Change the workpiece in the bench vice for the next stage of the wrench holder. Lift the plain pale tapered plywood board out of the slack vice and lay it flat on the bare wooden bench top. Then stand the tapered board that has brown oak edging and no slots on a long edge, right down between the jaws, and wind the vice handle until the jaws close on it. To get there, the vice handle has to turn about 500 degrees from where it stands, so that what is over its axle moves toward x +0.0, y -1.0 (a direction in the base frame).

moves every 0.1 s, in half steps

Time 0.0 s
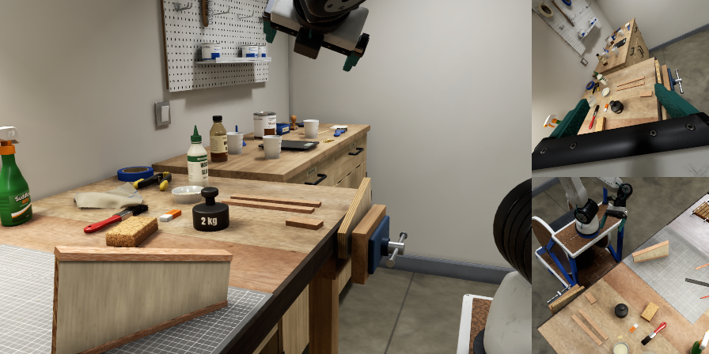C513 R517497438495534594593536492110

hold
R503504508499502499500
R508512518494504495500
R516526536490508491500
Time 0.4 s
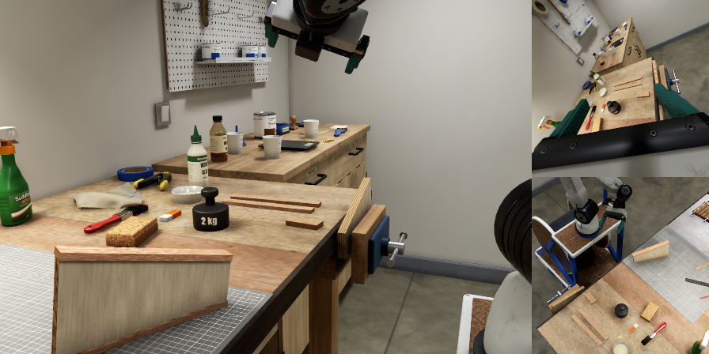C513 R518499441498537593594533488110

R526542558484512485500
R533552575481514483500
R536554580478514483500
R539556583475514486500
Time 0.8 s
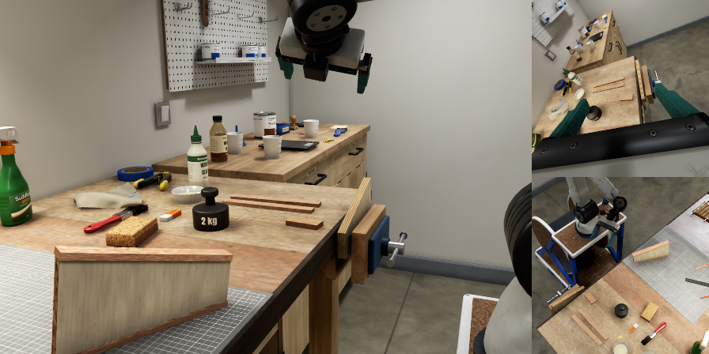C513 R525511457513550585595518474110

R539558586474514487500
R537556584474514490500
R536556583476512494500
R535558584476508497500
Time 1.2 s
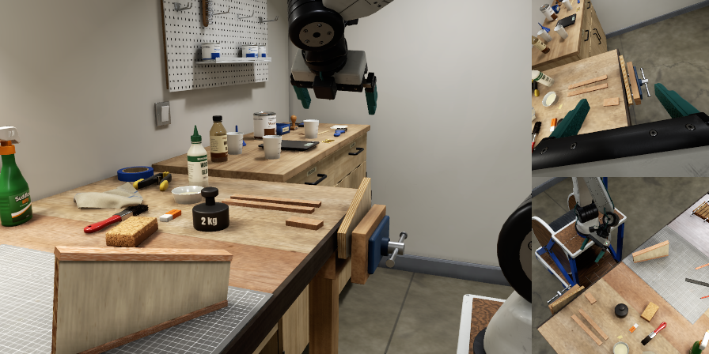C513 R533523476524565572593506463110

R535560584477506498500
R533562583479504500500
R531564579479500503500
R528564573482498505500
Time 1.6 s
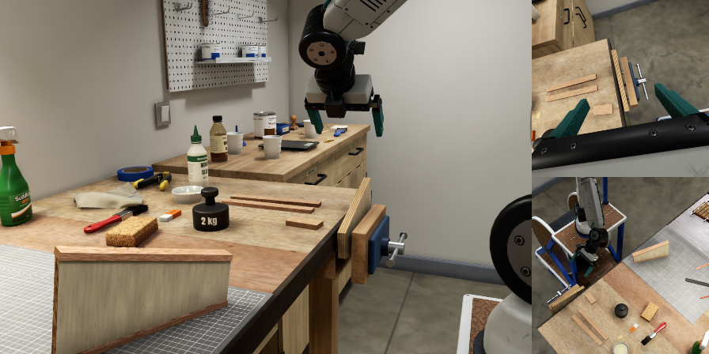C513 R541537494525576560592500461110

R525562568485498505500
R519552554488498505500
R513536536492498503500
R508518518496498502500
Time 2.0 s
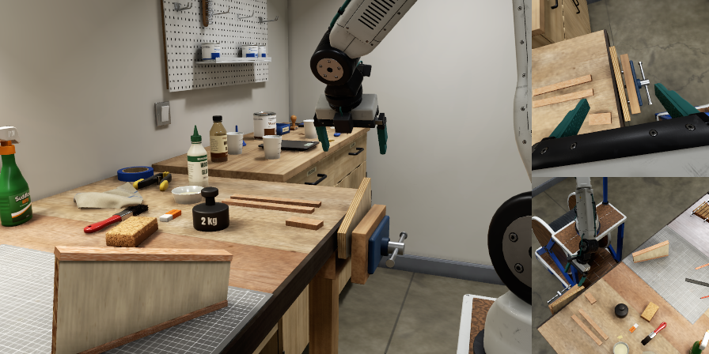C513 R544547505522582553593500462110

R502506507
hold
hold
R500502500
R500512506
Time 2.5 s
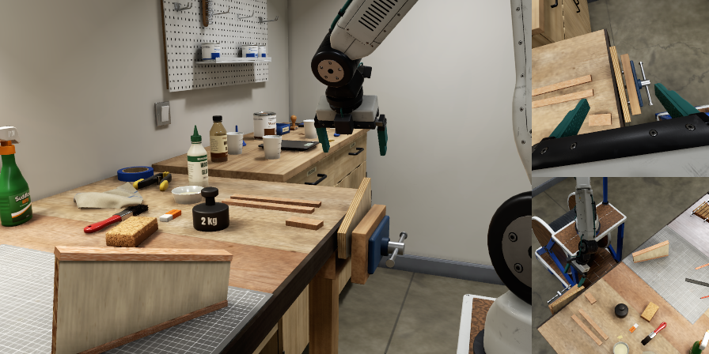C513 R544548505522582553593500462110

R504526514500500500494
R506546524
R506564532500500500488
R508576539
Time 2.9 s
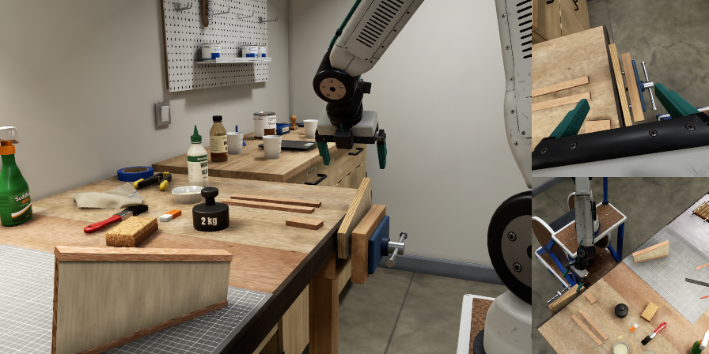C513 R545558510522582553593500462110

R511578539500502500479
R512574540
R514568539501500501484
R512558532
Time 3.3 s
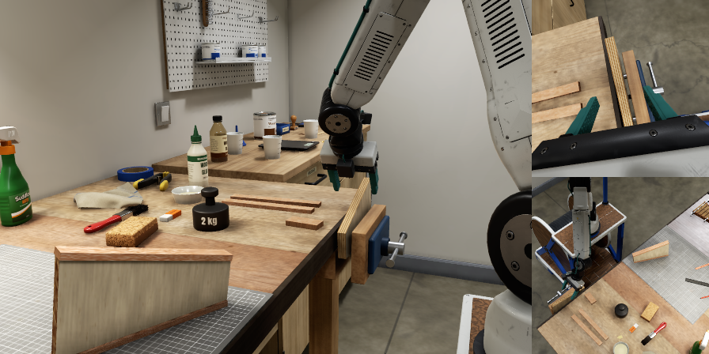C513 R548574519522582553592500461073

R510546528500500500485
R510536525
R507530519500500500494
R506520511
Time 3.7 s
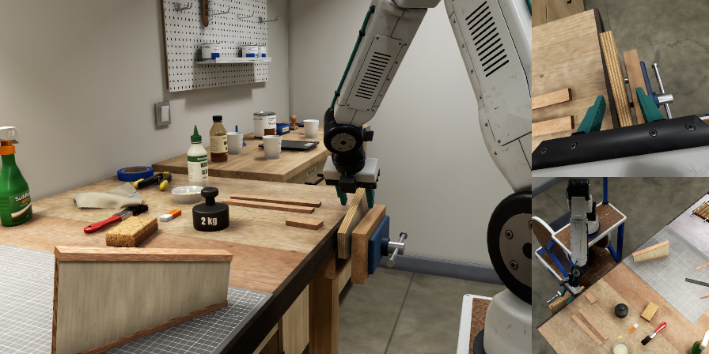C513 R550583525522582553592500461052

R506512508
R503506505
hold
hold
R499498499500500500460
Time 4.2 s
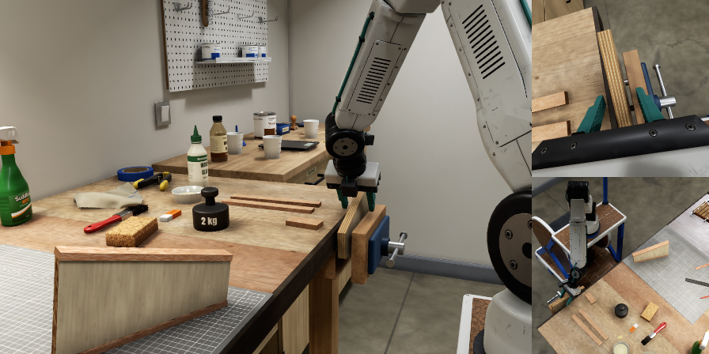C513 R551585526522582553592500461052

R499500499500500500460
R500500500500500500460
R500500500500500500460
R500500500500500500482
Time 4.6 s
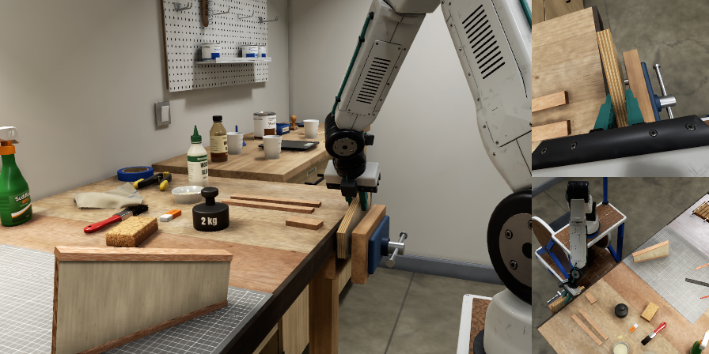C513 R550585526522582553592500461018

hold
R500498500
R500492500
R500482500
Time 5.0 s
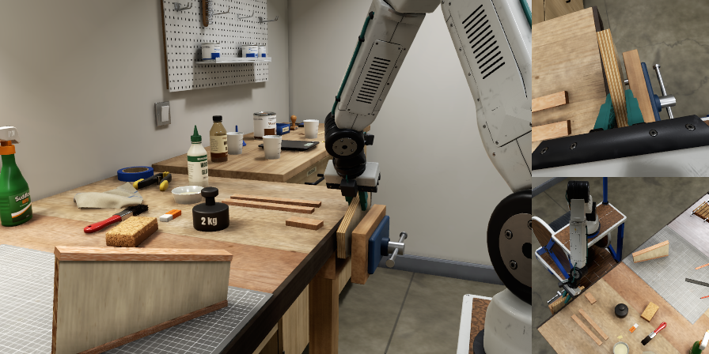C513 R550585526522582553592500461018

R500466500
R500450500
R501434499
R501430499
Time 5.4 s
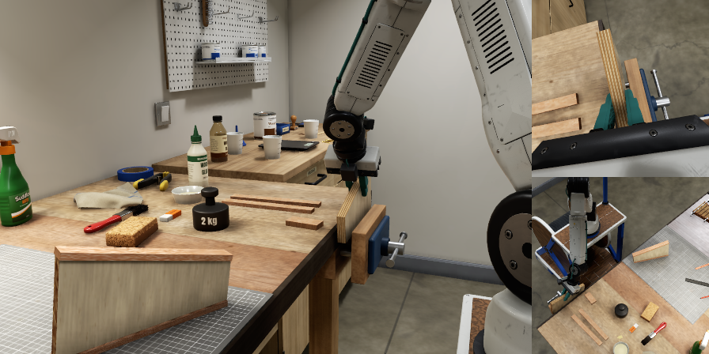C513 R550574526522582553592500461018

R500442500
R499462501
R500480500
hold
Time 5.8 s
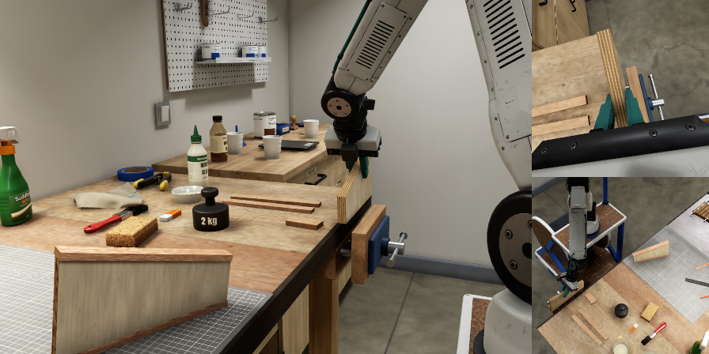C513 R551565526522582553592500461018

hold
hold
R496490499504496504500
R490480496509490505500
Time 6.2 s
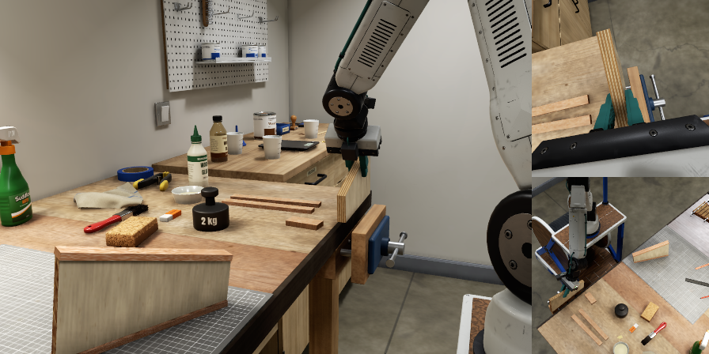C513 R550565526521582554593501463018

R481468491512484508500
R468460485515478513500
R459456477515474516500
R452458470514472515500
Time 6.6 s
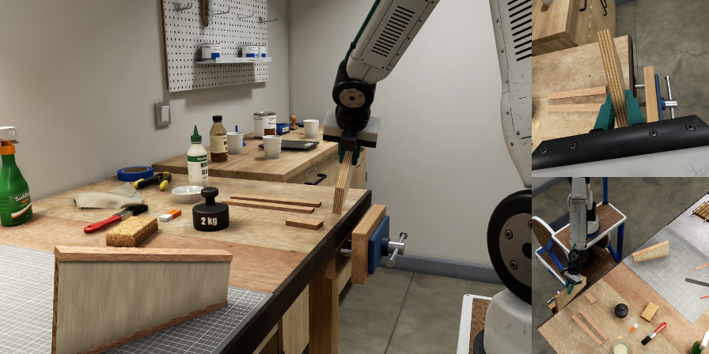C513 R542556522501576565597515481018

R444462466514470515500
R438468461511468515500
R434474457508468515500
R431476454508468515500
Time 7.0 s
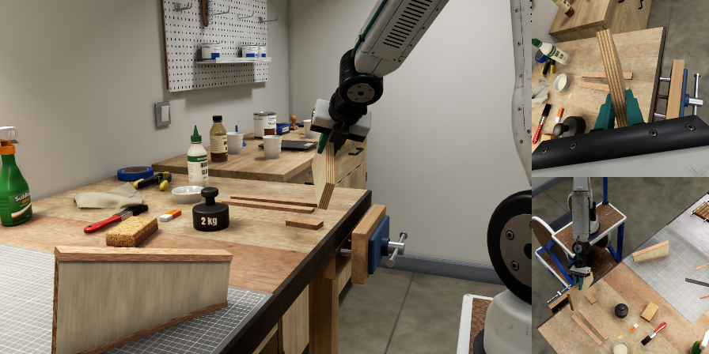C513 R528549513477569568596526506018

R428482452506466514500
R425486449504466514500
R426490448501466514500
R425494446499466513500
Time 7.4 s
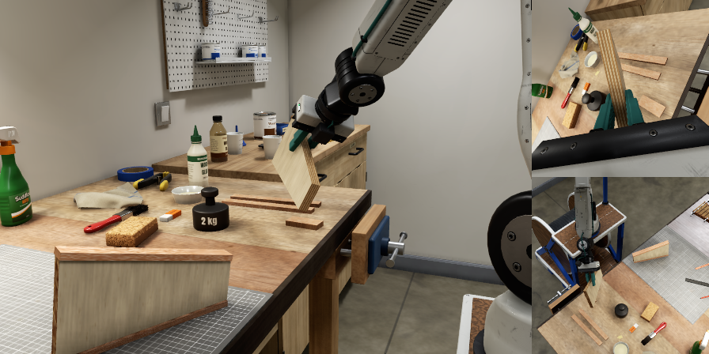C513 R514546503456565562590534528018

R425498443498464511500
R426500445496464510500
R426504445494466510500
R427508446492466509500
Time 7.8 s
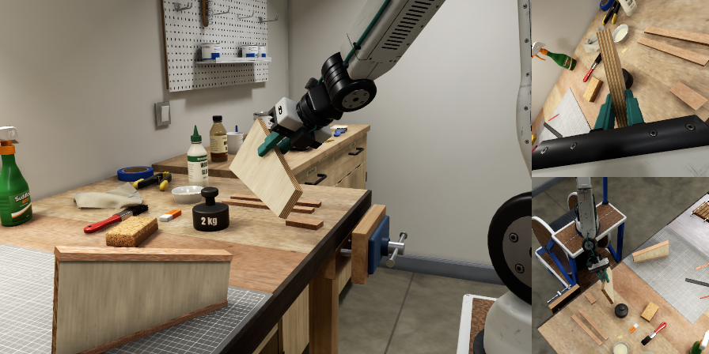C513 R496546489435562544575543551018

R430512446491464508500
R435516447491466508500
R437520447488466508500
R439522451486466506500
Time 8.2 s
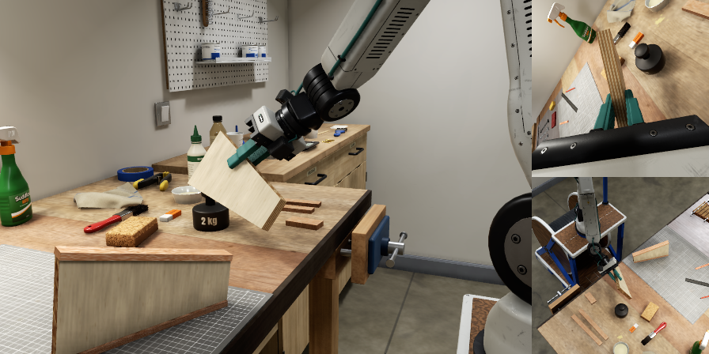C513 R482550477423561520557551564018

R445526454485466505500
R449532455483468504500
R457536461482470502500
R461540465479470503500
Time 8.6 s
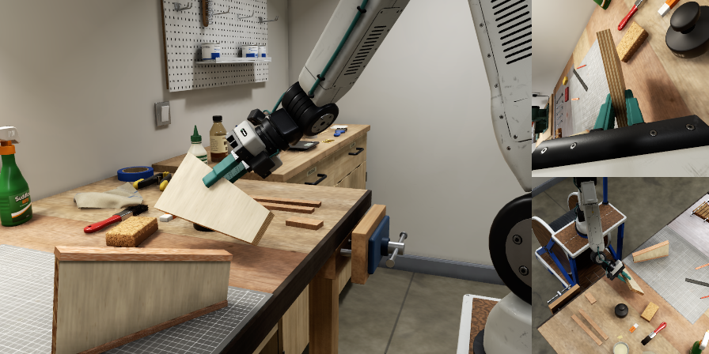C513 R471558467420560493540561569018

R470544471477470501500
R479548476479474500500
R488546484482480500500
R492542491487486499500
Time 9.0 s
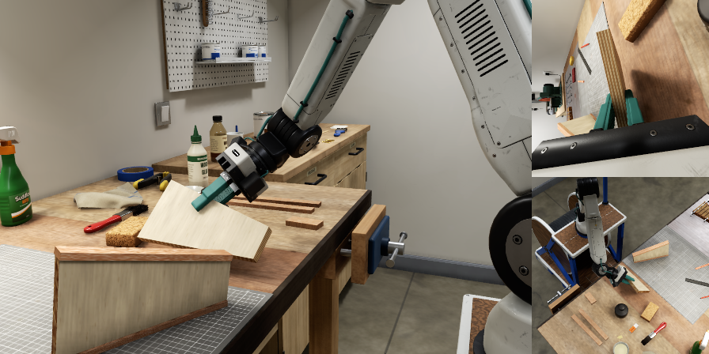C513 R467568463424558470528571565018

R497536495493492499500
R500528497497498500500
R500518500
R500512500500500500540
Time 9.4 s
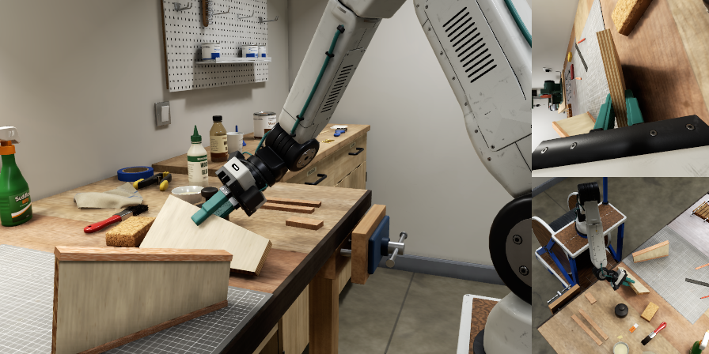C513 R467574462425557467527572564018

R500506500500500500540
R500500500500500500540
R501498501500500500540
R500498500500500500540
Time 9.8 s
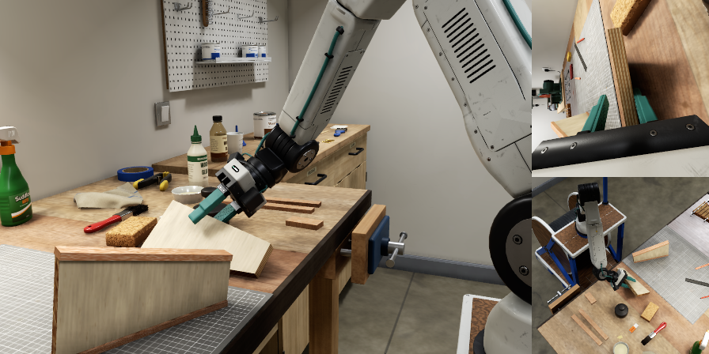C513 R467574462425557468527572564056

R500500500499500501540
R500500500499500501540
R500500500500500500540
R501500499500500500540
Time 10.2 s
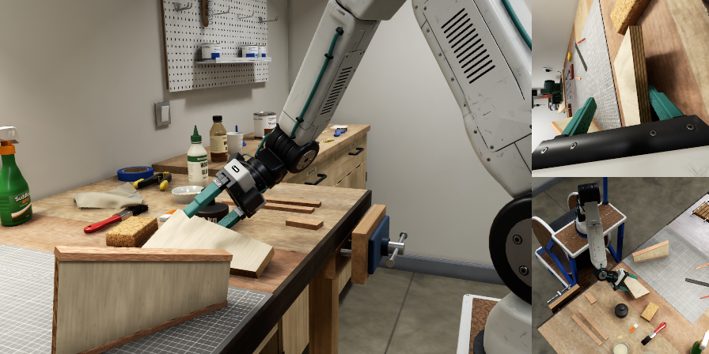C513 R467574462424557467526572564098

R501500499500500500525
hold
R500498500
hold
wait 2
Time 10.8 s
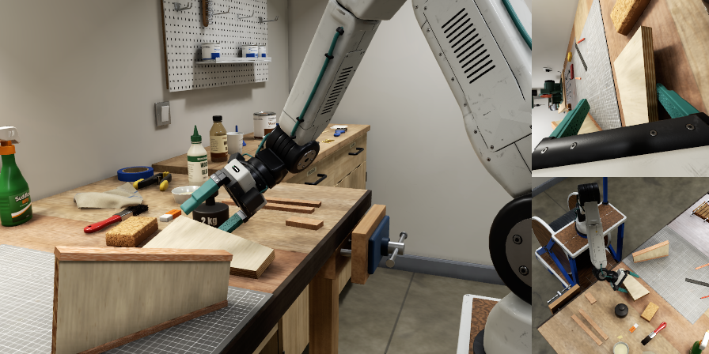C513 R467574462424557467526572564110

R500500500498496496500
R499500501497490492500
R499502501495484488500
R500504503492478482500
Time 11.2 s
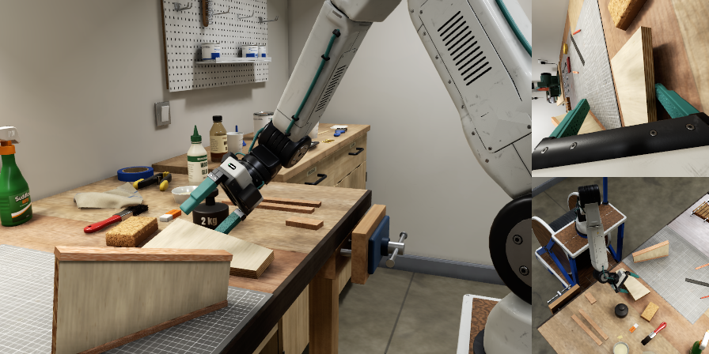C513 R467574462432561459526572564110

R500504506492478479500
R502504510493482483500
R506502514497488489500
R508500518
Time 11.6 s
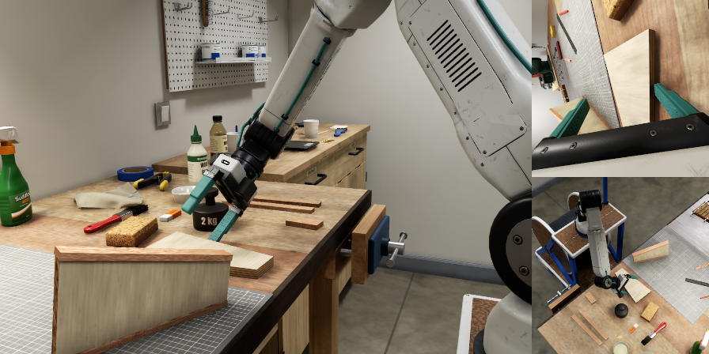C513 R468575465445566449527572564110

R508494518501498499500
R507484517504498501500
R506460511512494505500
R506436505520492510500
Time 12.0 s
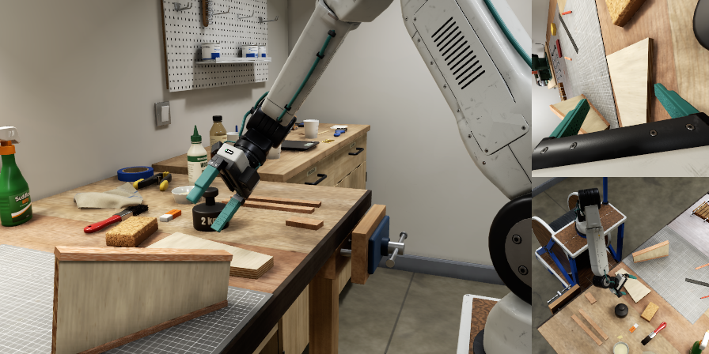C513 R469569468445568451523568570110

R504420493528488511500
R502412480530486511500
R499414465530484511500
R500422452529480510500
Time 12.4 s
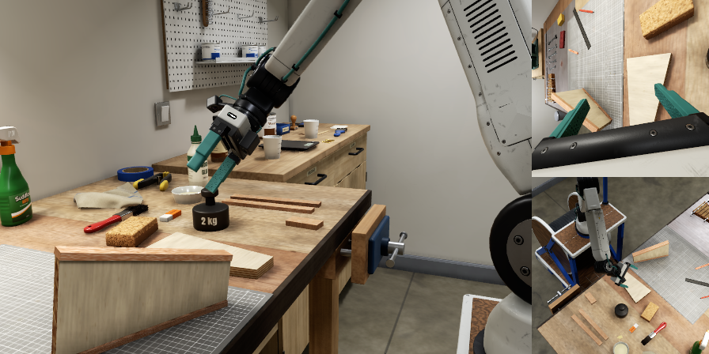C513 R469552464443572460511554583110

R501432439527478508500
R500440431526476510500
R498450424525474509500
R498458418523474507500
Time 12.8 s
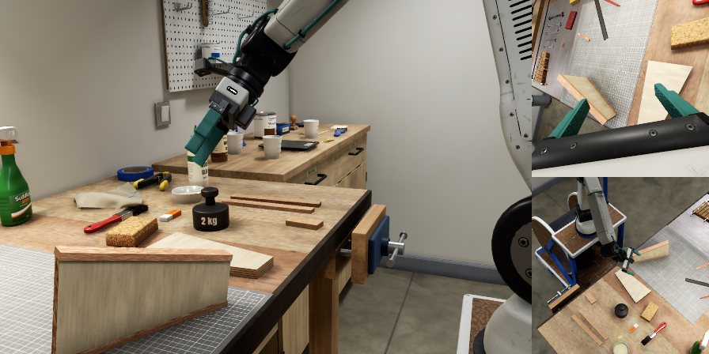C513 R469538447445576466489533594110

R498466412522472506500
R498472409522472506500
R498482409519470506500
R499488408519468506500
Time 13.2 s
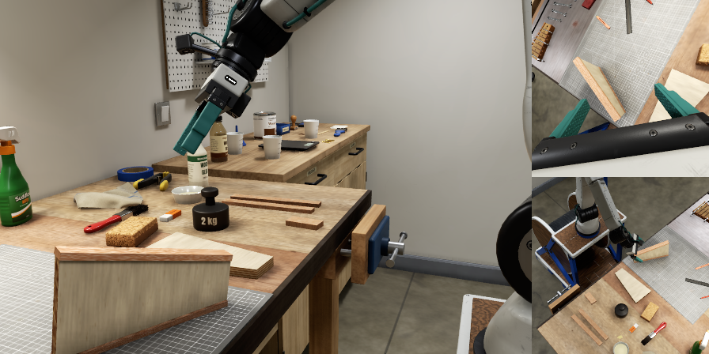C513 R469533427449579467466517593110

R499496411517468505500
R501498412516468503500
R500506419516468503500
R500510428514470505500
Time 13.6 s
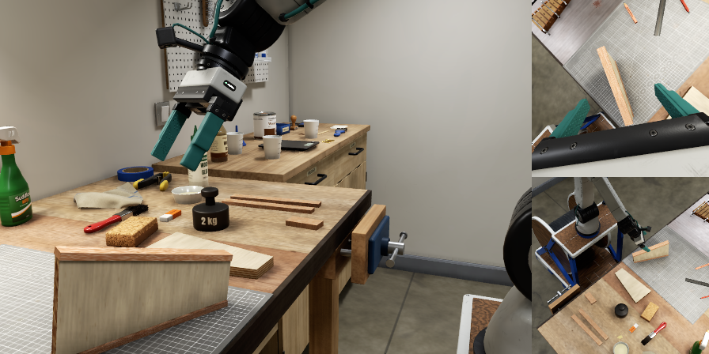C513 R469533408455582466445504583110

R500510446510478504500
R501508466504486501500
R501504484503492500500
hold
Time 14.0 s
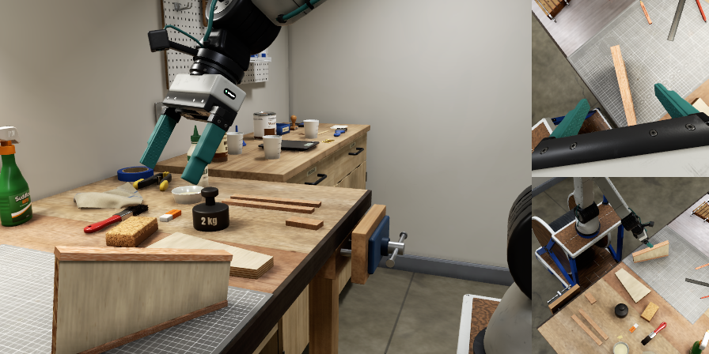C513 R469535402457583466437499577110

R500500500
hold
R500502500
R497514497
R491530495500500500491
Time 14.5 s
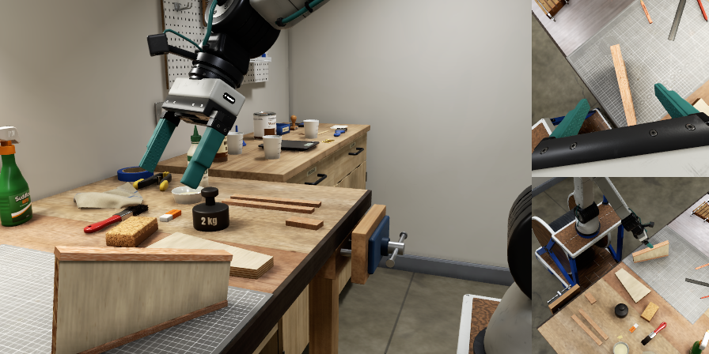C513 R468537401457583465437500577110

R484552491
R477572487499502501481
R472580483
R472576480500500500467
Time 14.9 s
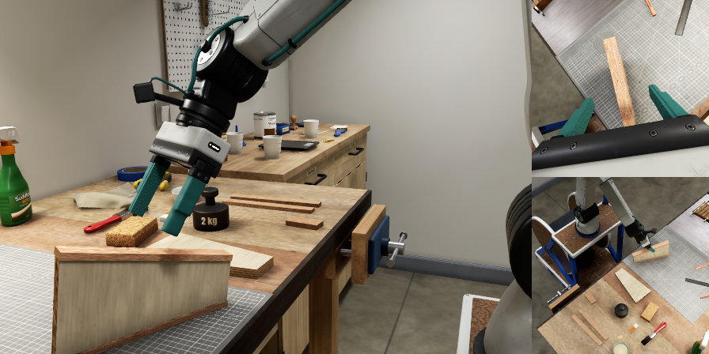C513 R463553398457583465437500578078

R475564480
R476550482500500500487
R481538486
R484532488500500500494
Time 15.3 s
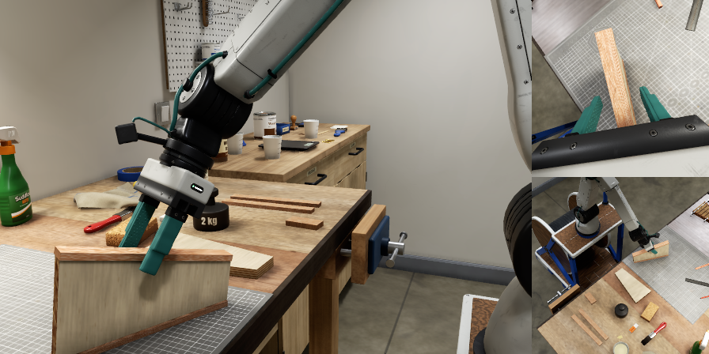C513 R458563394457583465437500578058

R488522489
R493514493
R497506497
hold
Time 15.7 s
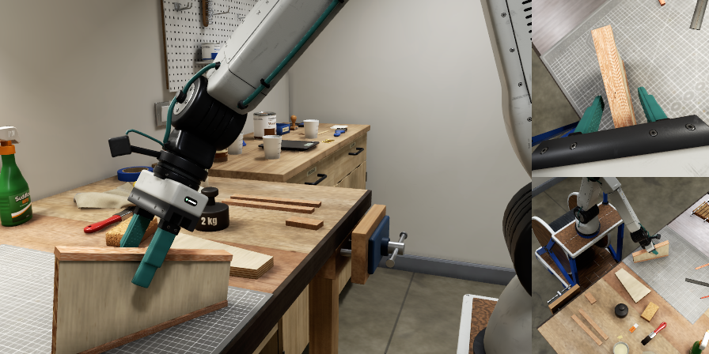C513 R457566393457583465437500578058

hold
R500498500500500500460
R500500500500500500460
R500500500500500500460
R500500500500500500460
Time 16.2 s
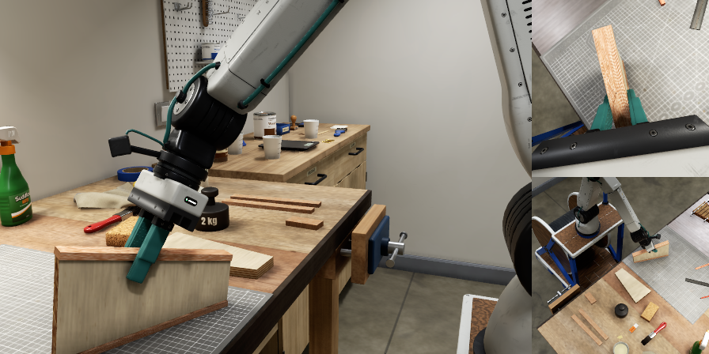C513 R457566393457583465437500578024

R500498500500500500476
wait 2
R500492500
R500482500
R500466500
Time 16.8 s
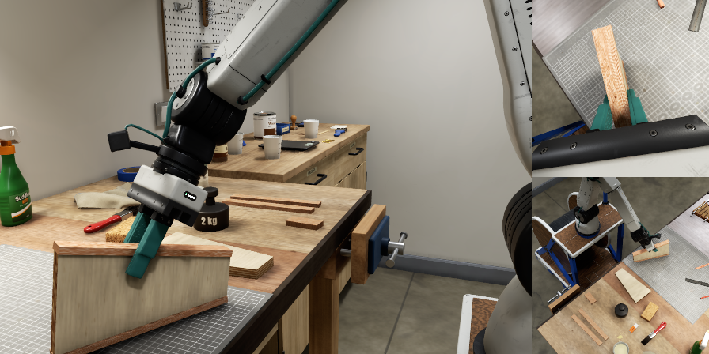C513 R457564393457583465437500578024

R500452500
R503452500
R501464501
R500480500
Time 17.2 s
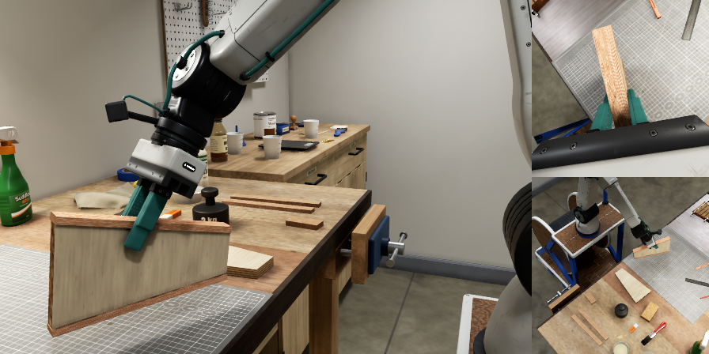C513 R457555393457583465437500578024

hold
hold
hold
R502496504500504503500
R505492510499510504500
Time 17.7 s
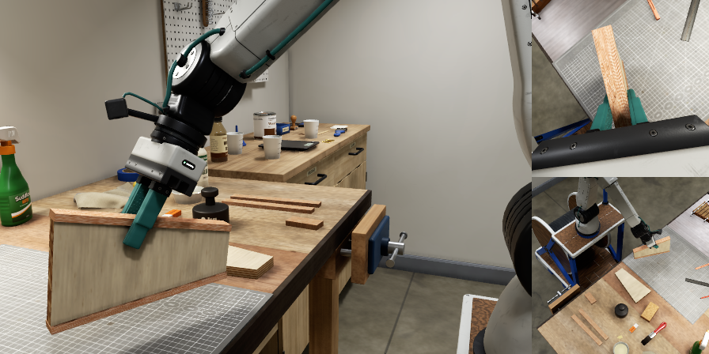C513 R457555393456583466438500578024

R510488519499518507500
R513486530498526511500
R519482539498530511500
R524484545498532511500
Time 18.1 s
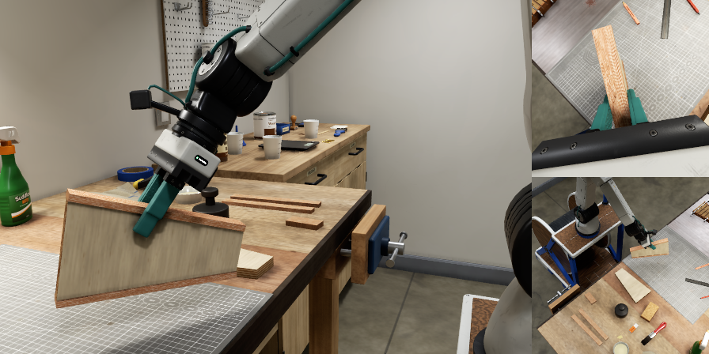C513 R460552399445579473453497588024

R528484552498534511500
R530486556498534509500
R532488558499536507500
R533490562500536508500
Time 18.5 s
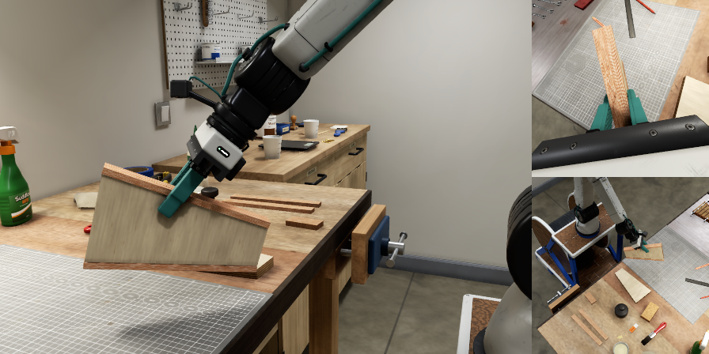C513 R465549410435574486475496597024

R536490564500534508500
R539490567499536507500
R541492568500536506500
R542492570500536506500
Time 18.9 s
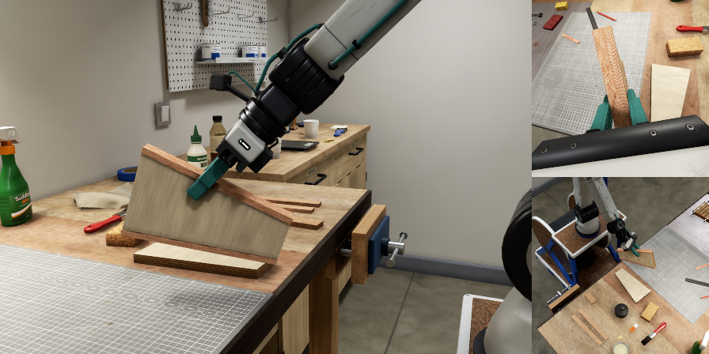C513 R474547427429570507506496600024

R544494571500536506500
R545496572500536506500
R544496574500536503500
R547496574500536503500
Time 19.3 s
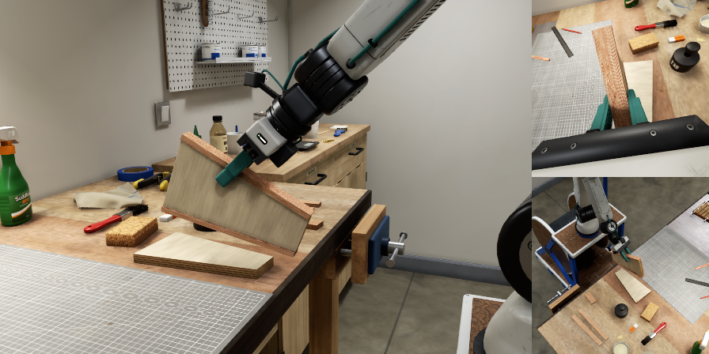C513 R484546443431567526533497594024

R547498574500536503500
R548498575499536501500
R550500576499538501500
R551500575499538501500
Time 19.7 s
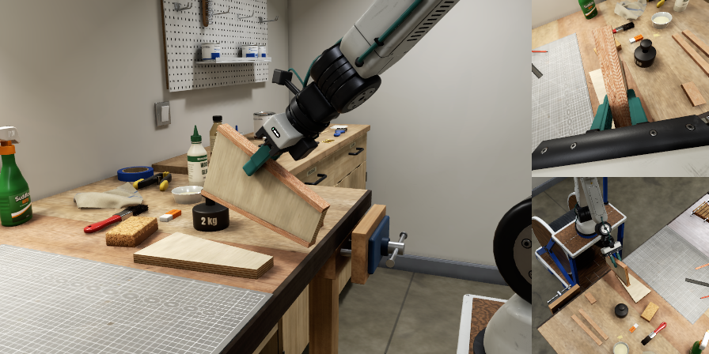C513 R495546460440567544558499582024

R551500575499536501500
R553500576499536501500
R553504576497536500500
R554504575497536500500
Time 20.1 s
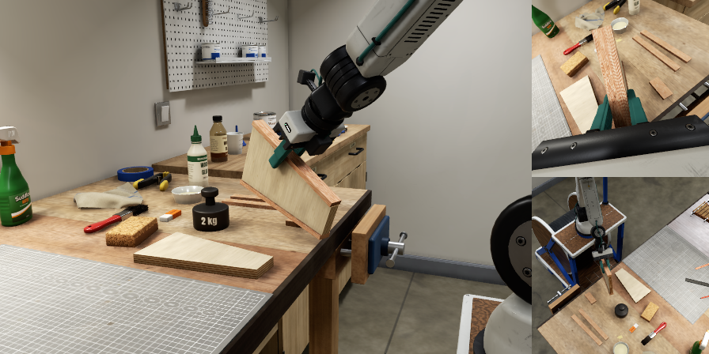C513 R506547476453567557578501563024

R554504575497536500500
R554504575496536499500
R555508573496538499500
R557508572496538499500
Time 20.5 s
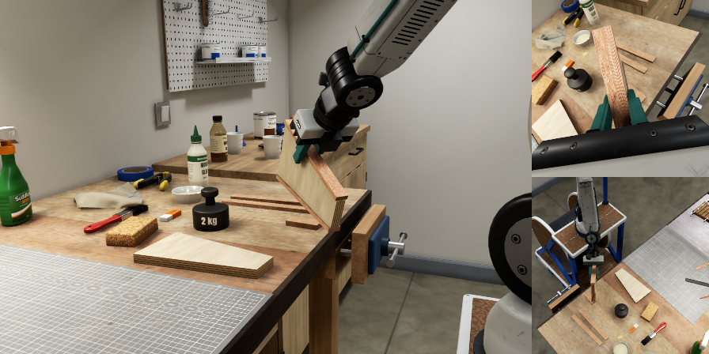C513 R517549491469569565591502542024

R555508570494536500500
R555510568493534499500
R555512565493536499500
R553514564493536499500
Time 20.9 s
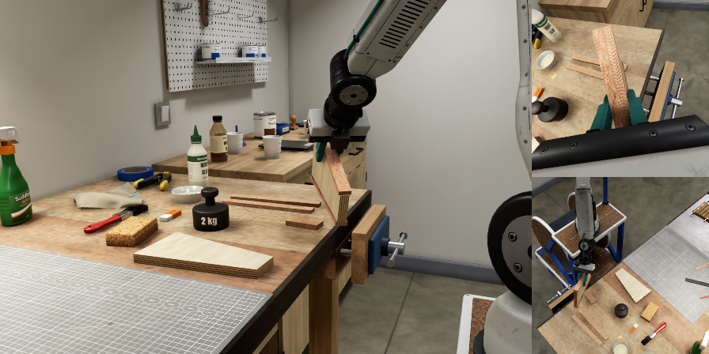C513 R531552508490573567599503511024

R550516561493534499500
R550518555492534500500
R550520550490536502500
R545522546489534501500
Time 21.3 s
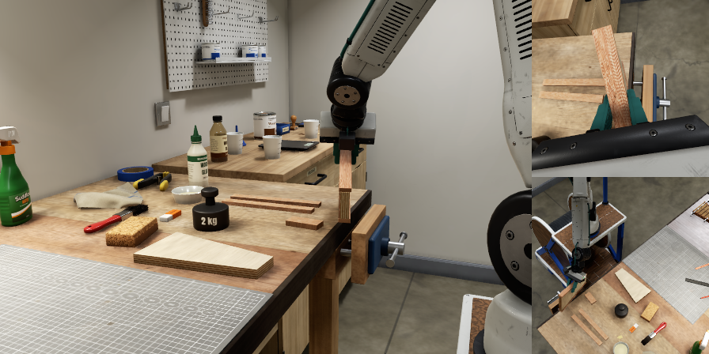C513 R543557520507578562599503484024

R540522536489532501500
R533522526490528499500
R524516518493520499500
R513510509496512502500
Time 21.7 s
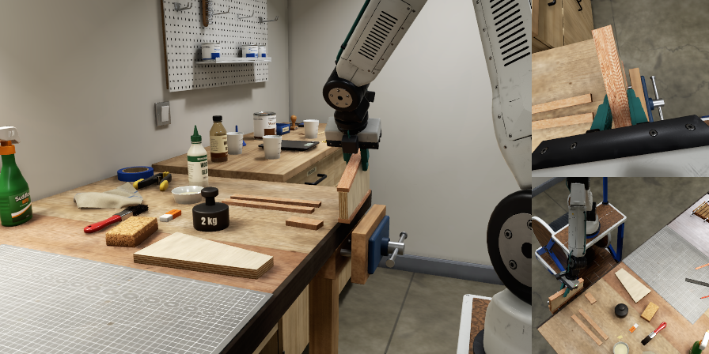C513 R550562526519583553593501464024

R506502502
hold
R500498500
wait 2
R501502499
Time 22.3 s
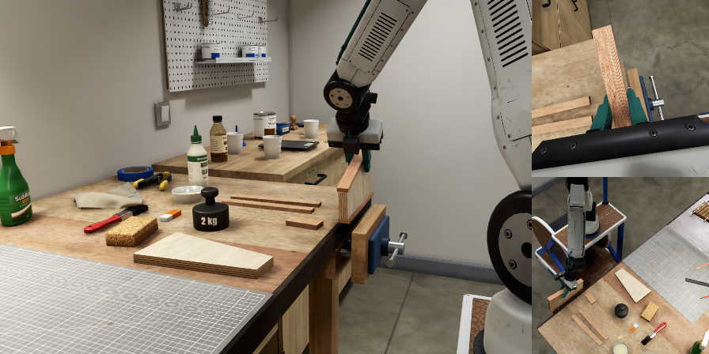C513 R551562527520583552593502462024

R501510499
R501522499
R501532499
R500538500
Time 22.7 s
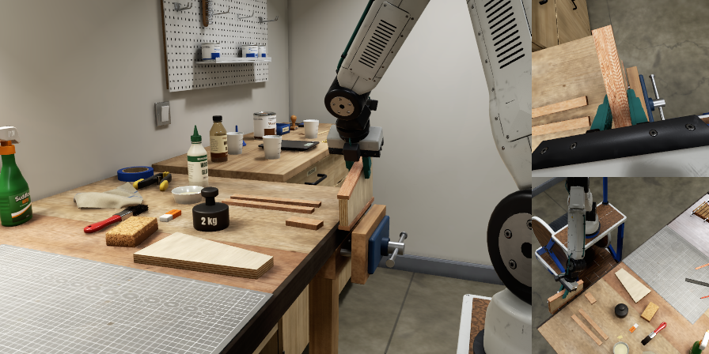C513 R551567527520583552593502462024

R500542500
R501544499
R500540500
R500534500
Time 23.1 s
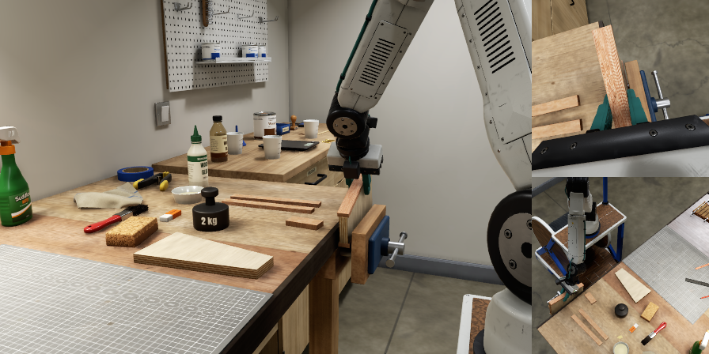C513 R551577527520583552593502462024

R500524497
R500516497
R500512500499500501532
hold
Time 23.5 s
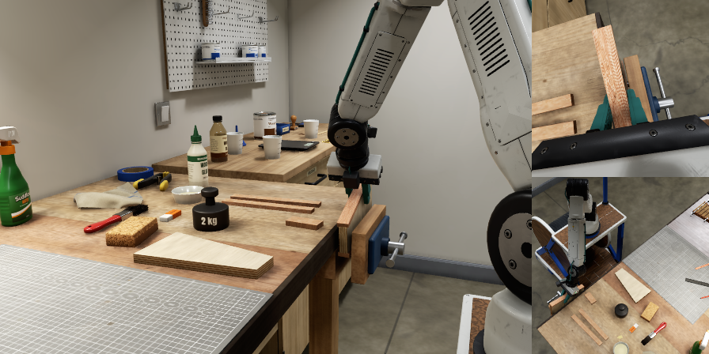C513 R551581527520583552593502462024

hold
hold
R501500499500500500500
hold
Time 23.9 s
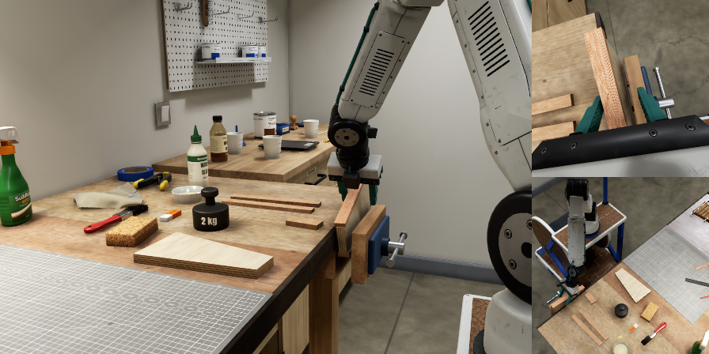C513 R551581527519583552593502462056

R500500500
hold
hold
hold
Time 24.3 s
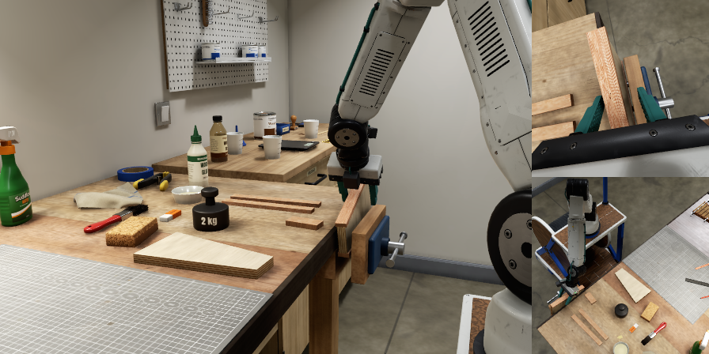C513 R551581527519583552593502462056

hold
hold
hold
hold
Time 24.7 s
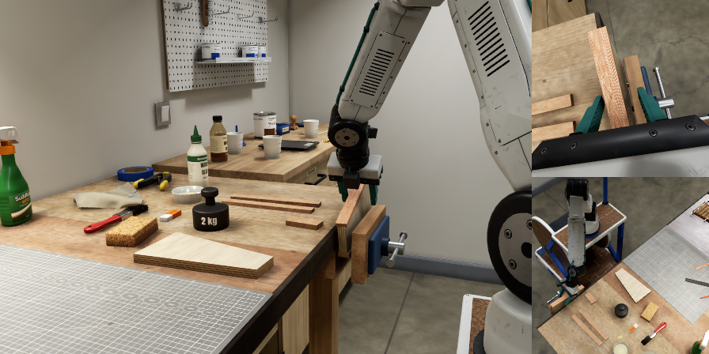C513 R551581527519583552593502462056

R498490493
R495478485
R492462476501498501500
R491454471501494501496
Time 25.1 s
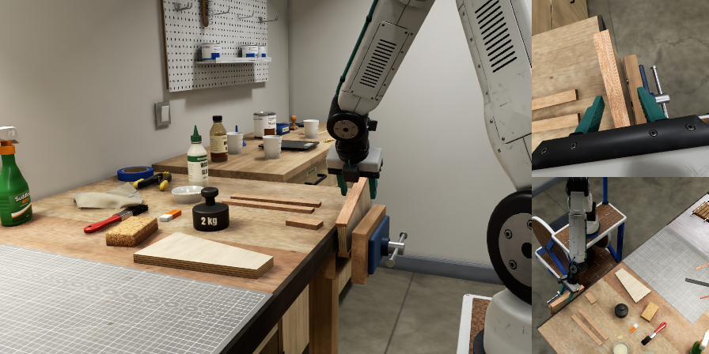C513 R550575523518583553593503463056

R497458470503484503500
R504470474504476504491
R516482476504470504500
R521494476506464505493
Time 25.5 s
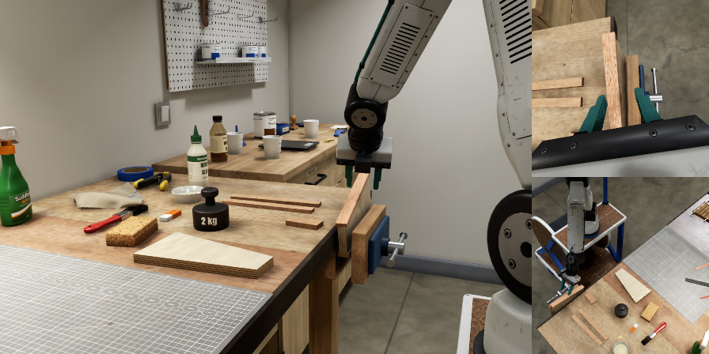C513 R552570517505581558598506482041

R527502476506464508500
R532506473505464507494
R536514468505462507500
R538520467506462508494
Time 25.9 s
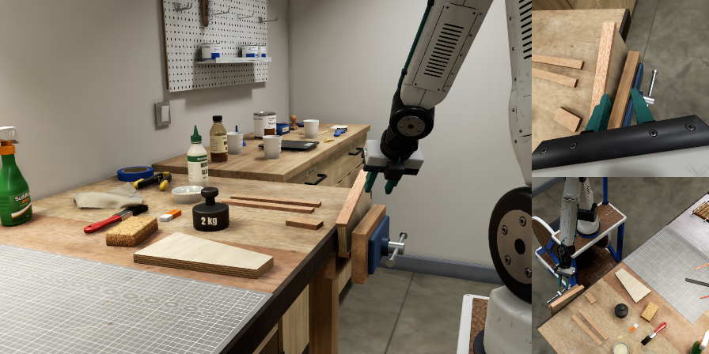C513 R559572511483578560599512511029

R542528465505464510500
R545536465505466512493
R543546464505466515500
R540552464504468517494
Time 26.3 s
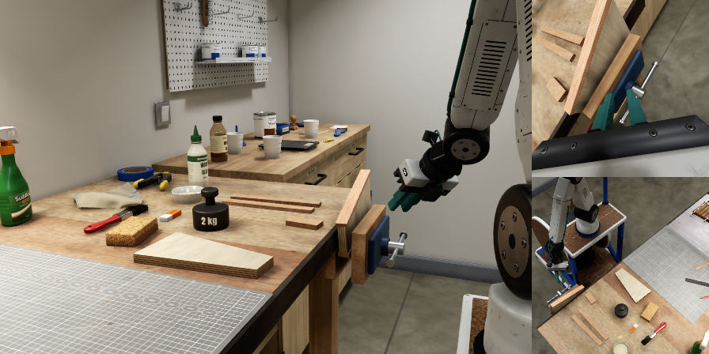C513 R569580503460573555590521538016

R535554467504470520500
R528556471504472525494
R523558477504474528500
R516558482506476529500
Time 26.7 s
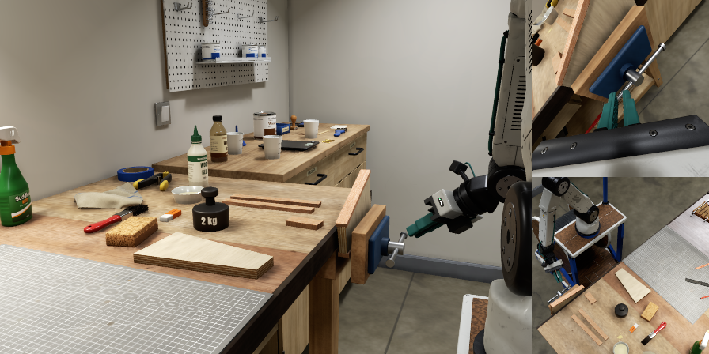C513 R575593497436561547575535556010

R508556485509476529500
R504554490509478529490
R498552493509480529500
R496546496510484525500
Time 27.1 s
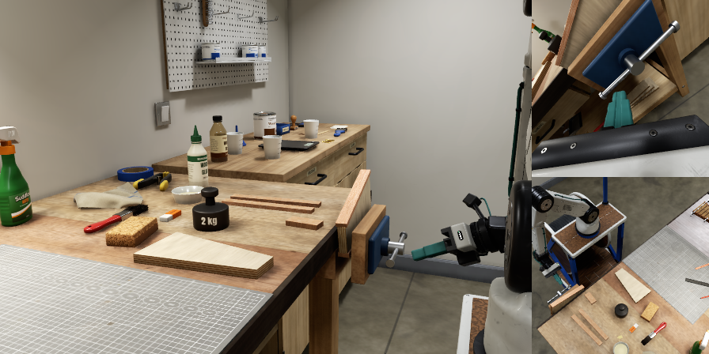C513 R575605495418542539556545570000

R496534496508488518500
R497520497505492512500
R497510500
hold
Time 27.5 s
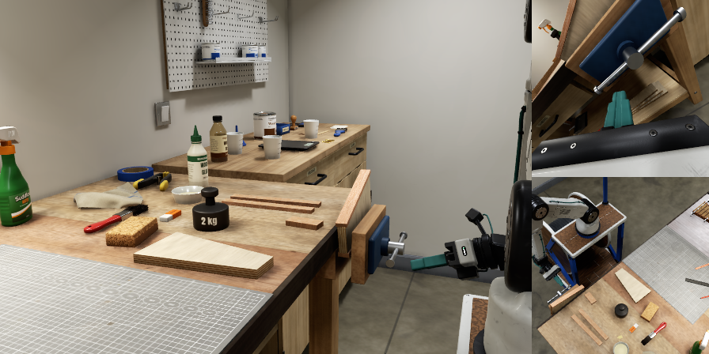C513 R574609495413534536549547574000

hold
hold
R490502502
R479508508
R464514516
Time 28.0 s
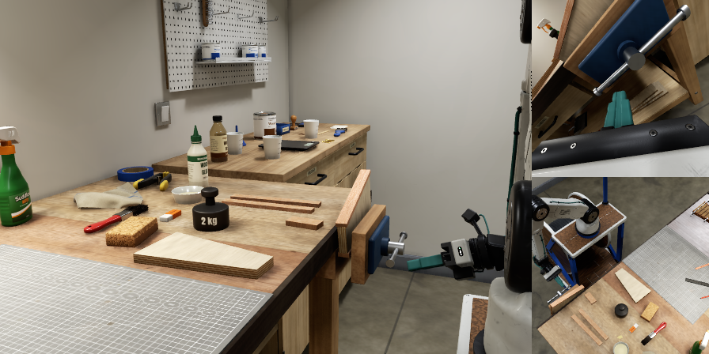C513 R572610496413534536549547574000

R453516520
R451512516
R461500508
R475480501
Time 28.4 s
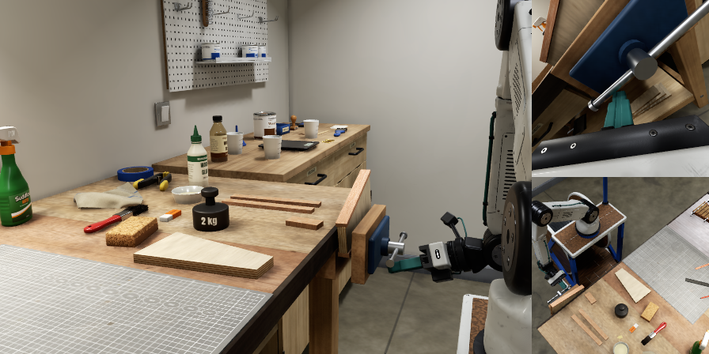C513 R562612499413535536549547574000

R487462496
R496444502
R502434513
R512434529
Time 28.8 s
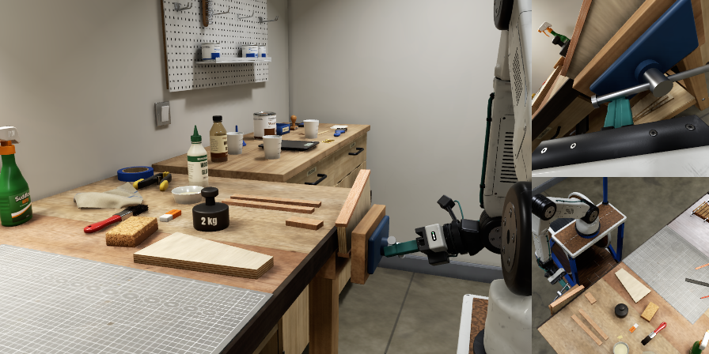C513 R561603499413535536549547573000

R517440544
R525456559
R528476568
R530500572
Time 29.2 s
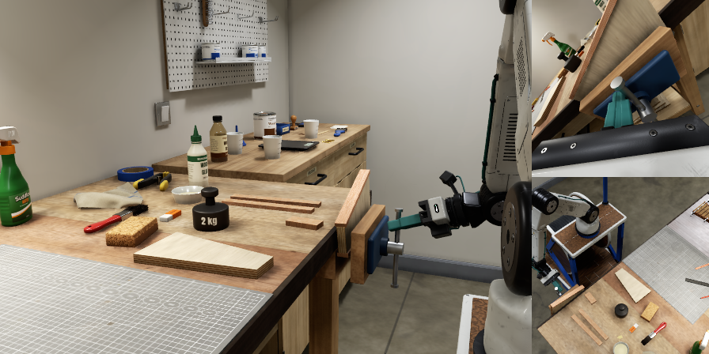C513 R566592512413535536549547574000

R528522568
R525544559
R520560547
R510572525
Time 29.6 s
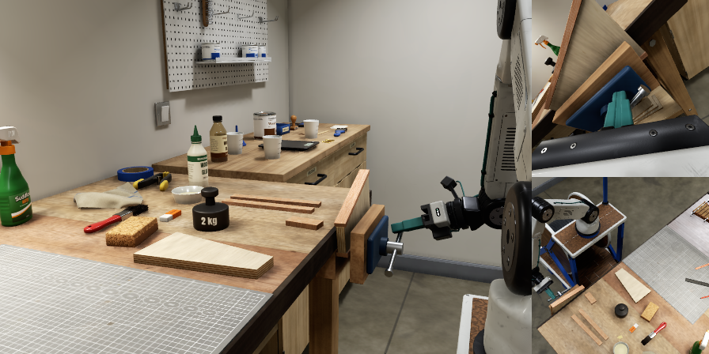C513 R571600525413534535548547574000

R502578504
R492576482
R484568464
R476554446
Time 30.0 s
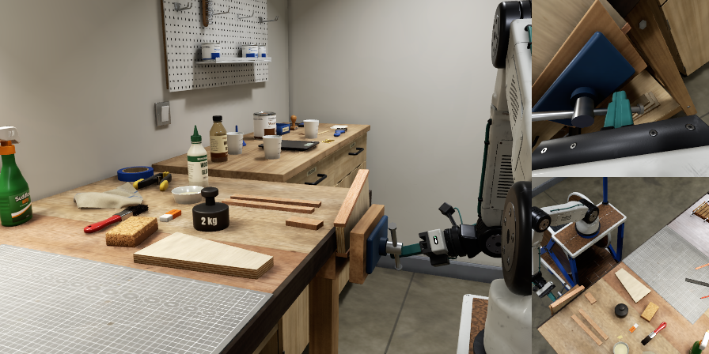C513 R569616522413534536549547574000

R471536434
R469512427500500500500
R469490427
R471464434
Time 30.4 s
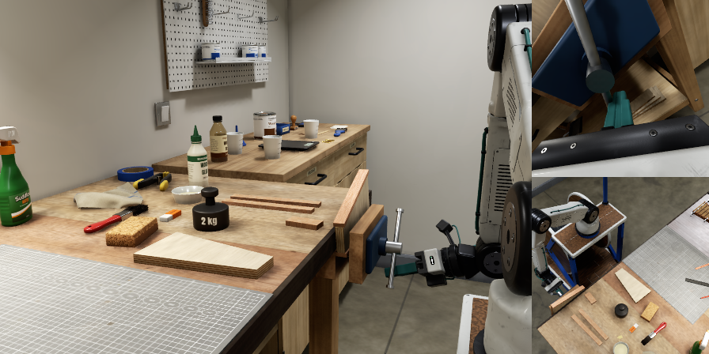C513 R563619508413534537549547573000

R473446443
R481432464
R492424485
R500422506
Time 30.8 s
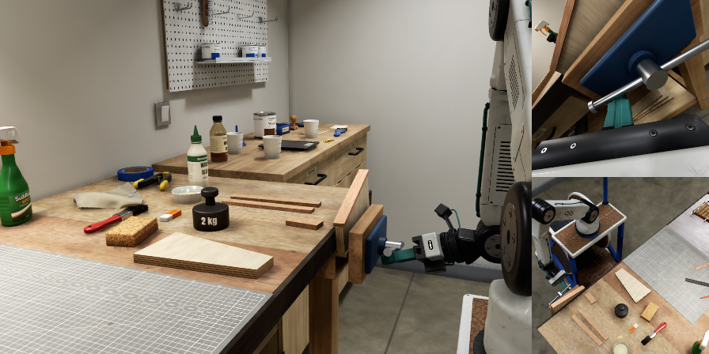C513 R560605500413534536549547573000

R509426526
R517438544
R523456561
R528478571
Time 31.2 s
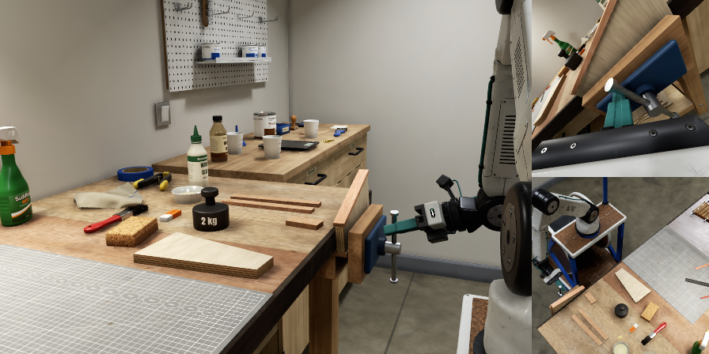C513 R563592509413534536549547573000

R530500572
R528522568
R523536558
R518542543
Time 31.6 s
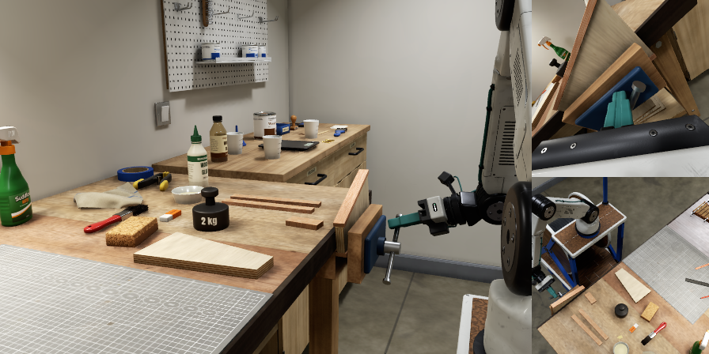C513 R568596523413534536548547574000

R511544526
R508542515
R505538510
R502534504
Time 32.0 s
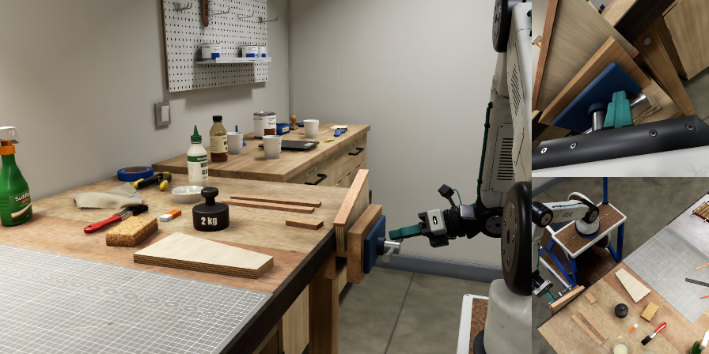C513 R570604527413533536548547574000

R501532501
R500532500
R500530497
R498528496
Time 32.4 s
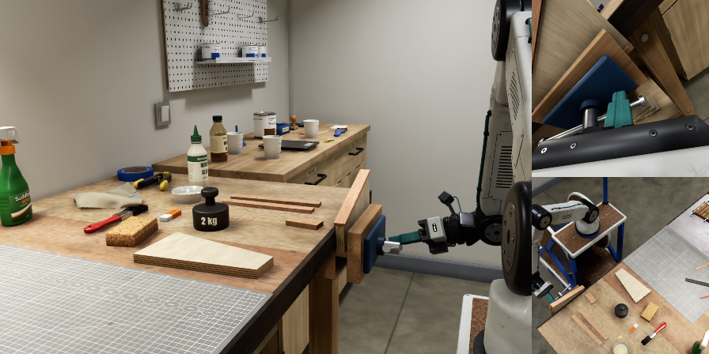C513 R570608527413532536548547574000

R500526494
hold
hold
hold
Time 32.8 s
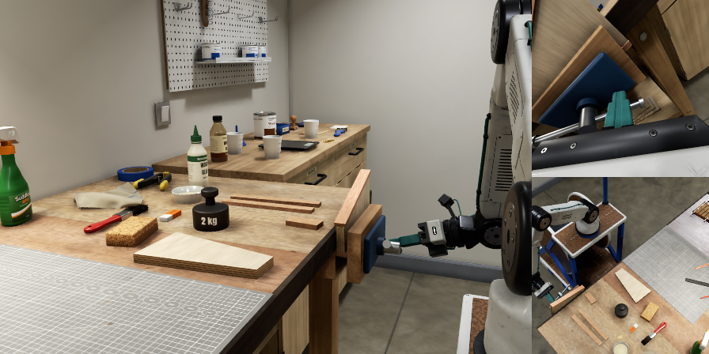C513 R570609527413532536548547574000

hold
R500508497
R503498497
R514484494
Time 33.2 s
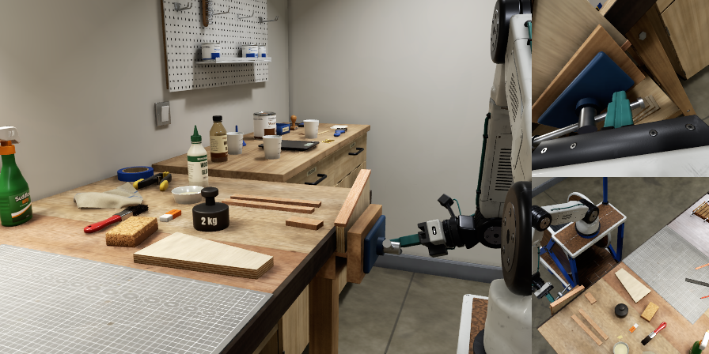C513 R570609527413533536549547574000

R528470490500500497519
R544462483
R559458475500500500540
R566456471500500500540
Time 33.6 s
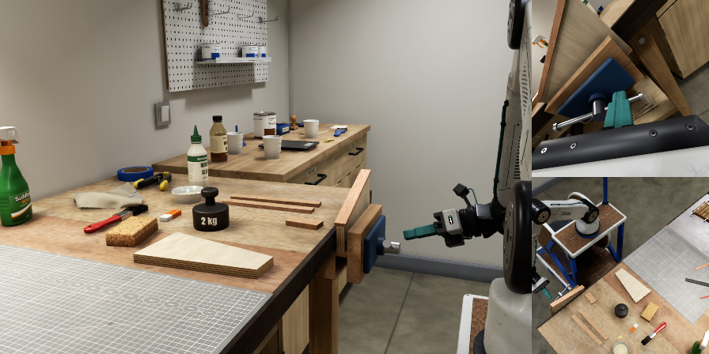C513 R579602524413534537549547573000

R565454472500498500540
R553460477500498500540
R536472484500500500540
R518486492500500500525
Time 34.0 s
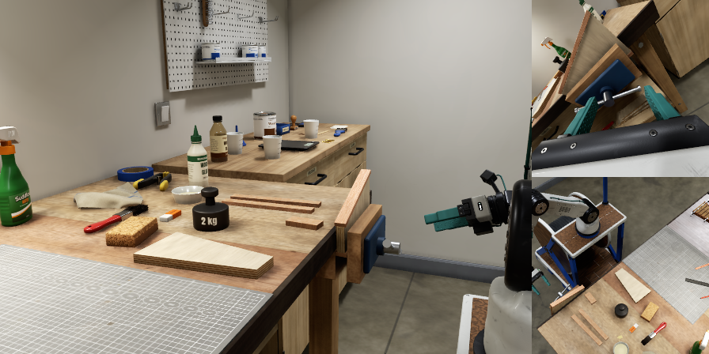C513 R590594519413534536549546574079

hold
hold
hold
hold
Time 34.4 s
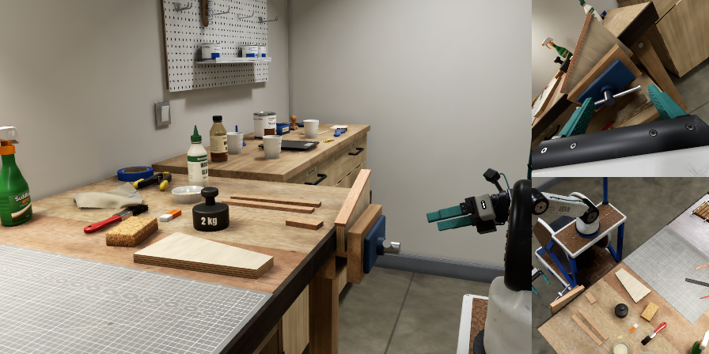C513 R592593519413534536549547574090

hold
hold
hold
hold
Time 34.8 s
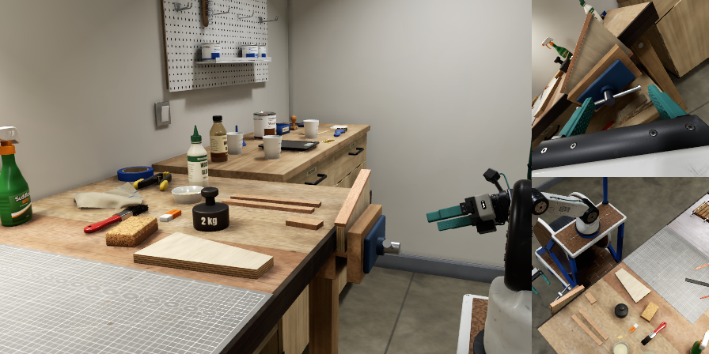C513 R592593519413534536549547574090

done
